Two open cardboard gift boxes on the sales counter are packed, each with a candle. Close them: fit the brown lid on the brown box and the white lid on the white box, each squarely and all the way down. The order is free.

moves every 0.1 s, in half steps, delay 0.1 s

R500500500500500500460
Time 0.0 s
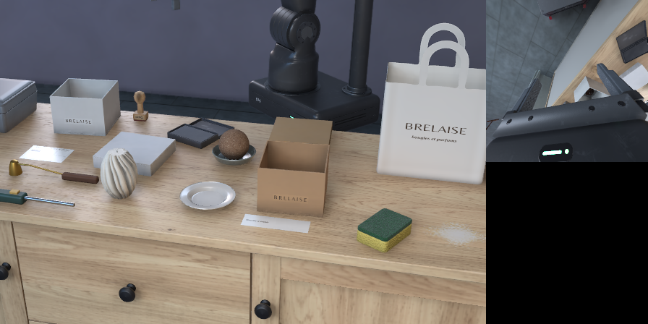C526 R450612714499600500558500418110e537535762

R499506484499504502460
R497518462497512505460
R496532436494520508500
R494544418494526513460
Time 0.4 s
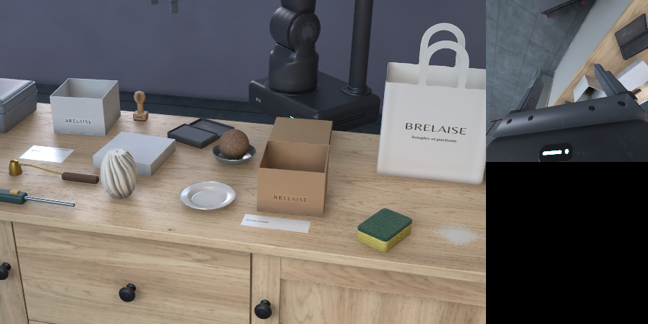C526 R450614710497600499554500416096e536535761

R493550405493528514460
R493552401493530514460
R491550401491530513460
R491552401491530513460
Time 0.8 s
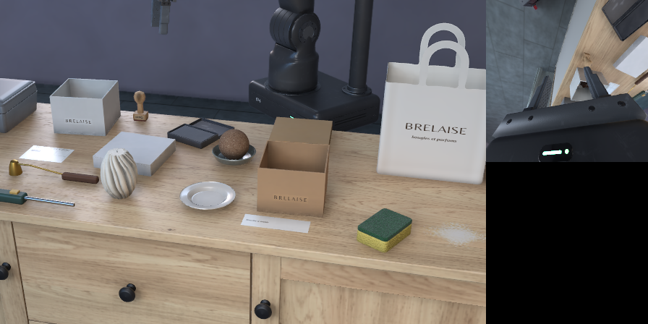C526 R448624691488599496535500406060e530536756

R492552402490530515460
R492552402491532516460
R493552405493530514463
R491554404491530513500
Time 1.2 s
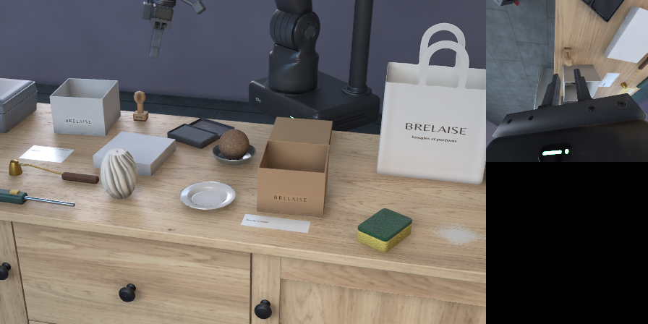C526 R446636669476597494512497401019e520539743

R492554407490530515500
R492554407490532515500
R493556408493530514500
R491558408493530514500
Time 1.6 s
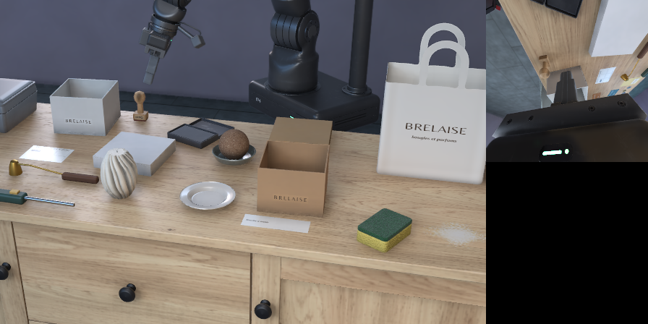C526 R444645652467594494494491401000e515543732

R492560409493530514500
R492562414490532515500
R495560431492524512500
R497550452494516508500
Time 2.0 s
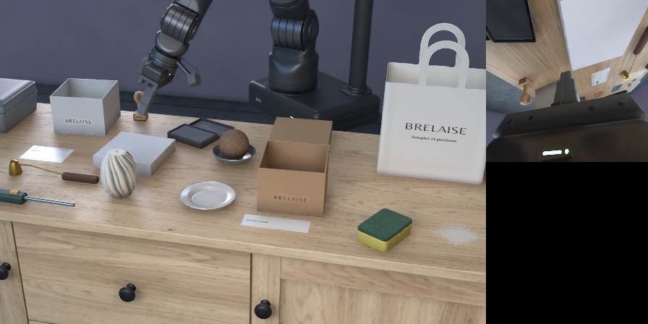C526 R443658634457590497474485405000e512553713

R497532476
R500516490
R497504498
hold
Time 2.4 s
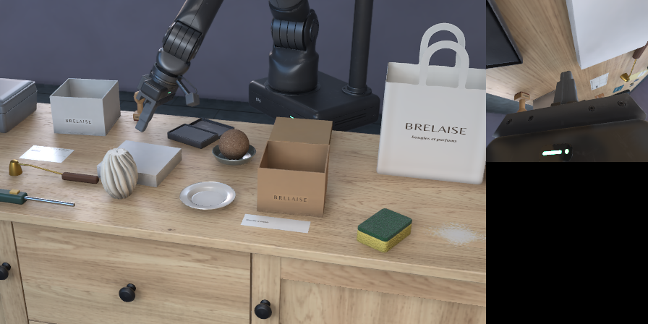C526 R443664629455589498470483406000e511558704

hold
hold
R505484493
R509470484
R518468464
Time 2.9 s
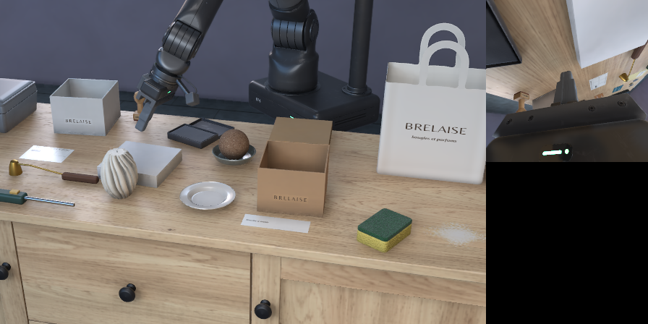C526 R443662628455589498470482406000e511558704

R524482451
R525502454
R517512468
R506512485
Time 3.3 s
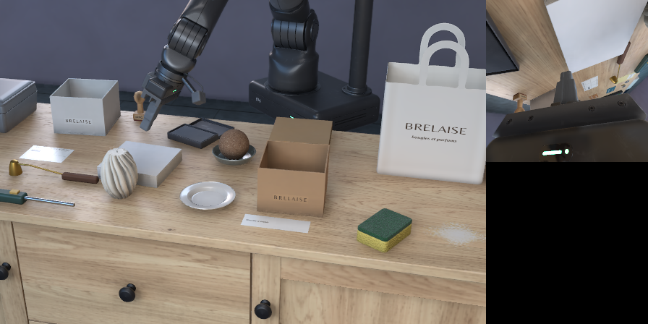C526 R447660620455589498470483406000e513560701

R502506494
R501502498
hold
hold
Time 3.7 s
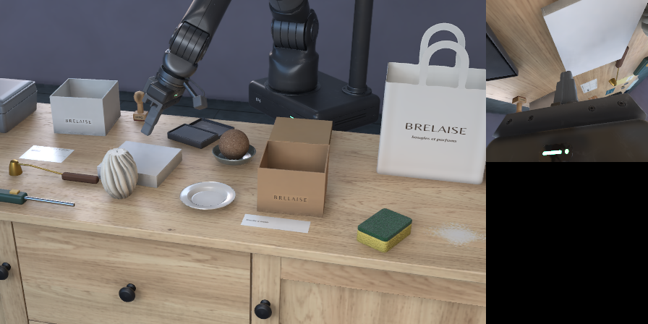C526 R448661618455589498470483406000e513562699

hold
R502518501
R504536501
R504538501
R502524501
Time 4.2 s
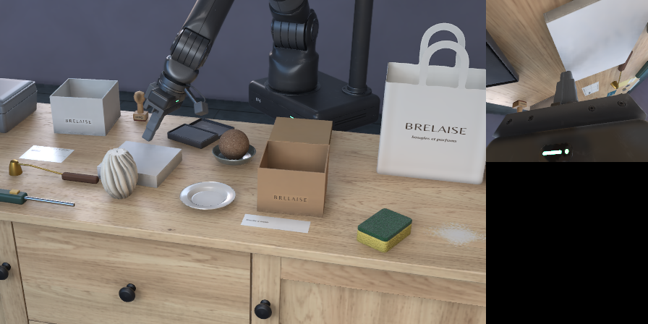C526 R448666619455589498470483406000e513563698

R499512502
hold
R499510502
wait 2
R502508508487500505500
R503508517472500509500
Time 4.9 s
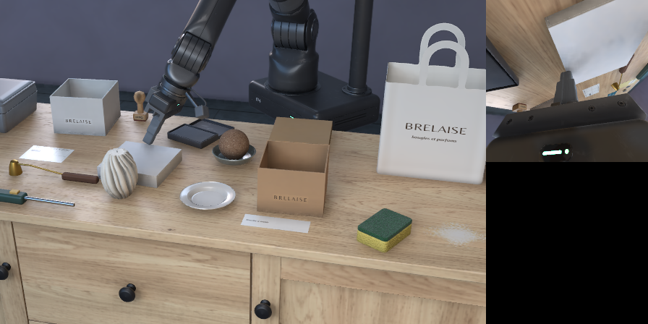C526 R448667618454589497471482406000e513563697

R506508523463500511500
R506512523463500511500
R506512519470500508500
R506514516481500504500
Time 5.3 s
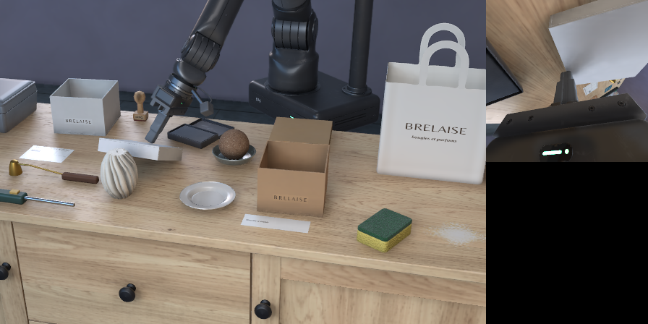C526 R449668622448583478473460413000e521557702

R502512511e519500496
R502512508497500501500e508502496
R501510503e505504493
R502510501e505504493
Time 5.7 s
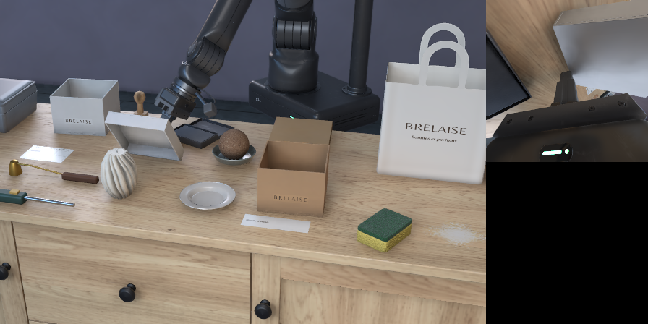C526 R450670624447579471474452417000e526557701

R502506504e502502497
R502502511e503498502
R503498514e505494506
R505494518e508492510
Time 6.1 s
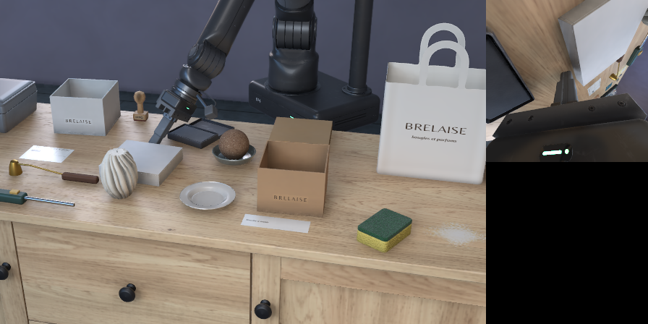C526 R450672625446579471474451417000e527557700

R506486519e507486517
R507476517502500501500e505482525
R510454514506502502500e497474539
R515432513512502504500e496468548
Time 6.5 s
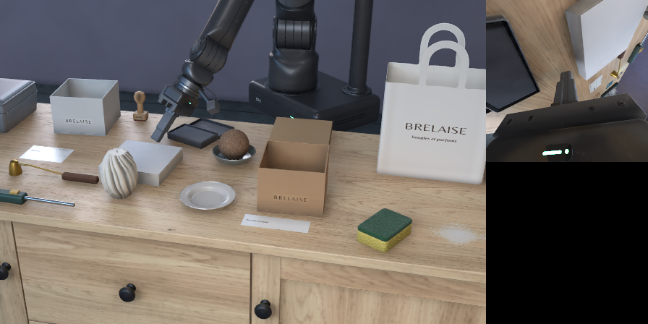C526 R452669629446579471474452416000e528553705

R530416506522504508500e504470547
R546414497529504511540e516480530
R561418486535506510540
R569426482536506511540
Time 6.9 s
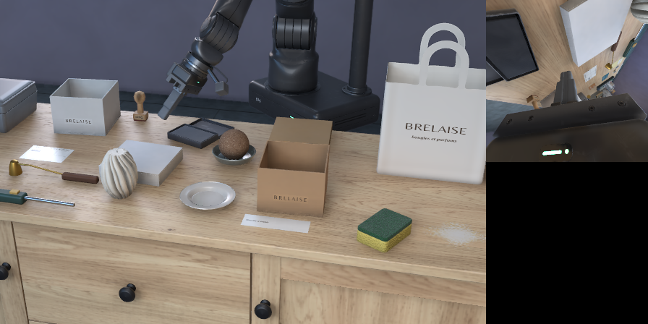C526 R458652630441580485474464410000e531549712

R576438475535506510540
R572448470534504511540
R544460450529504511540
R512472433528504509534
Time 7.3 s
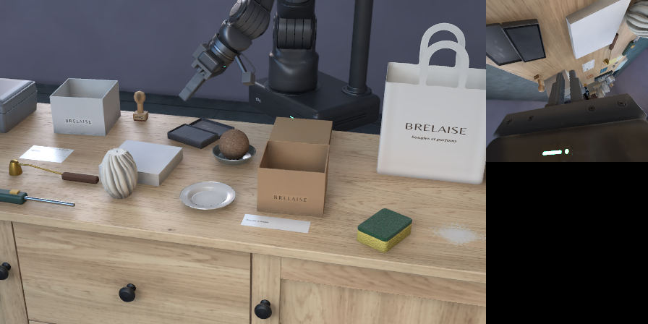C526 R471641625437577504473482406017e535551709

R488486433524506507500
R483496447522504508500
R486502471514502505500
R493502485508500503500
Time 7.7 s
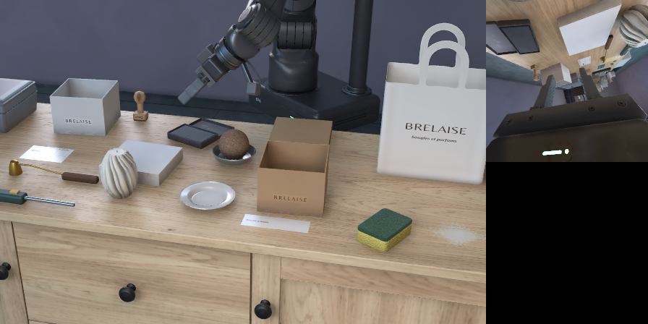C526 R471637613433572519470497405051e535562693

hold
hold
hold
R492480504495500497460
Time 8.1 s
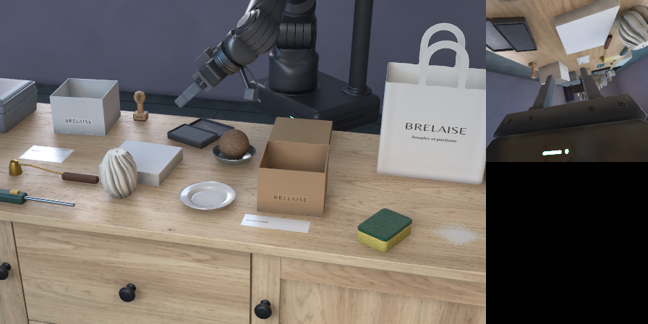C526 R471637611432570521470500405051e535564691

R480466508490498490460
R453486519484498484460
R433528527482498480460
R423560530482498480461
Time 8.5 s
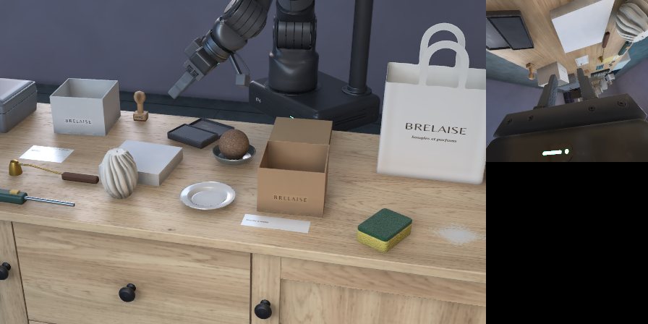C526 R465635614437577515471495405035e532561695

R433574527480496479500
R442586523480496479500
R450586519482496480500
R465576512487496484500
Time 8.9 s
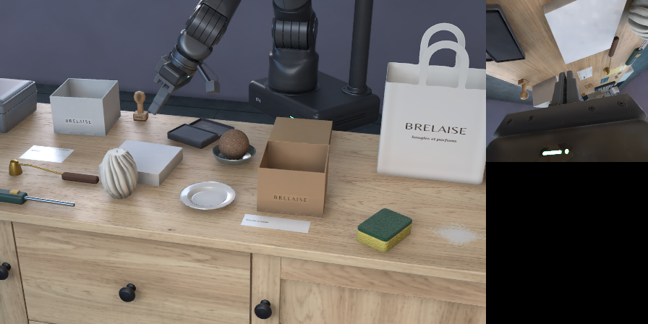C526 R450653619450587502472486405000e520559700

R480556508491498489500
R493532503
R499514502497500498500
R500502500
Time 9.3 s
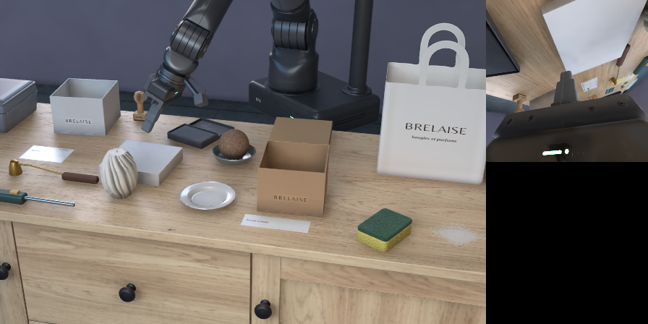C526 R448661620455589498472483406000e516560699

hold
hold
hold
R503518499
R504536501
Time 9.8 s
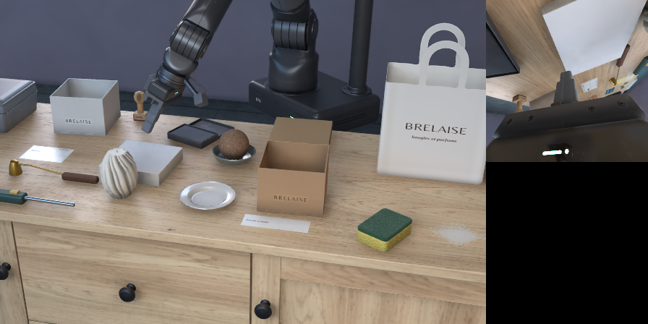C526 R448661620455589497472482406000e516560699

R504540501
R502526501
R503514499
hold
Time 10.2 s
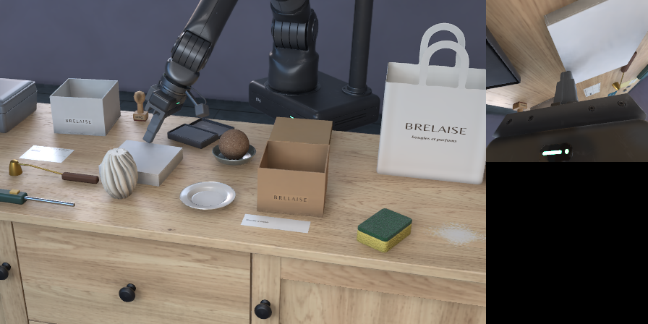C526 R448667620454589497472482406000e516562697

hold
R503508507492500502500
R505510513485500504500
R505510513486500503500
hold
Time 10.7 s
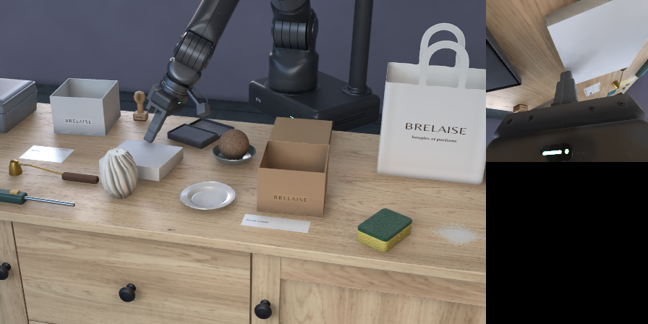C526 R449667621453588492472477407000e518560699

hold
hold
R500508507487500505500
R501512516472500509500
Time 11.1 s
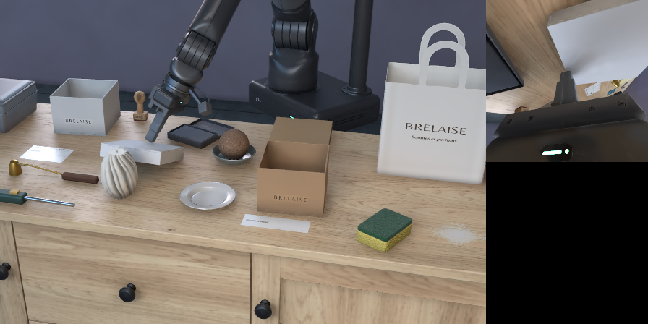C526 R449667622453587489472474408000e518559700

R507514522466500510500
R506512519470500508500
R506508512482500505500
R503510507
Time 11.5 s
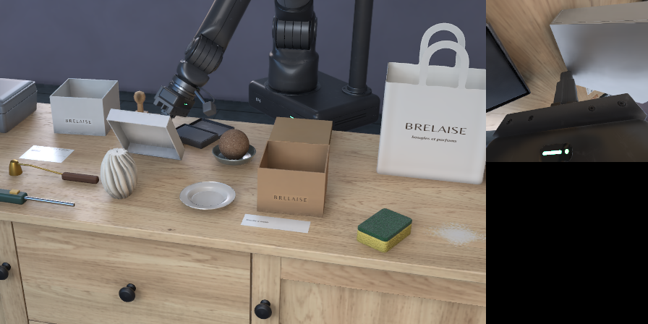C526 R450670625447579471475452416000e529557700

R501510503
R499510502
R499506504
R502502508
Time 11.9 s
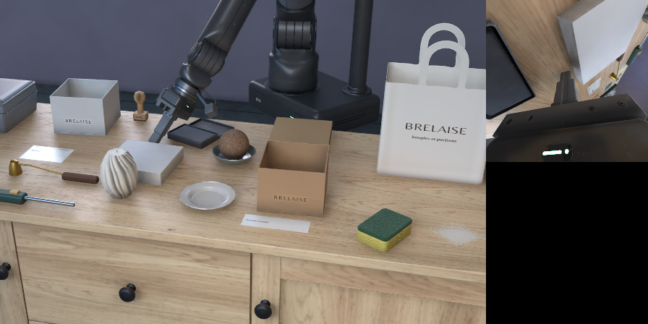C526 R450672626447579470475451416000e530558699

R505498513
R506494516
R506486519
R506476519
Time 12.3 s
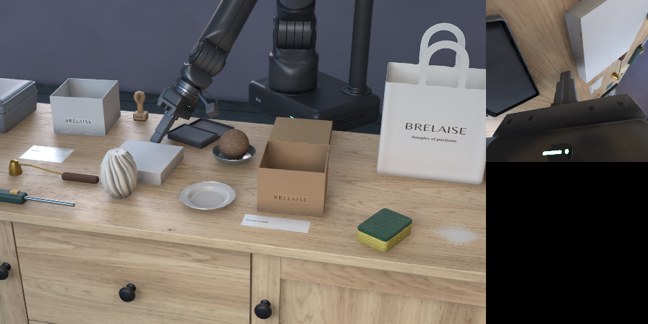C526 R451671629447579470475452416000e532556701

R510454517504500501500
R514434512512502504500
R528416505522504508500e504468551
R546414497529504511540
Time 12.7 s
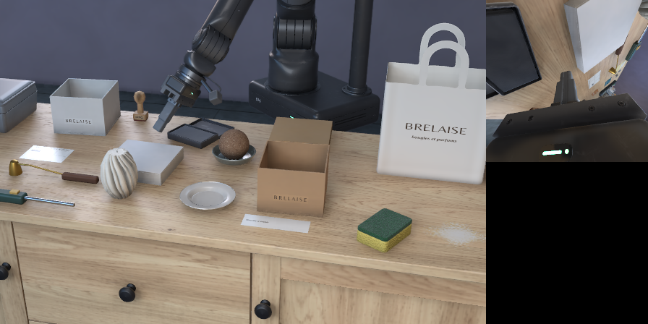C526 R453661632445580475475455414000e532550710

R560416491535504512540
R570426483536506511540
R575438476535506512540
R572448470534506511540
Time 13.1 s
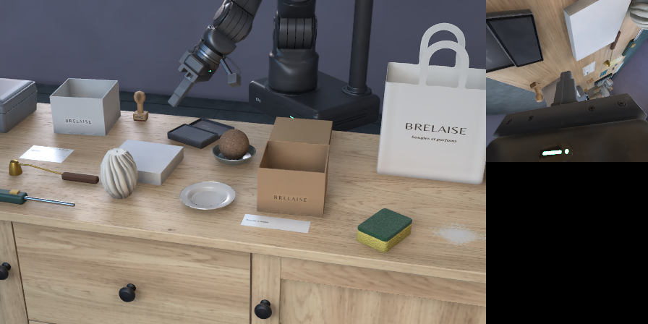C526 R464647630439579493475472407000e536549712

R547462450529504511540
R515472433526506508534
R491486433524504507500
R483496447522504508500
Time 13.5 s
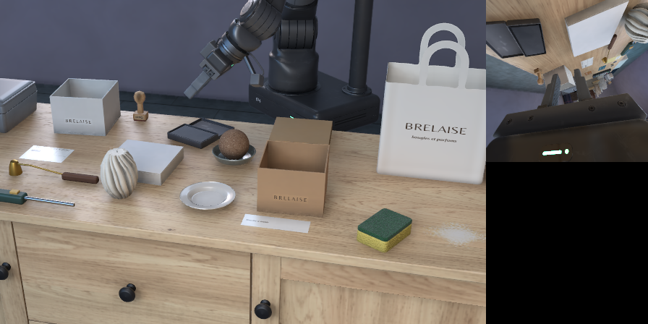C526 R473638621434575511473490404034e540555702

R486502471515502506500
R492502487
hold
hold
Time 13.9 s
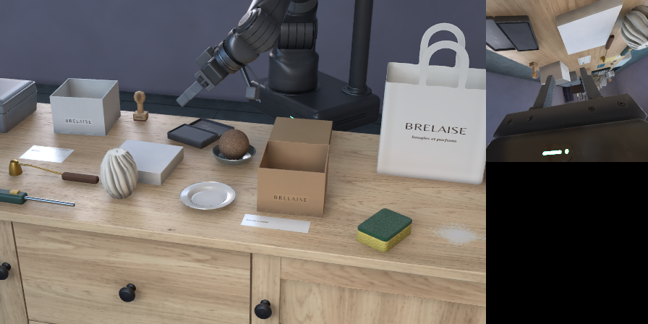C526 R471638613432570520471500404050e539563692

R500500500
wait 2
R485510497500506500497
R470520494500514500500
R460530494500516500500
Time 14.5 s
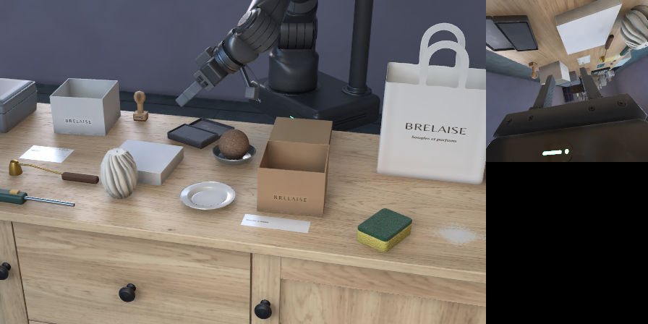C526 R470638613432570521470500405050e539564691

R465528498500514500500
R472526502
R481518504500502500497
R489510505500500500500
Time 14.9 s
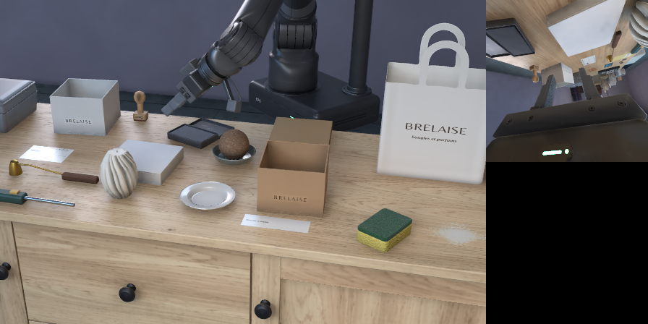C526 R463644613435570528461500408047e535570685

hold
hold
R500498500500500500497
hold
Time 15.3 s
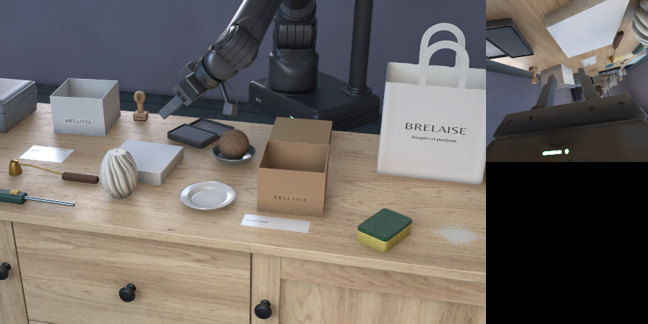C526 R462645613435570528461500408044e534570685

R500498500500500500497
hold
R500500500500500500497
hold
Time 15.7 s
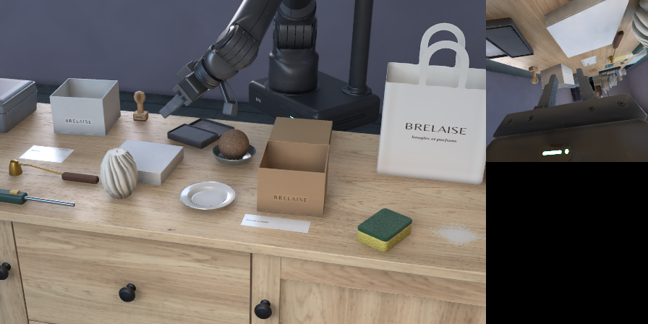C526 R462645613435570528461500408038e534570685

R500500500500500500497
hold
R500498500500500500497
hold
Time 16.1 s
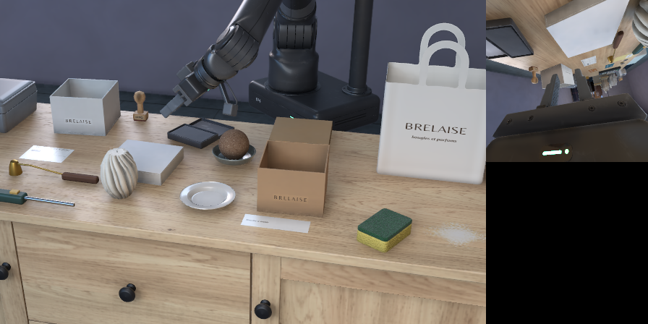C526 R462645613435570528461500408032e534570685

R500500500500500500497
hold
R500500500
hold
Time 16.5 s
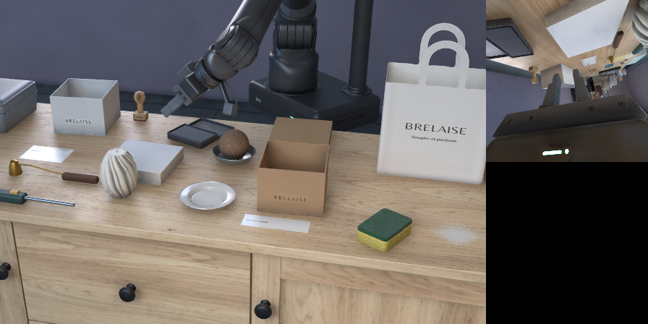C526 R462645613435570528461500408026e534570685

hold
R495478504493496495497
R486464510486492488500
R465484527479490481497
R449534538477488474500
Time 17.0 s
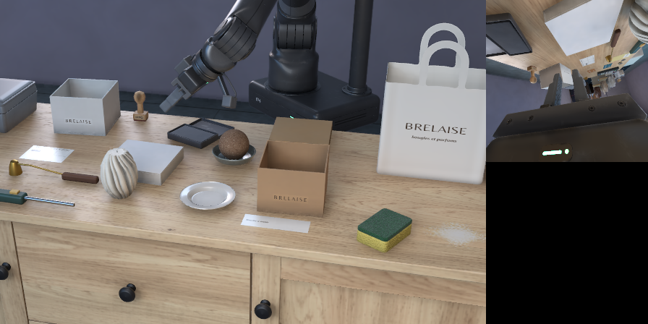C526 R460641614436574523463497407023e533566689

R444570542475486473497
R457584531474486475500
R475578519479488481497
R486558510486492485500
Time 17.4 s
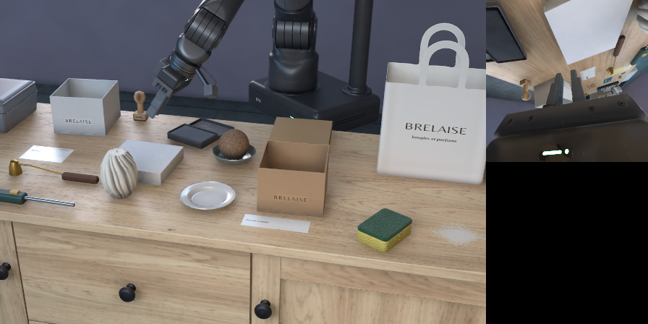C526 R450655621450587502471486405014e522559699

R495532504493496493497
R496514502
R503504499498500499497
hold
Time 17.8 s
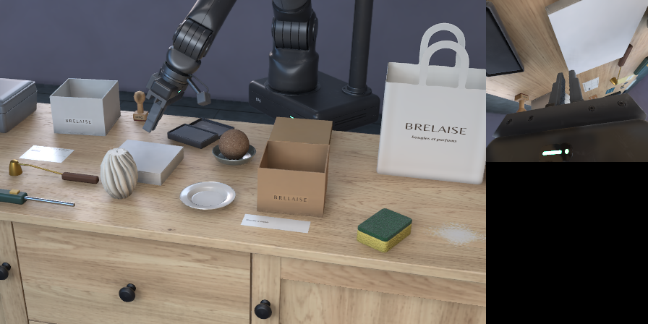C526 R449661622454589497473483405011e520559699

R500498500500500500497
hold
hold
hold
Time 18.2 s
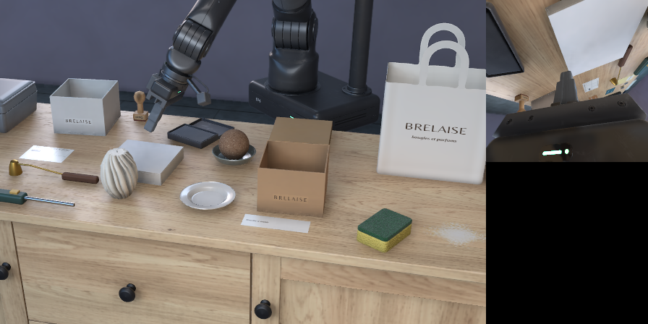C526 R449661622454589496473483405000e520559699

R500520500
R500540500
R500542500
R500526500
R500512500
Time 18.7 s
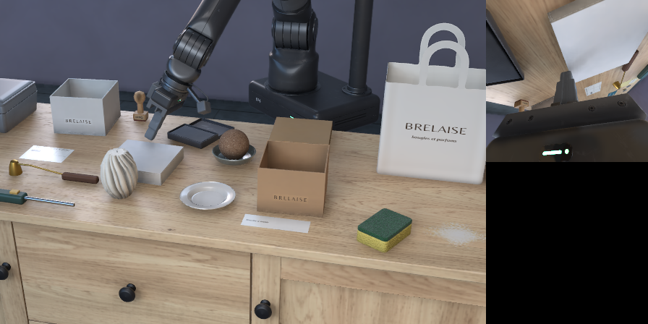C526 R449667622455589497473483405000e520561697

hold
hold
hold
R502508501503500499500
R503512507
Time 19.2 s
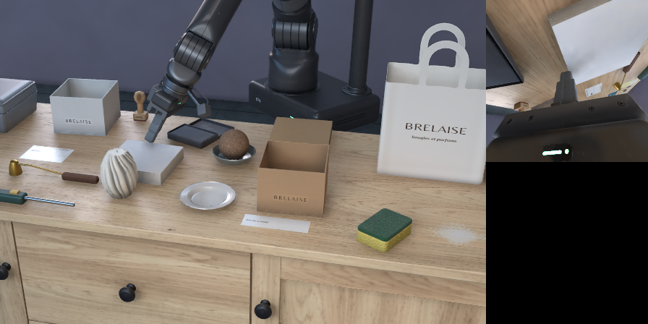C526 R449667622454589496473482405000e520562696

R510520541489500502500
R519528574474500506500
R518528573471500507500
R511510537478500504500
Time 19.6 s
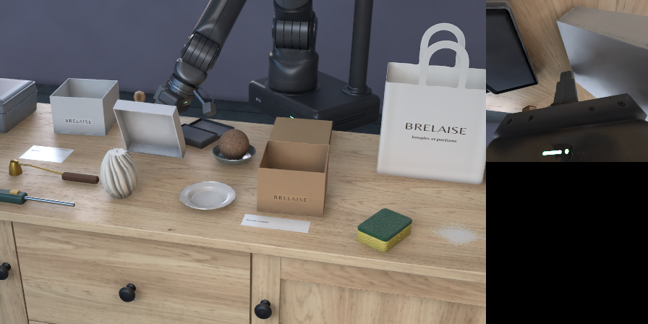C526 R451671631451586487474471408000e524558700

R504500512489500502500
hold
hold
hold
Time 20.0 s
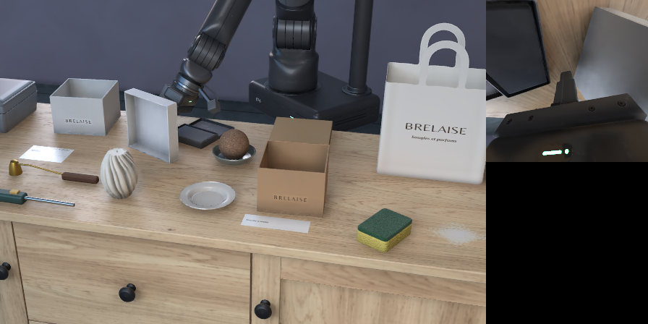C526 R452672634450584480474464410000e528555703

hold
R507476500
R516452501502502501500
R530430499509510504500
R542424495520518506540
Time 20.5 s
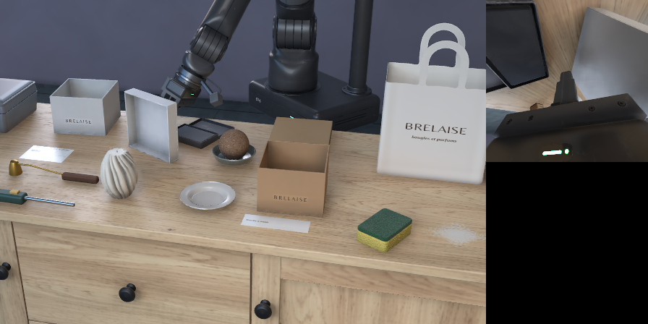C526 R454666634450584482474465410000e529553706

R554420486524522507540e530496502
R556424478526524508540
R556430468526526508540
R555434460527526507540
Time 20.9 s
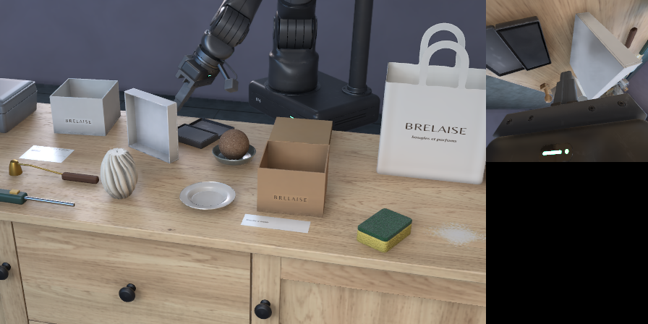C526 R464650631444583504461478410000e535551707

R545440449526526508540
R534448436526524508540
R504466427526524508540
R476484425524524507533
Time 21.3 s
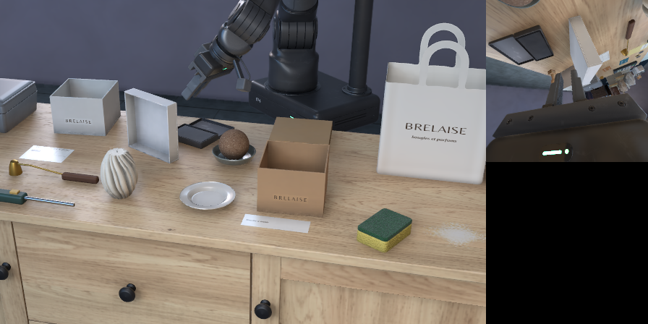C526 R473638620443577528447491416022e540560695

R462500442520520506500
R465506463514514505500
R473506483508508503500
R486504493
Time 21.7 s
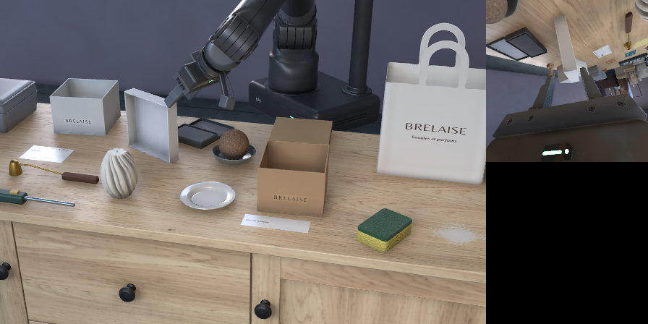C526 R466638609445571545436499423051e533582676

R496500499502500501500
hold
hold
hold
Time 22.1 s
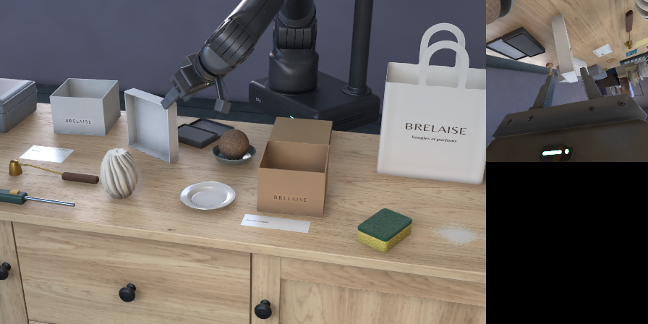C526 R466638609445570545436500423051e532582676

R489514509500500500497
R479528520
R477532523
R484522516
R492512509500500500497
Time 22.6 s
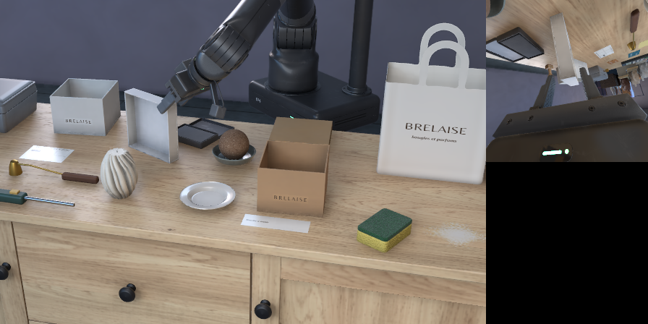C526 R463642612445570545436500423048e532581677

hold
hold
R500498500500500500497
hold
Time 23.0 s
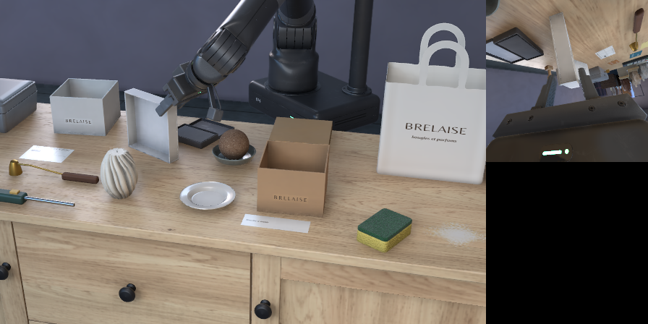C526 R462644613445570545436500423042e532581677

R500498500500500500497
R500500500
R500500500500500500497
hold
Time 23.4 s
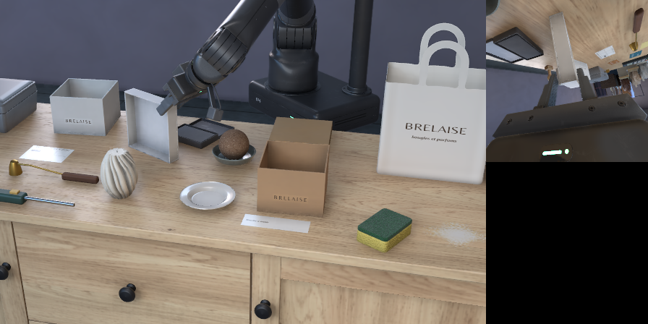C526 R462644613445570545436500423036e532581677

R500500500500500500497
hold
R500498500500500500497
hold
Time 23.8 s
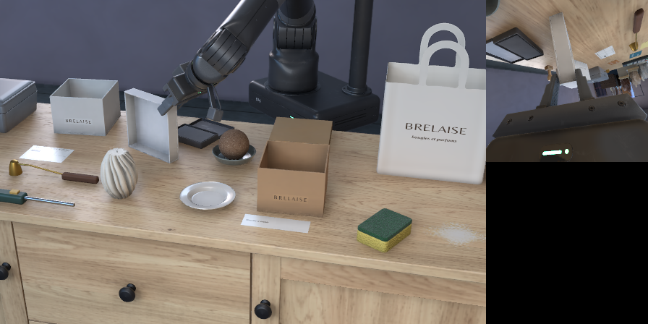C526 R462644613445570545436500423033e532581677

R500498500500500500497
R500500500
R500500500500500500497
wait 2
R499478502504498498497
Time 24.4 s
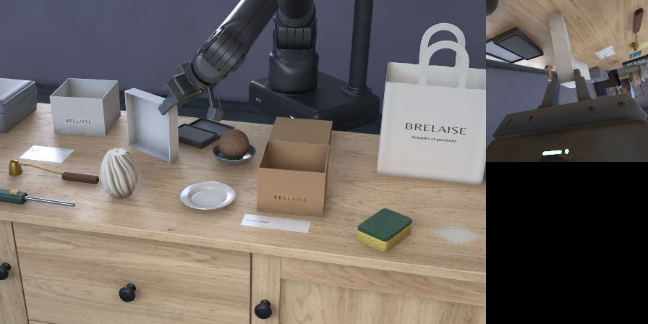C526 R462644613445570545436500423028e532581677

R497454505508496496500
R492436509516492491500
R486436513526490487500
R480438518533488484500
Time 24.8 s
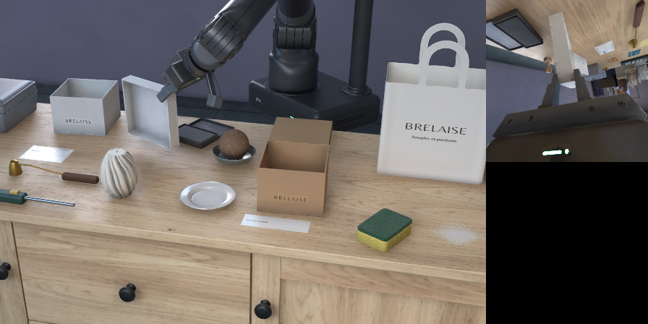C526 R460633615447568550440512421028e529581677

R475442522533486484500
R466446528533486484500
R462454530533486484500
R456462535535486485500
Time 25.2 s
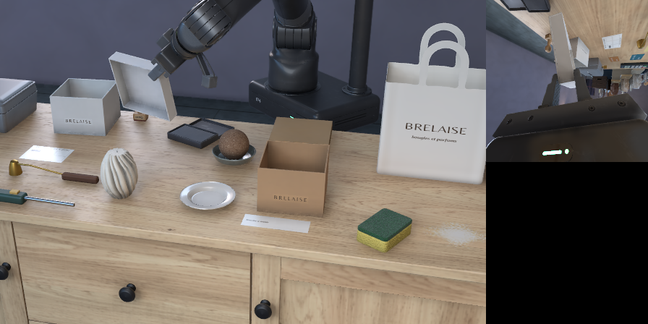C526 R454622620449562560451537421028e524583677

R455468537535486485500
R448476540533488484500
R448482540533488484500
R445490540533486484500
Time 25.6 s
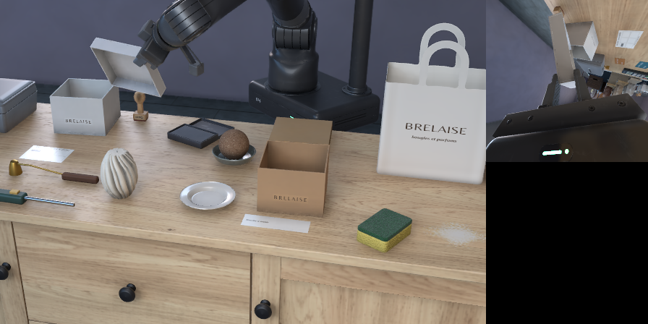C526 R446618627450554568462557427028e520584677

R447496541533486484500
R445500540532486486500
R447506538532486486500
R449512538533486484500
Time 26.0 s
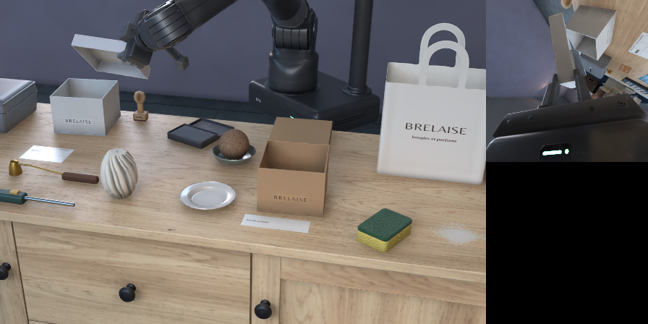C526 R434617636448542574478577441028e515584678

R448516540533488484500
R449520538533488484500
R452526535533486484500
R457532531533486484500
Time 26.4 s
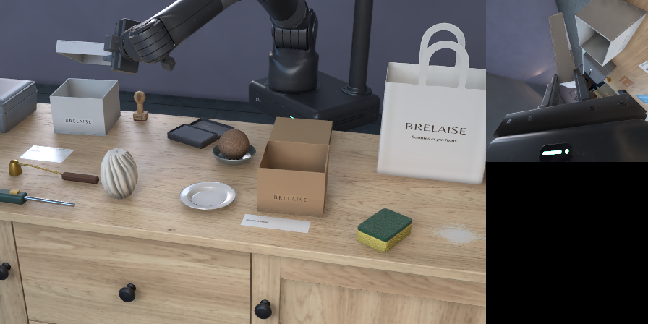C526 R424621642446532578490590457028e512584678

R458536529532486486500
R464544524533486484500
R469548520532486486500
R482546512524490490500
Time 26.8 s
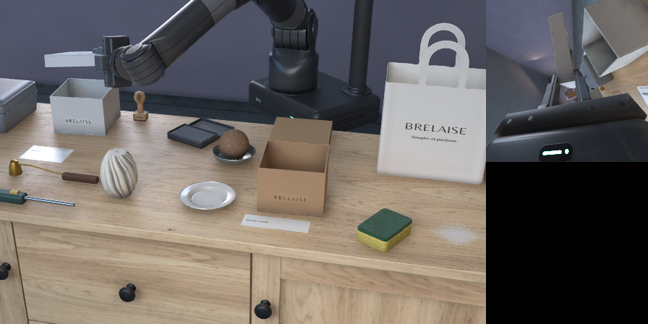C526 R417629648441520578504597478028e510586678

R490538508515494493500
R496524502
R499512502
R500502500
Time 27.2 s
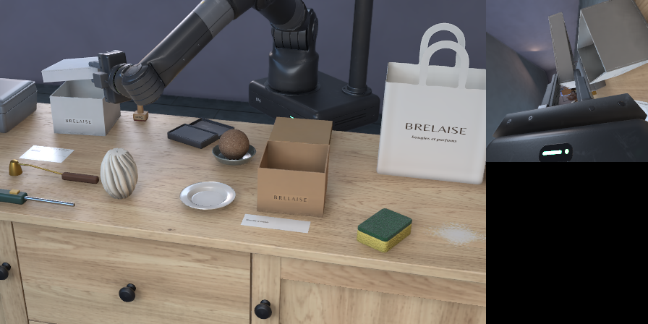C526 R414635649439516577509599487028e509590676

hold
hold
hold
R500512500502500501500
R499524497503498502500
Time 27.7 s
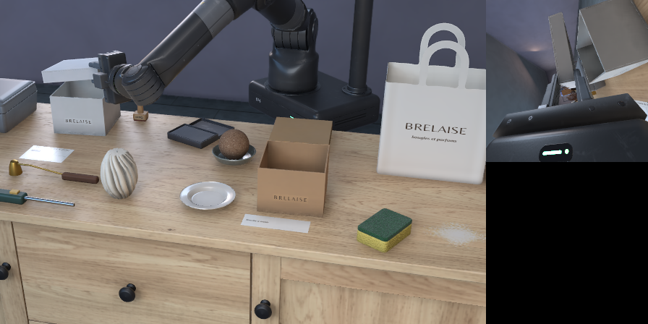C526 R414636649439516577509599487028e509590676

R499532497
R501526498
R502518497
R505510493
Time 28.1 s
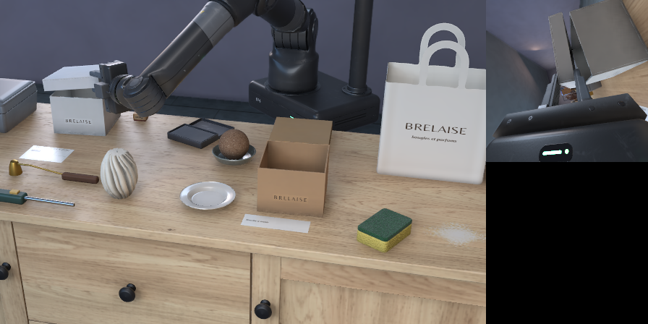C526 R414641649438514577508599489028e509593675

R507504490
R510502490
R510502490
R507504493
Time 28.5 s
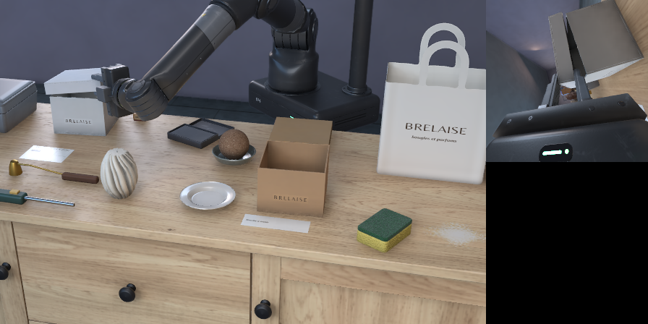C526 R416643647438514577509599489028e510594674

hold
hold
hold
R500500500500500500505
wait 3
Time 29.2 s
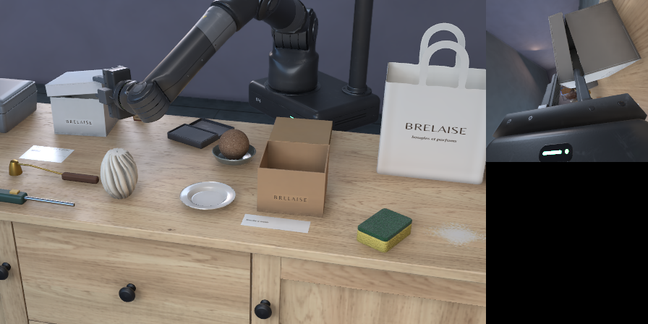C526 R417643646438514577509599489028e510595673

hold
R500498500
R502498497
R508500488
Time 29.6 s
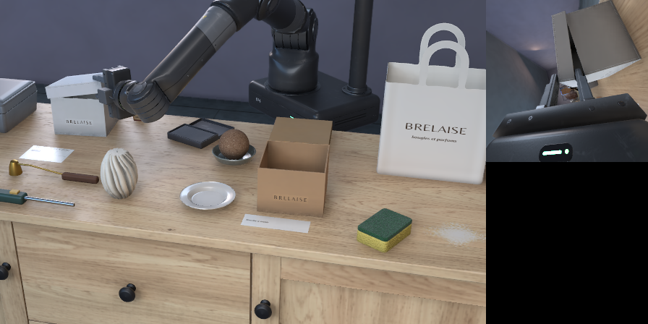C526 R417643646438514577509599489033e510595673

R516500480
R522500472
R523498470
R521498473
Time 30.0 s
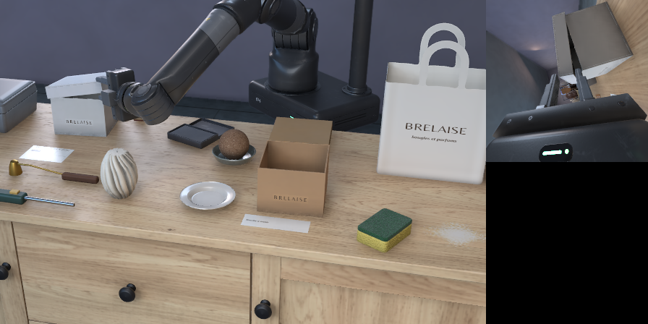C526 R420643641438514577509599489033e511598671

R515496481
R508498491
hold
hold
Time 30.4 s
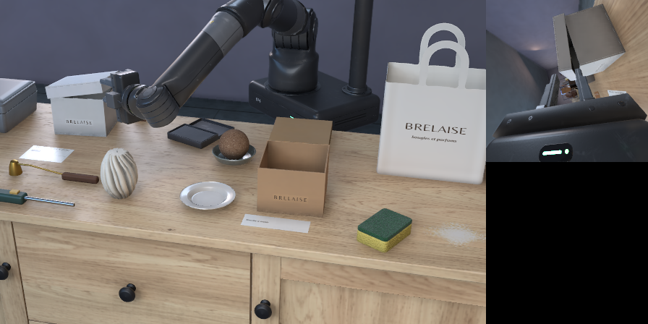C526 R422643639438514577509599489033e512599671

R496478502492500494500
R494456505484500489500
R488438514475502480500
R482444522471500475500
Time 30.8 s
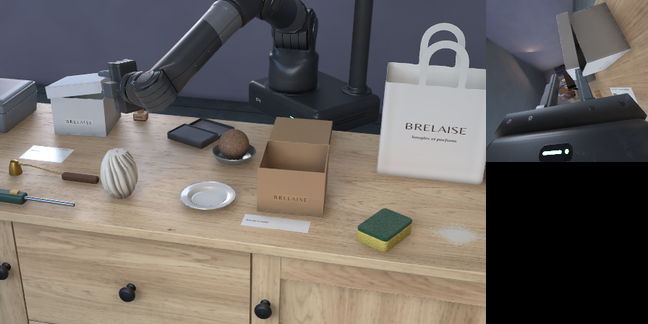C526 R422637639439523576513597482033e511595673

R467450540467500474500
R458466554467500474500
R445490569468502473500
R442508574469500474500
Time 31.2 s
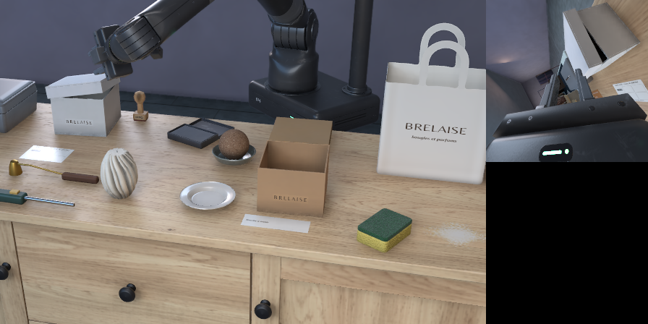C526 R415629648445549568530587461033e507579684

R443526572472500478500
R453534560476500481500
R472538537485500487500
R491532513
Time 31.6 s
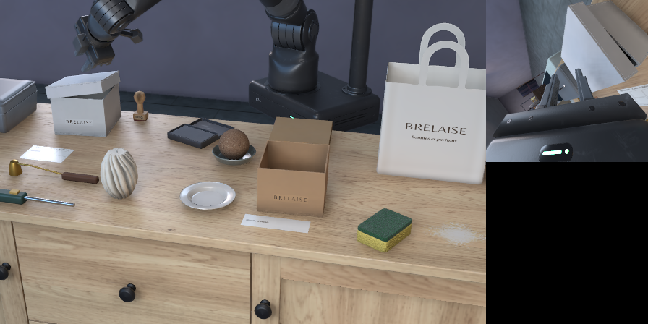C526 R404634661454568557542573446033e499570697

R502528497
R505522493
R508516491
R508514491
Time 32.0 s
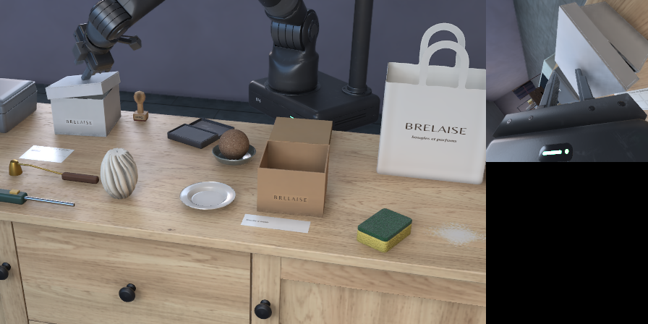C526 R404639661455570556543572445033e498570697

R508514491
R506512492
R503508495
R501502498
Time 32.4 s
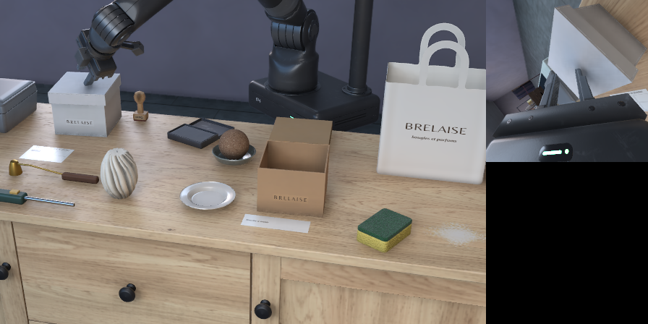C526 R406642659455569556543572445033e498571696

hold
hold
R500508500
R499514502e493502503
R499518502
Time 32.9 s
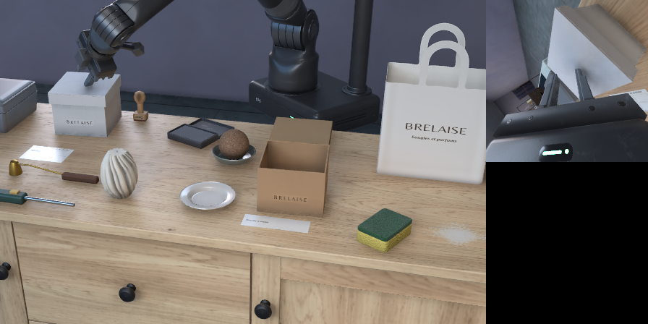C526 R406642659455570556543572445033e498571695

R498516503
R499516502
R499512502
hold
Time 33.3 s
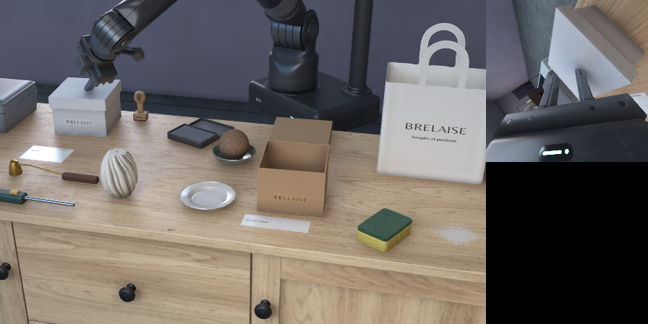C526 R406645659455569556543572445033e497572696

hold
hold
R499492502
R502478501500500500497
R517464497496496495500
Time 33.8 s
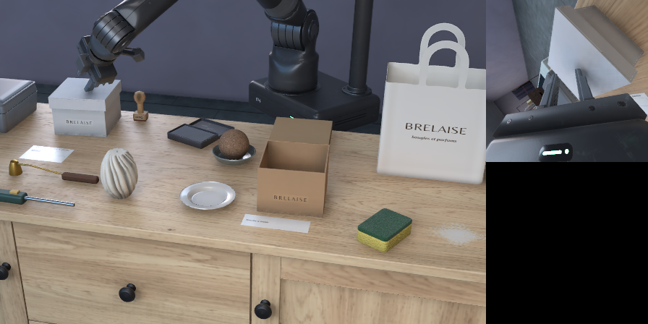C526 R406645660455569556543572445033e498572696

R537460492491490489500
R570466487488484482500
R599482483486482478500
R616494480484480477497
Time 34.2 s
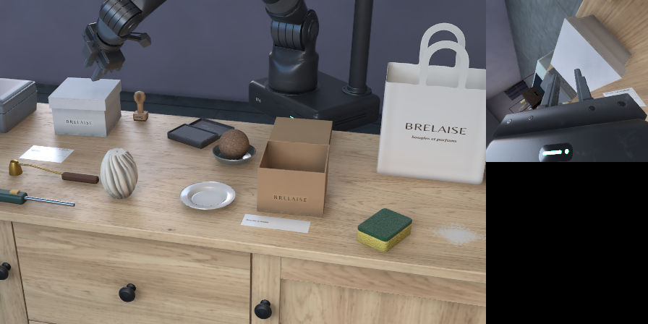C526 R413639658456575550551566445029e501565701

R617502482483480476500
R617510479483480476497
R616514480483480476500
R616518480483480476497
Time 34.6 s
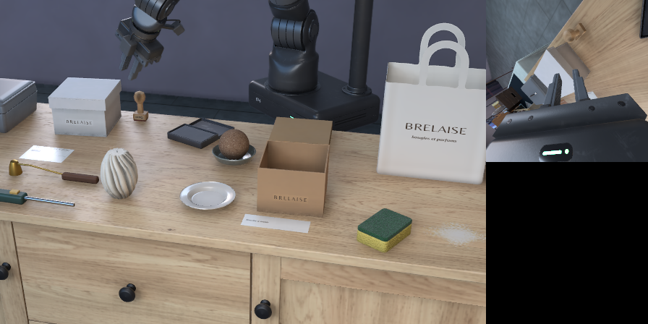C526 R439639653464587533570548447023e513552714

R617518482483480476500
R617520482484480474497
R617522482484480474500
R616524480484480474497
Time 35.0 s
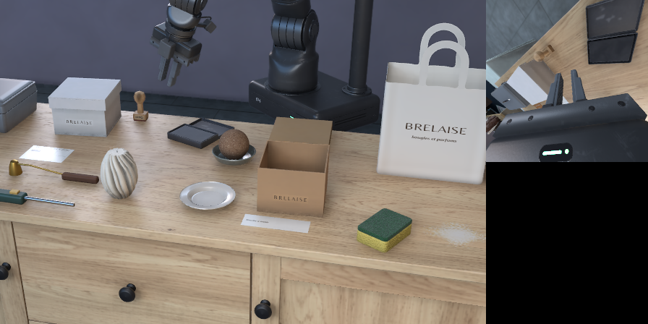C526 R460642650474595519582532453017e517547720

R616526480483480476500
R615526482483480476497
R615528482483480476500
R615530482483480476497
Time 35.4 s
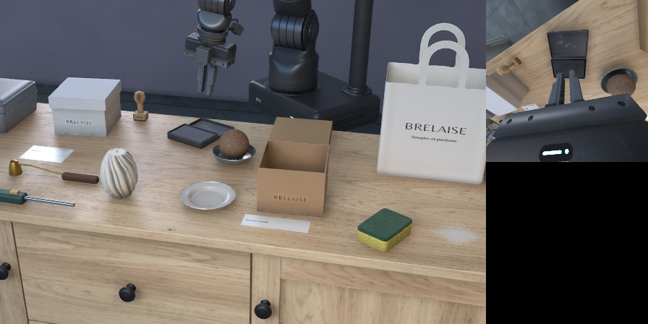C526 R483648646488599505592513463011e521544726

R615534482484480474500
R613536484484480474497
R605540485484480477500
R581540488489486485500
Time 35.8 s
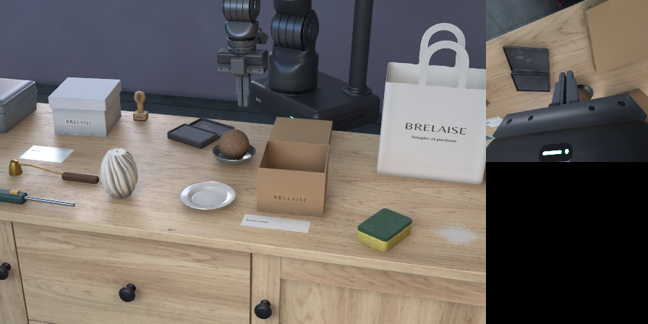C526 R506655642505600493597493476000e523543728

R552536492494492491500
R527522497
R511510498
hold
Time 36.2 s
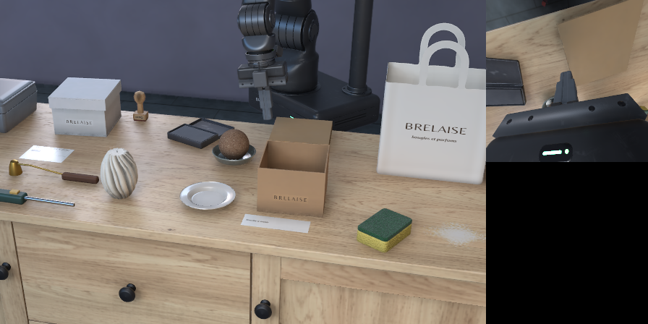C526 R518662640513598489597485483000e523543726

R500500500
hold
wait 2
R499520497
R501540496
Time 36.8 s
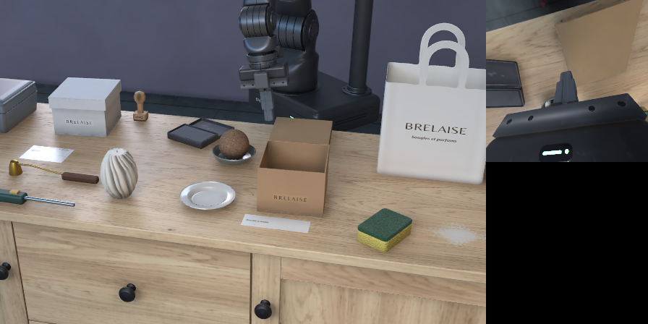C526 R519662640513598489597485483000e523544726

R501544496
R500530500
hold
R501510503
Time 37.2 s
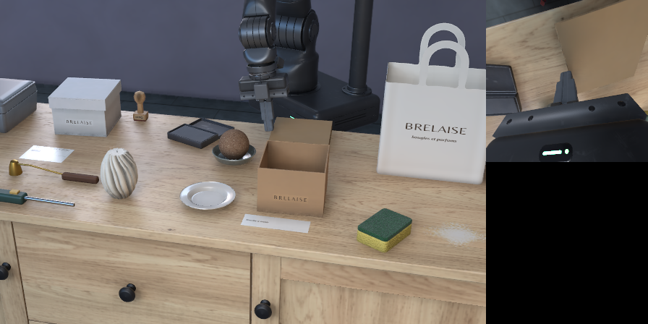C526 R519668640513598488597485483000e521546722

R501508503500500500500
hold
hold
R458520508499500484500
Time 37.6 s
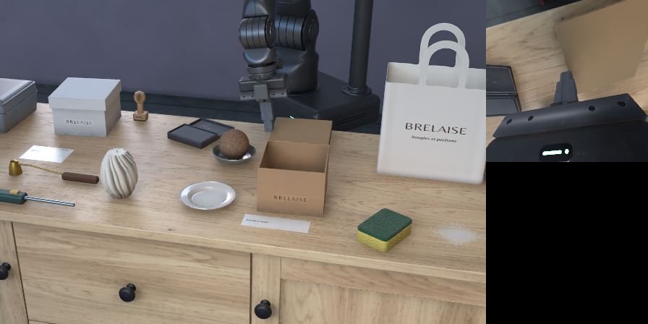C526 R519669640514598488597484483000e521546722

R422530514494500469500
R424530515496502468500
R467512506496500478500
R492500502498500489500
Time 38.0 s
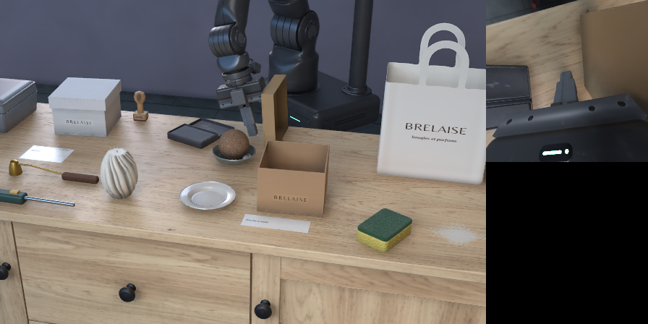C526 R508673642529595486594469483000e509549722

hold
hold
hold
hold
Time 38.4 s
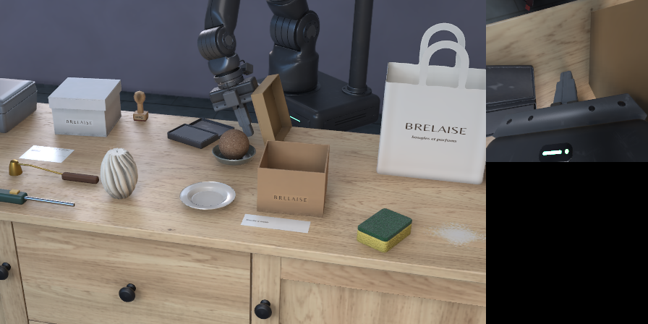C526 R507673642533593485592465484000e506550722

hold
hold
hold
hold
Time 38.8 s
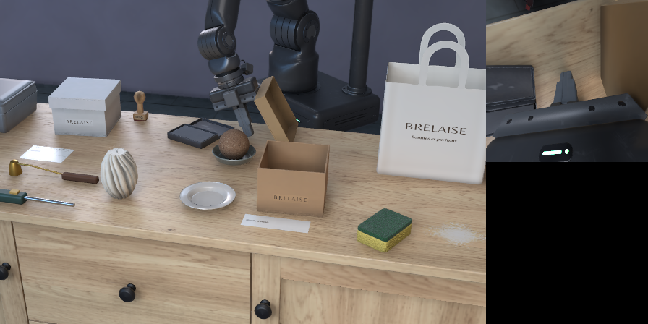C526 R507673642533593485592465484000e506550722

hold
hold
hold
hold
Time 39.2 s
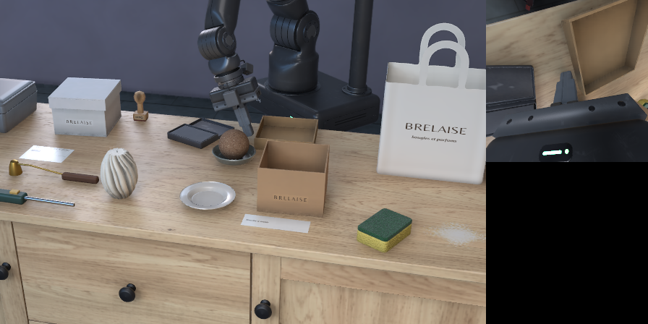C526 R507673642533593485592465484000e506550722

R496470499
R493444500501500498530
R496436502509498501500
R506450502517496504500
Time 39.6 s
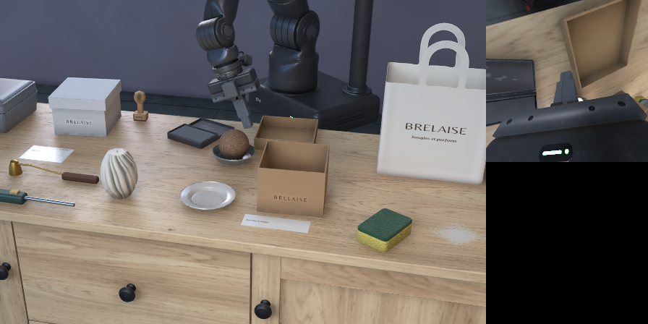C526 R506666642534593486592464483000e508548724

R524456497527494507500
R537458492534494507500
R551466486538492509500
R559474485538492509500
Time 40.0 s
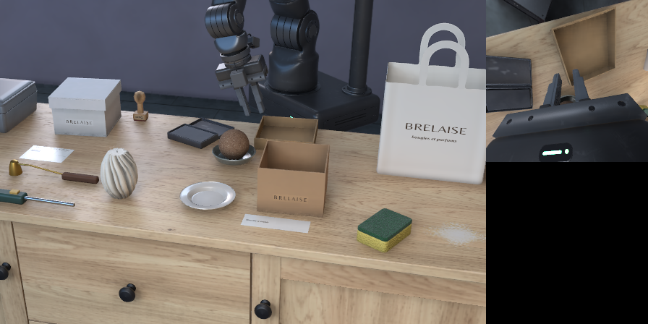C526 R511657641530595505594472481028e513548722

R563484483538494509500
R563492483539494507500
R564498481539492507500
R564502481536492508500
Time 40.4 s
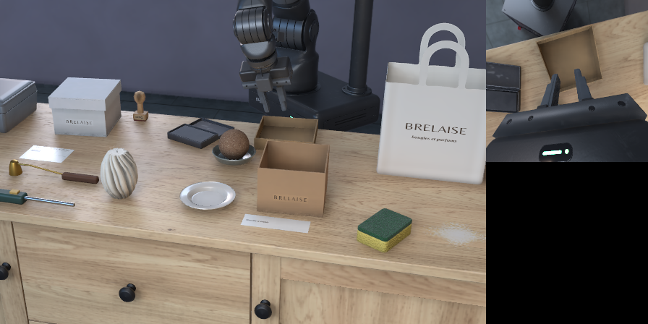C526 R524654638523592531596483479030e516553710

R565506484536494508500
R562510484538494509500
R560518483539492507500
R556524483536492508500
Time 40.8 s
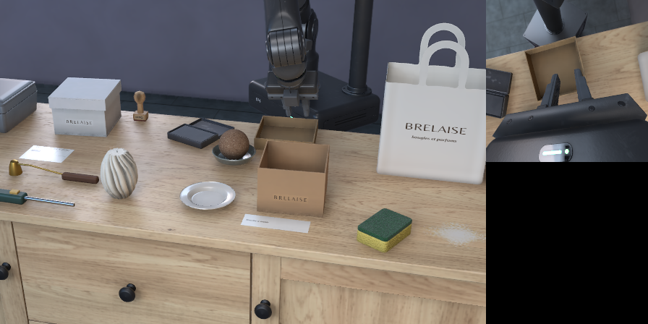C526 R538656633515580558598495481030e522567690

R541530490528496505500
R526528494518498503500
R509520497
R504508498502500501500
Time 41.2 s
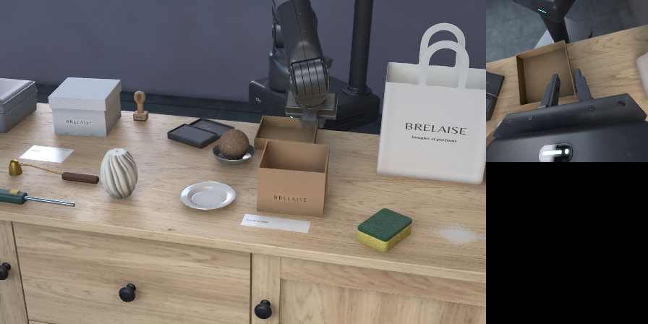C526 R544661632512571569599500483030e526576681

hold
R502500501
hold
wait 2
R500512500
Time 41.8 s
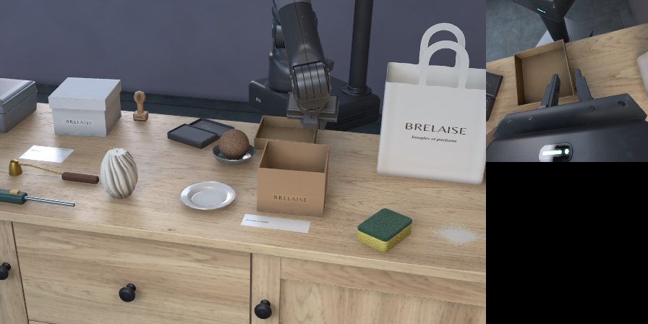C526 R544661632512571569599500483030e526576681

R501526498
R501540498
R501544498
R500540500
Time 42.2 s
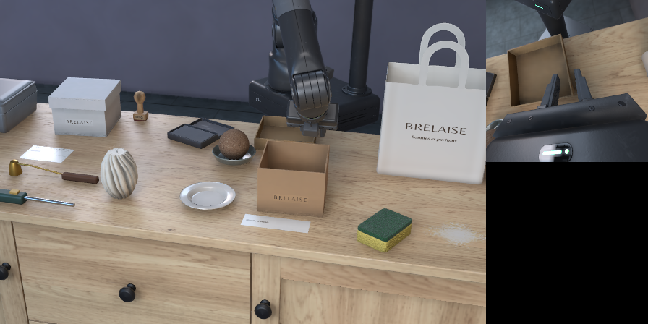C526 R545667631512571569599500483030e526579679

R500530500
R500516500
hold
hold
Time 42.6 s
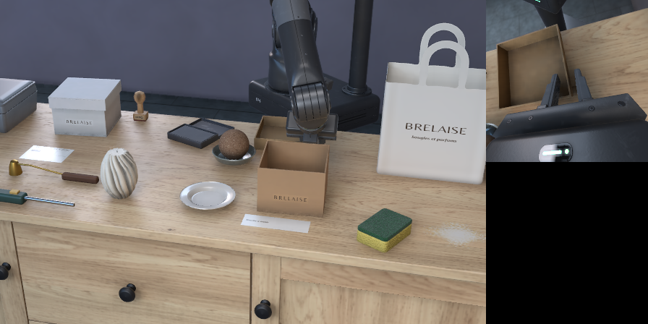C526 R545672631512571569599500483030e526581677

R500498500500498500496
hold
hold
hold
hold
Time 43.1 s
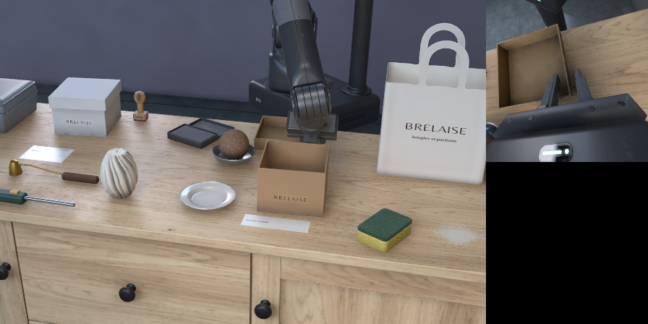C526 R545672631511571569599500484028e526581677

R500500500500502500496
hold
R499500502500500500496
hold
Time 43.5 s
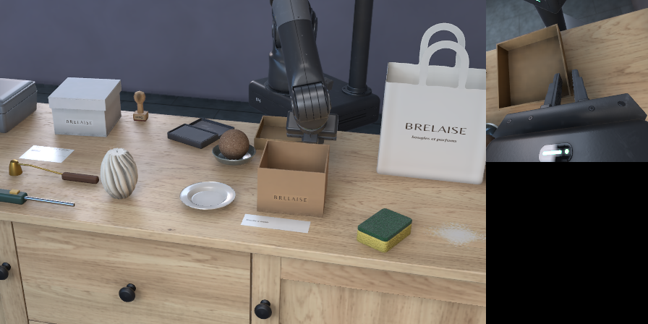C526 R545672631511571569599500483022e526582677

R500498500500500500496
hold
R500500500500500500496
hold
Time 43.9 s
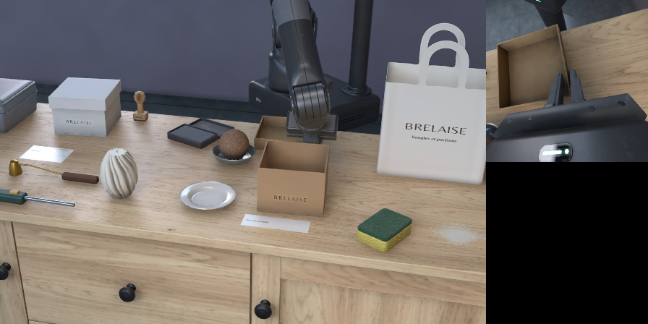C526 R545672631511571569599500483014e526581677

R502500501500500500497
hold
R500498500500500500497
hold
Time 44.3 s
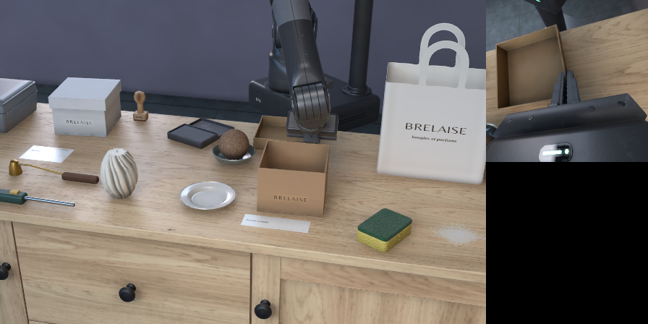C526 R545672631511571569599500484004e526581677

hold
R500500500
hold
R500500500500500500506
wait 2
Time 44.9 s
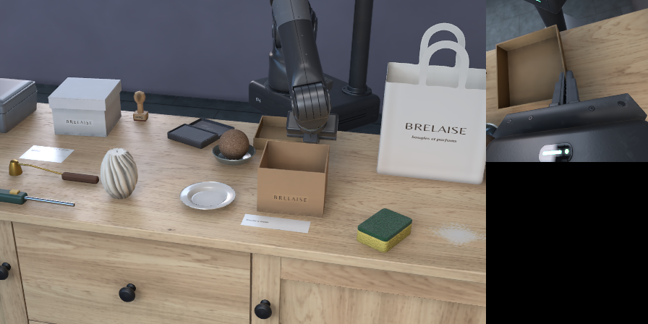C526 R545672631511571569599500484002e526581677

hold
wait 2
R500480500
R500460500
R500450500496498499500
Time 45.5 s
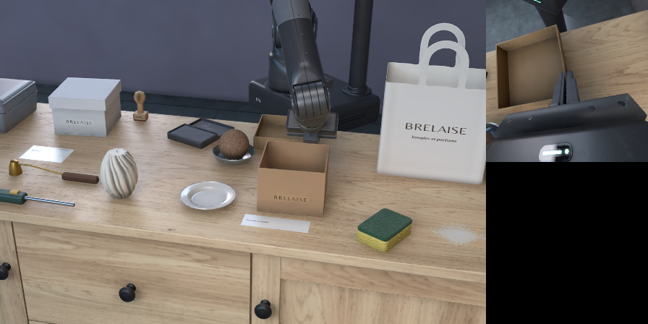C526 R545670631511571569599500484002e526581678

R500454500491494496500
R501458498481488492500
R499460497472484488500
R498460499467482487500
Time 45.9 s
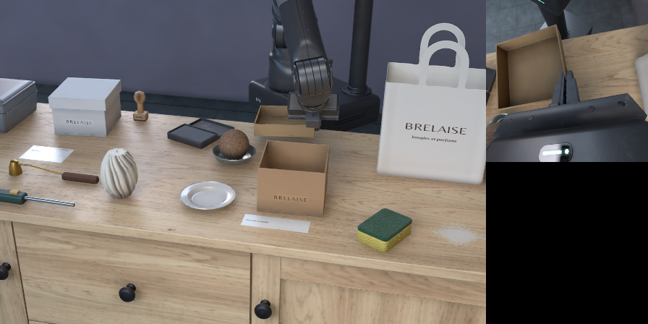C526 R545660631510579561599494491002e526571685

R498458499465482488500
R502460501465482488500
R502460501466482486500
R502460504466482486500
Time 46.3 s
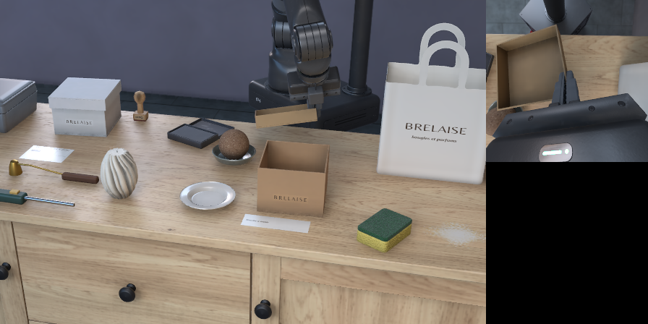C526 R545653631511589544599486504002e525562695

R501458503466482486500
R501458506466482486500
R502460508467482487500
R504460512466482489500
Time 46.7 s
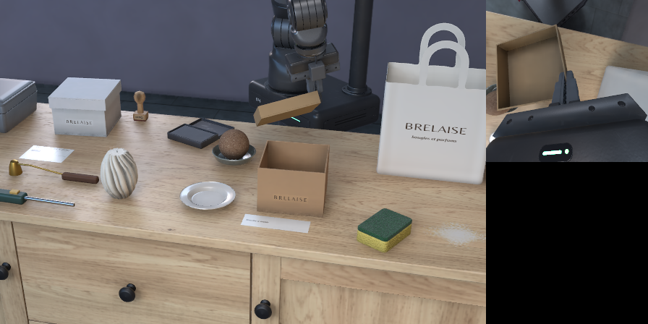C526 R545644632516597521595479524002e524550712

R503462514466482486500
R503462517466484486500
R502464518466484486500
R504466522466482486500
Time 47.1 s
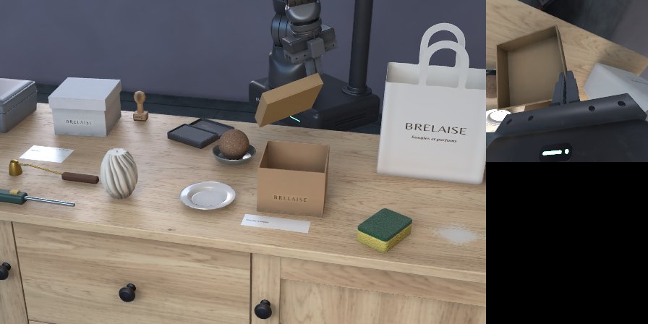C526 R546638635523597502590478538002e525544724

R505470525466482486500
R504474529467482487500
R504482532466482489500
R503492534466482486500
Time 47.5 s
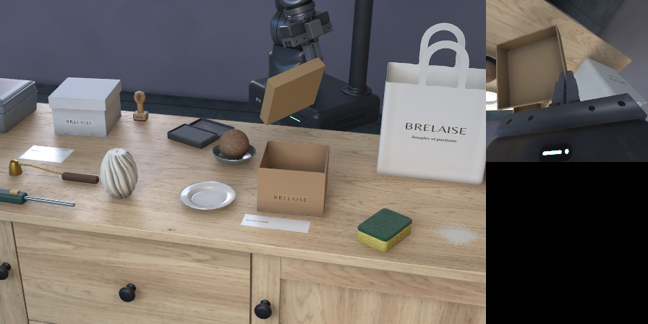C526 R547632640532593483582481554002e530538740

R505504535466482486500
R504516529466482486500
R505524525465482488500
R503530517465482488500
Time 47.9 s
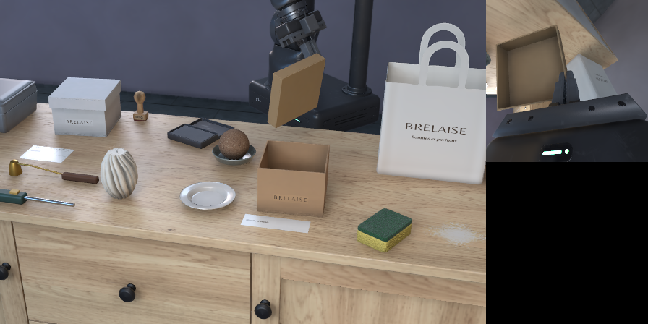C526 R548634647544583466573489567002e537536752

R505534511467482487500
R504534505475486490500
R503530502485490494500
R502518501491494499500
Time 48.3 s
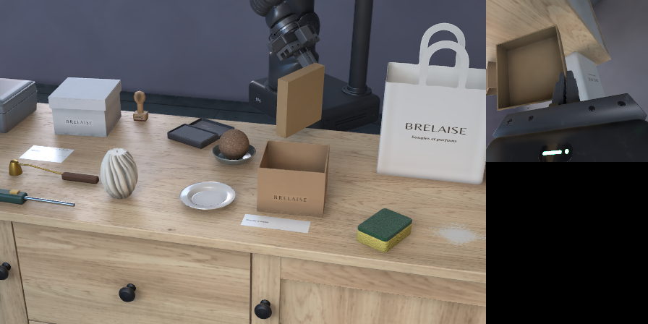C526 R548641649554572456565498576002e535536752

hold
R500500500
hold
hold
R502518501
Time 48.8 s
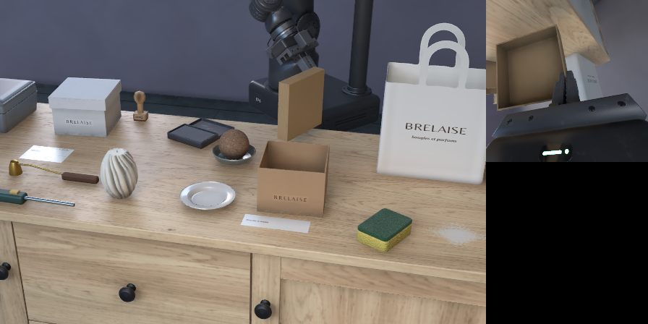C526 R548642649555571455564500577002e533536750

R502536501
R500542500
R500532500
R500518500
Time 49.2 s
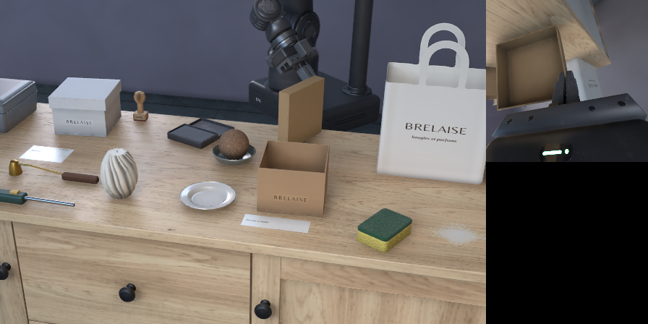C526 R549649648555571455564500577002e529537745

R500510500498500499523
hold
R499502502
hold
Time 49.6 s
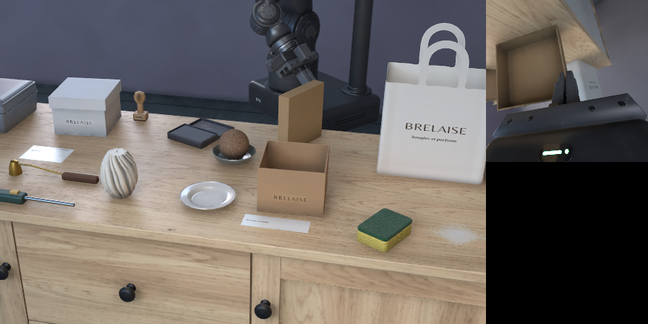C526 R549650648555570454564500577003e528538744

hold
hold
hold
hold
R490488508505500506500
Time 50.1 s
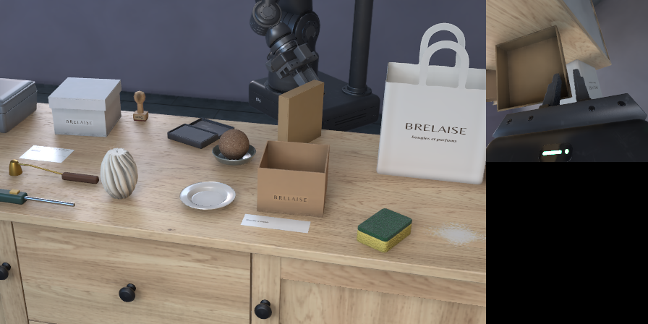C526 R549651649555570455564500577025e528538744

R477476518511500512500
R466464528517500521500
R463462528518500523525
R475458519514496519500
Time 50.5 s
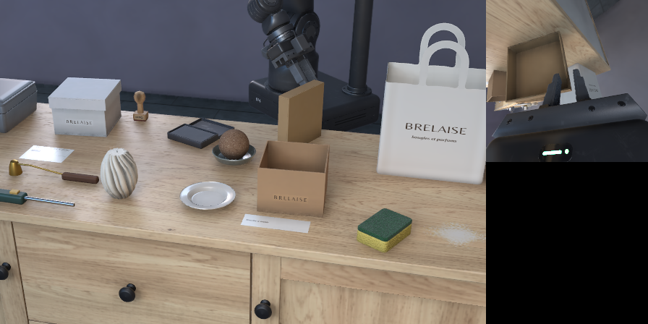C526 R544646653548579461564500577025e533536750

R490458508505490511500
R502466501500480510500
R503476499498470513500
R503484499499464516500
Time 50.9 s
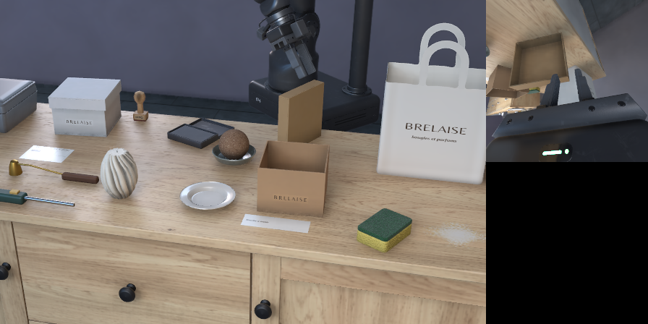C526 R542638654543584468556503583036e539536755

R503486499497462518500
R503486499497462518500
R504484498499462516500
R504484498499462516500
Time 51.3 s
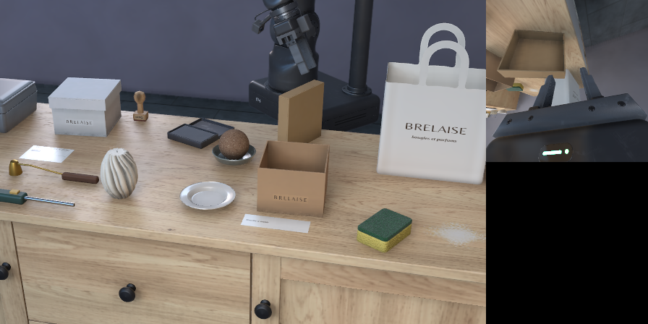C526 R542635654540589478532510594050e538536754

R504486498499462516500
R504488498497462518500
R505488496497464518500
R507488493497464518500
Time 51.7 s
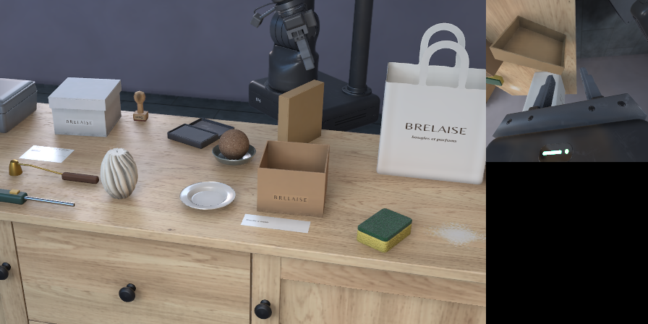C526 R543633654533593486504513599050e537536752

R507488493499462516500
R508490491499462516500
R507492493499462516500
R507496490497464518500
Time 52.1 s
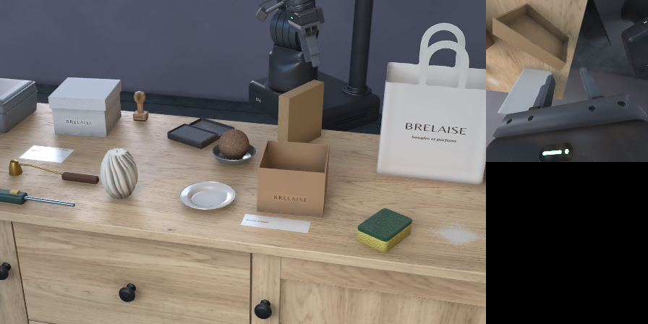C526 R545630652524597494474513596050e535536749

R510498490497464518500
R510502490497464518500
R507506490499462516500
R507508490499462516500
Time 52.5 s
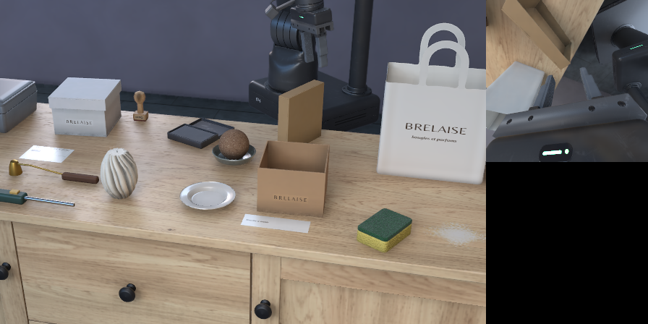C526 R546630650514599497452510587050e535537746

R507510490497462518500
R505512493497462518500
R503514495499466516500
R503520495499474512500
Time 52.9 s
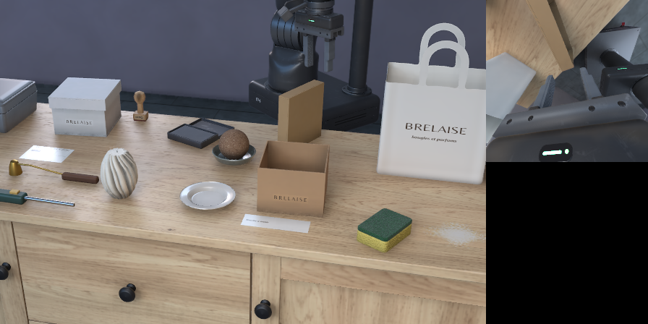C526 R547633649503600498430503571050e533537743

R503524495500484507500
R499518497
R500508500499498502500
hold
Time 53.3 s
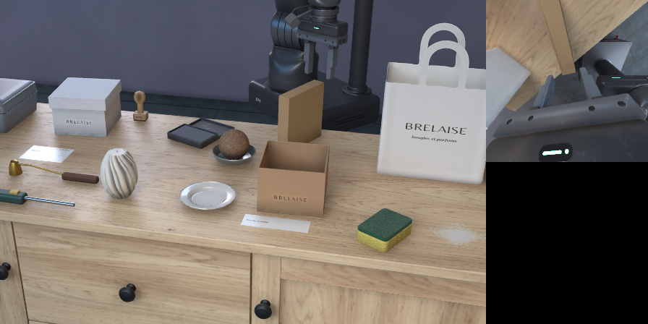C526 R548636648498600498423500564050e532538740

hold
hold
R499520502500500500497
R499538502
R499544502
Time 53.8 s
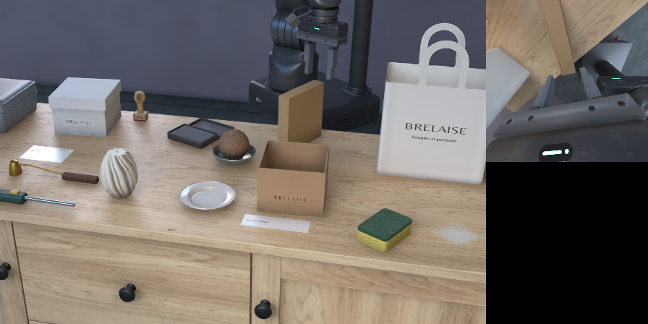C526 R548638648498600497423500564050e532538739

R500532500
R500516500
R500504500500500500497
hold
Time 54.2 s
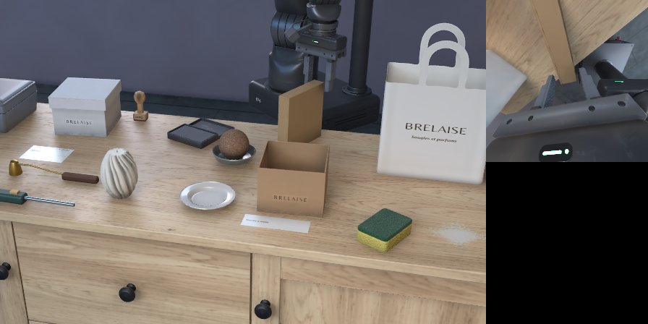C526 R547645648498600498423500564044e530539736

R500500500500500500497
hold
R500500500500500500497
hold
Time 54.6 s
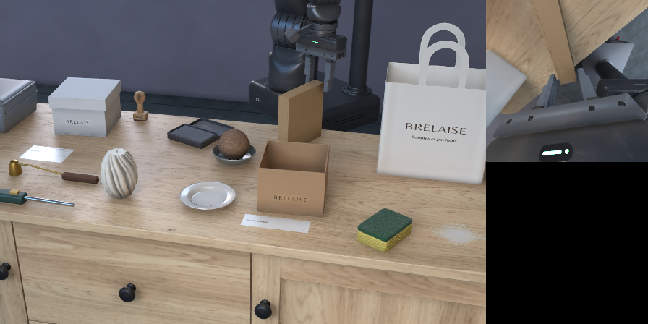C526 R547645648498600498423500564041e530539736

R499498502500500500497
hold
R500500500500500500497
hold
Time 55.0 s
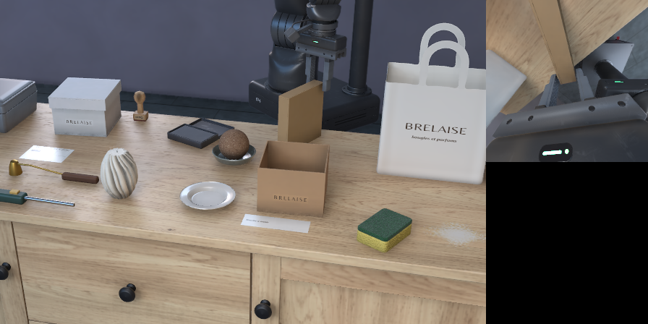C526 R547644648498600498423500564032e531539736

R500500500500500500497
hold
R500500500500500500496
hold
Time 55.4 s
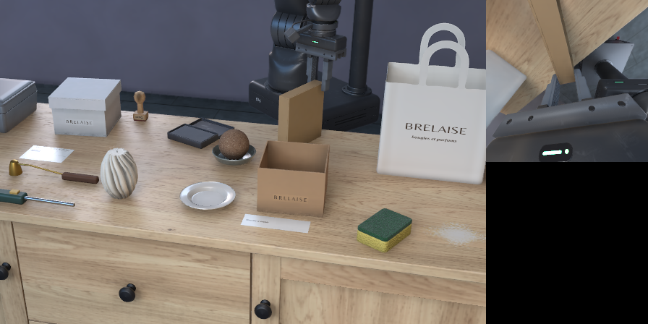C526 R547645648498600498423500564029e531539736

hold
R501478496497502498500
R501458488491506496500
R500446476481512492500
R502450462474518489500
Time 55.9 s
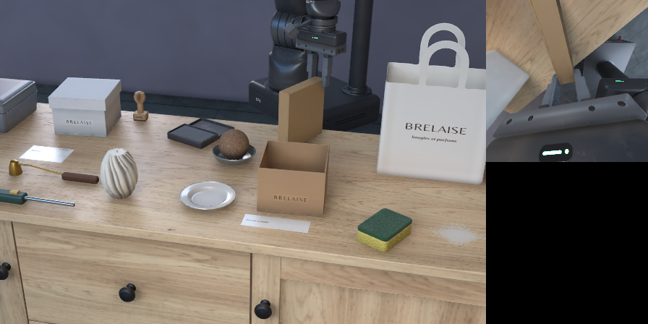C526 R547641647499600495424503565028e532538739

R500454454470520487500
R502460448469522486500
R501466442469522486500
R502472441469522486500
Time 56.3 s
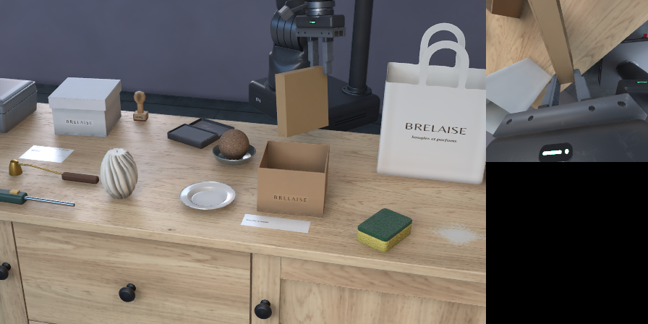C526 R548632638506597476434522572028e535537745

R501476440467520484500
R499478438467520484500
R498482436467522487500
R501484435467522487500
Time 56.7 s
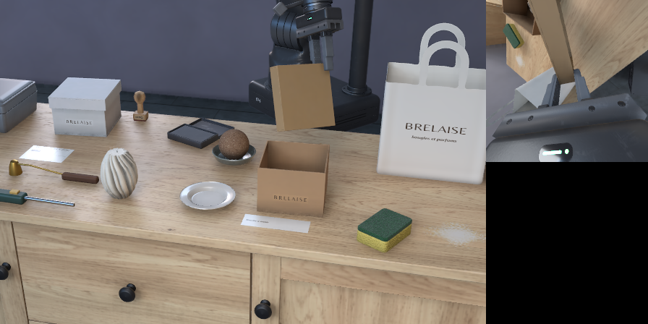C526 R548626625511587451450547573028e534537745

R501488435469520486500
R498490436469520486500
R496492436469522486500
R499494438467522487500
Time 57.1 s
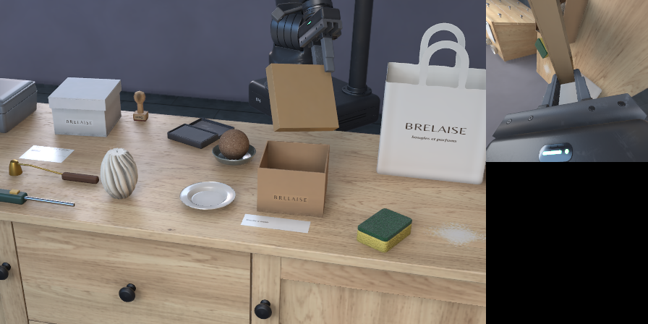C526 R547624613510575435464564568028e533538742

R498498450474518489500
R502500462480512491500
R497500469483510493500
R498502467483512493500
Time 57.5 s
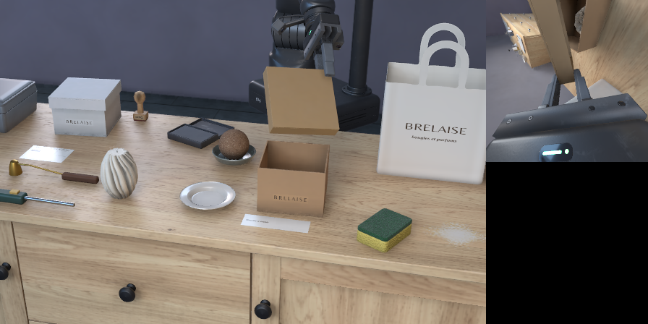C526 R547623602506560420479579557028e537539735

R500500461478514492500
R496502453475516490500
R493506447472520488500
R492510445469522488500
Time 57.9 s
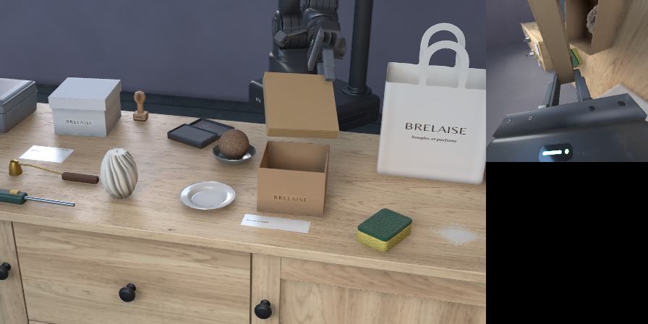C526 R547624595503549413488587548028e545541730

R495516448467522487500e537530436
R492522448467522487500
R493528454469522486500
R497534462469520486500
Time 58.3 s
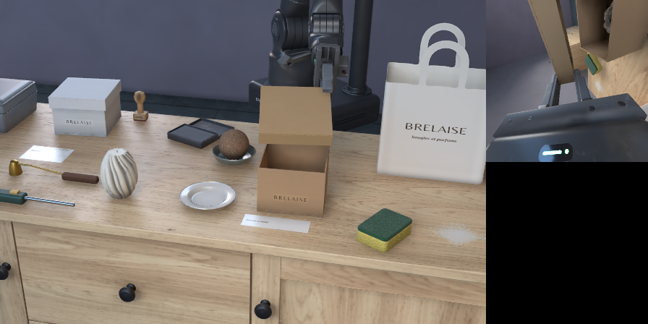C526 R545627583491527404504596526028e555549714

R495536475474516489500
R496538485483512493500
R497526493491506496500
R501514498
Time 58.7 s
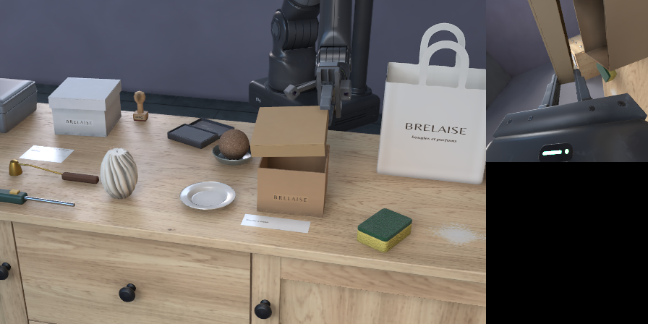C526 R544635578482513402513599510028e559556704

R500502500
hold
hold
R503512499497500501500
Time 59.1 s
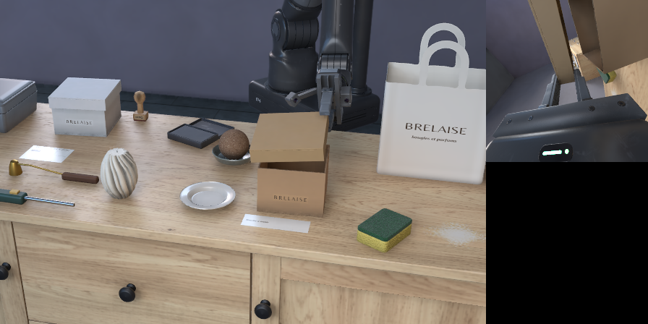C526 R545636578482512402513599509028e559556704

R506524499
R503532499499498502500
R502524501
R503518502
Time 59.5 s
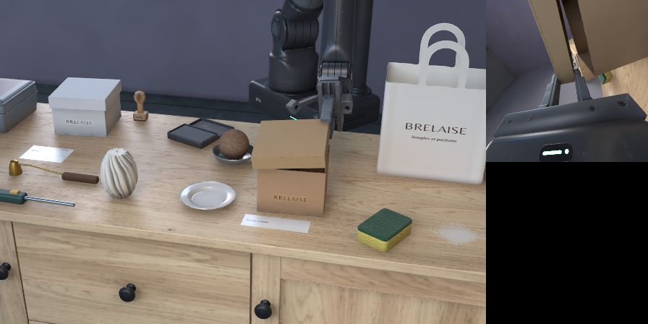C526 R545641577483510402512599508028e560559700

R508512506
R509504508
R512502508
R512500508
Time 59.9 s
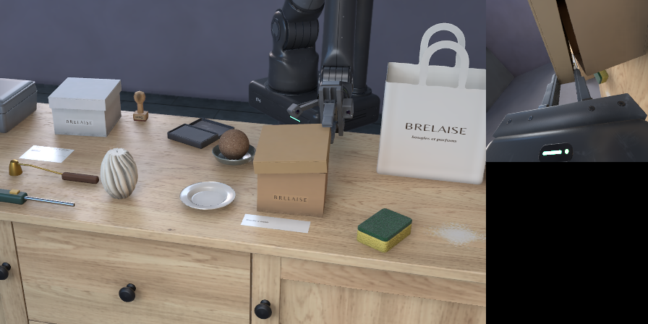C526 R547642579483511402512599508028e561559700

R508504506
hold
hold
hold
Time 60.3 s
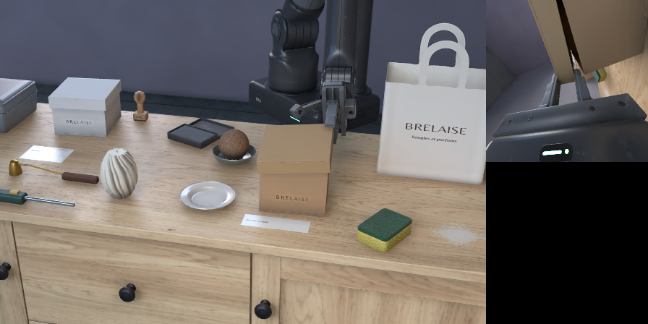C526 R548643579483511402513599508028e562559700

R500498500500500500505
hold
hold
R500500500
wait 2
R502500501
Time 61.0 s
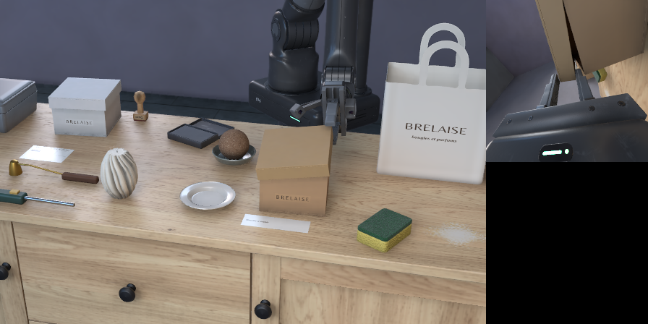C526 R548643579483510402512599508033e562559700

R508500506
R516500511
R526498518
R530498523
R530498523
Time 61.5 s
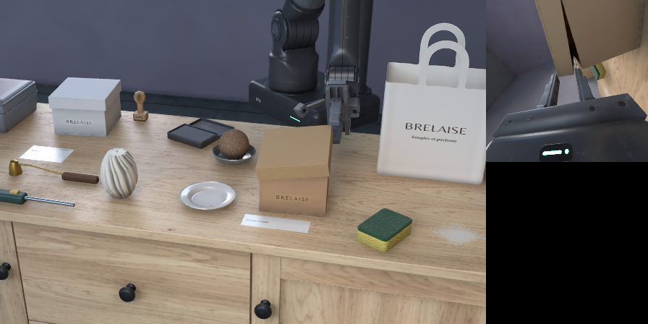C526 R551643581483510402512599508033e563558701

R526498518
R515498510
hold
hold
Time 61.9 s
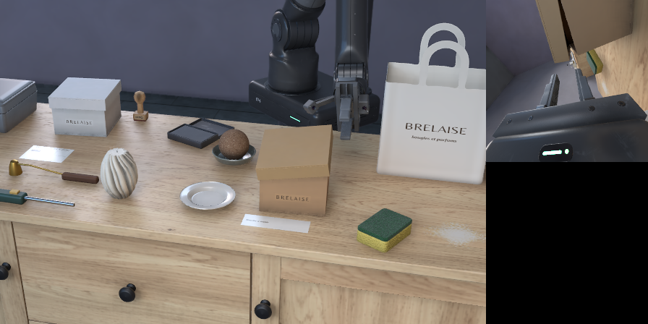C526 R556643585483510402512599508033e565557704

R492478502506500499500
R484456501514500497500
R479438495519500496500
R478440482525500495500
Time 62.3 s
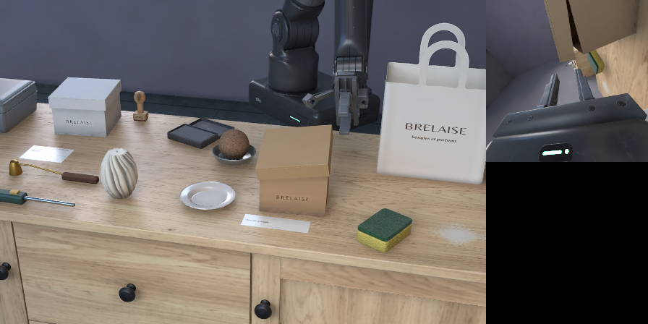C526 R555638585483515403513598512033e563554708

R464450471525500495500
R450464460526500494500
R436488448526500494500
R429506444525500495500
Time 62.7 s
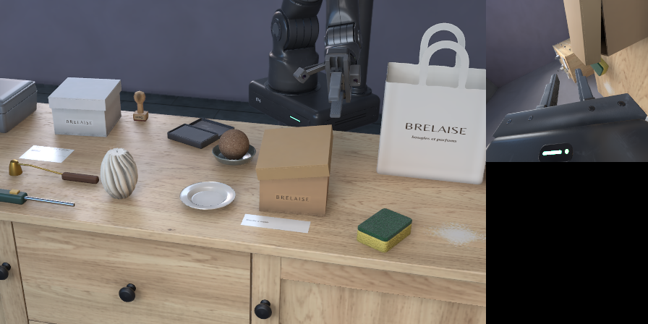C526 R546628579484534407517594531033e556549713

R430526447524500497500
R441532455519500496500
R463536472511500498500
R485534490
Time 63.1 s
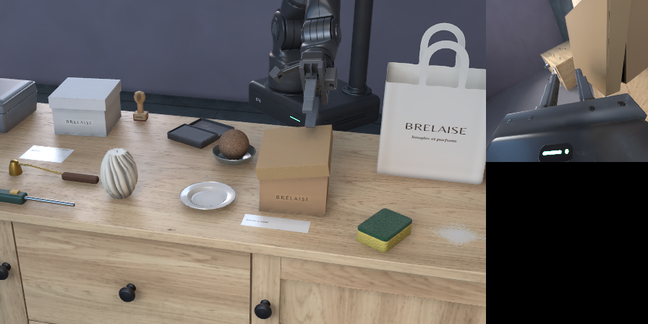C526 R534632570485547413519588544033e552553706

R503526502
R507520507
R512514508
R512514508
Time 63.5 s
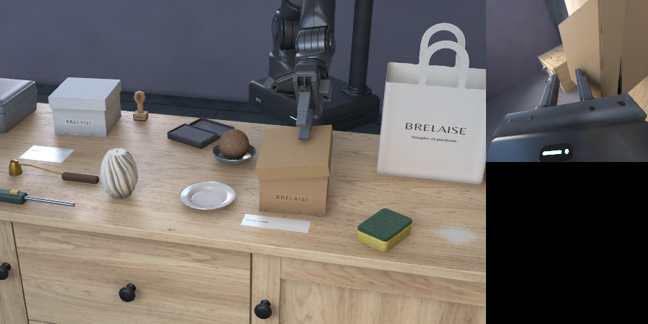C526 R533638569485548414520587545033e551555703

R510514507
R508512506
R505508503
hold
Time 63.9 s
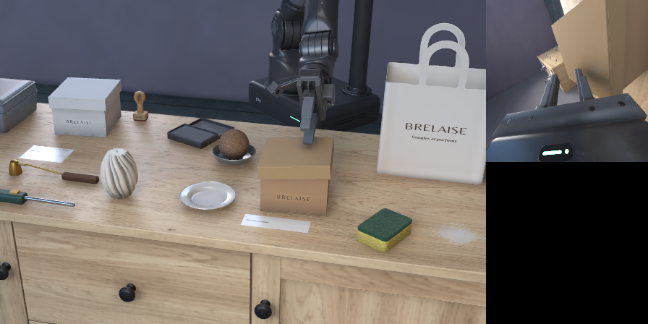C526 R535641570485548414519587545033e552555703

hold
hold
R500506500
R498514499
R498518499
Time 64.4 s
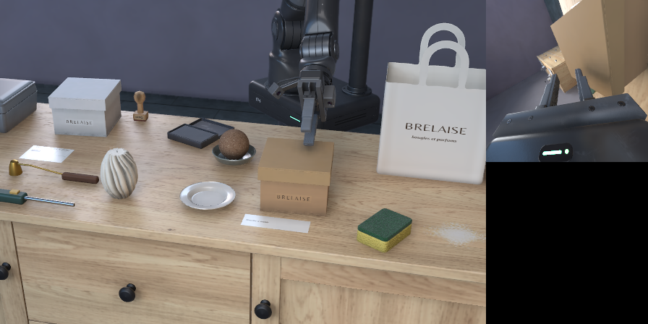C526 R535641570485548414519587545033e552555702

R497516498
R498512499
R500510500
R502510501
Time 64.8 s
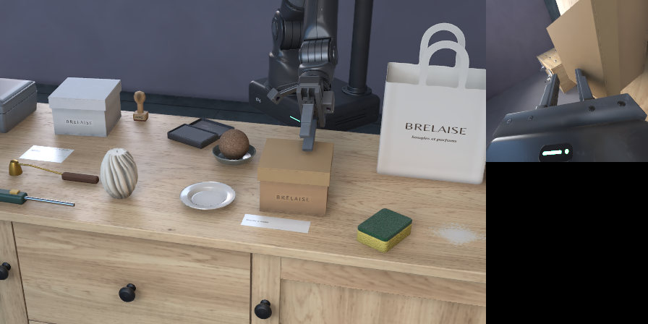C526 R535644570485548413519587545033e551556701

hold
hold
hold
R501484503
R503460507503500499540
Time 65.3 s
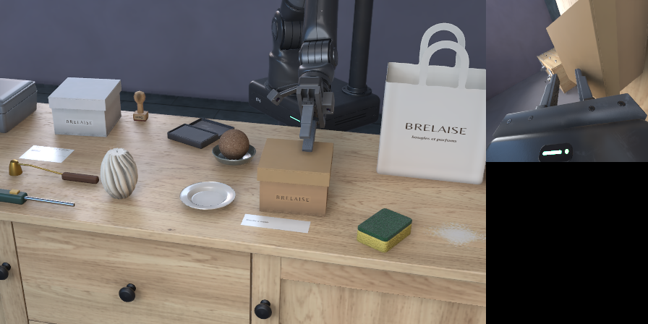C526 R535644570485547413519587544032e551556701

R505430518501500498540
R506418531500500500540
R507416549500500500540
R512426557502500501540
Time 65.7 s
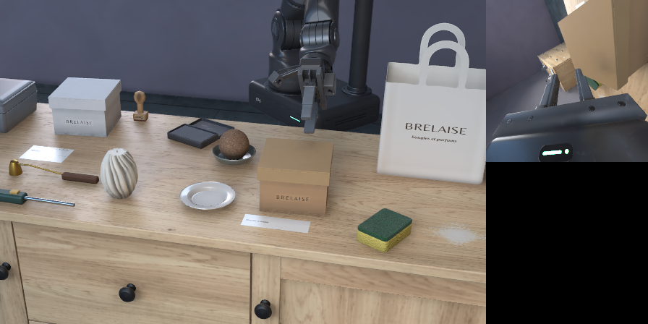C526 R535633573485548414520587545033e553552708

R508442555500500500540
R508462542500500500540
R501482523500500500540
R503494507500500500540
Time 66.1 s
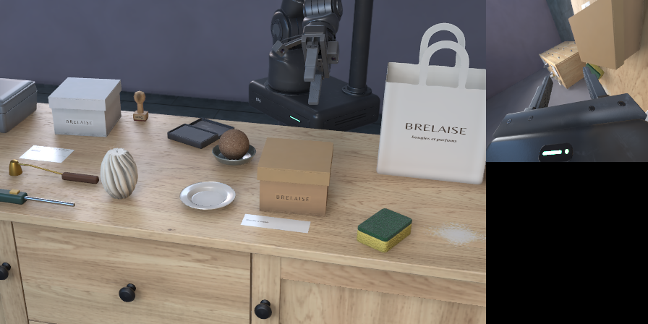C526 R537621584485548414520587545065e556545722

R497500501500502500536
R500500500
R502500501500500500500
hold
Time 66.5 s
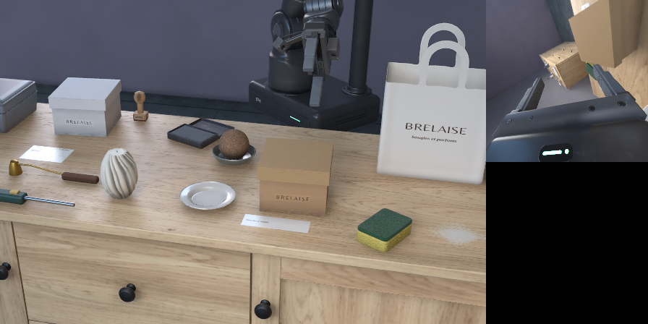C526 R538621585485548414520587545101e558545723

hold
hold
hold
hold
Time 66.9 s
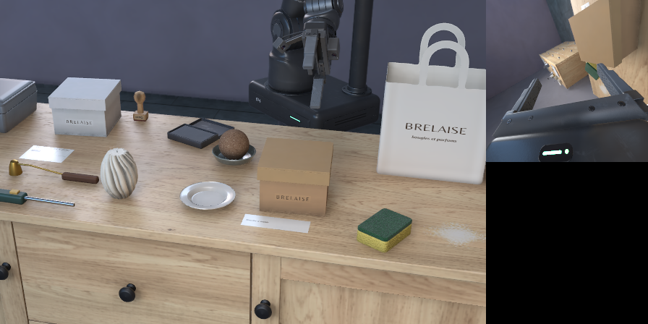C526 R538620585485548414520587545110e557545723

hold
hold
hold
hold
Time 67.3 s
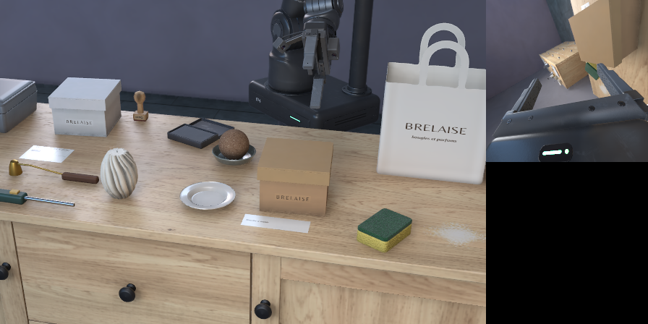C526 R538620585485548414520587545110e557545723

hold
hold
hold
hold
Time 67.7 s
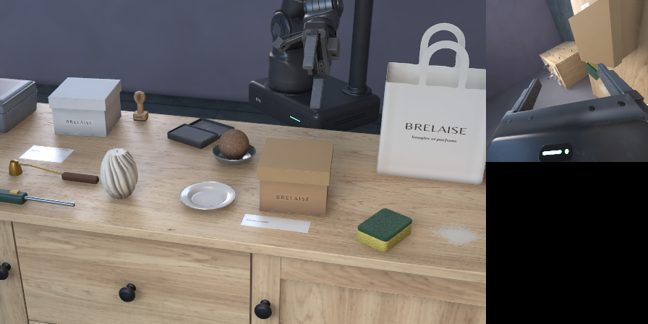C526 R538620585485548414520587545110e557545723

done
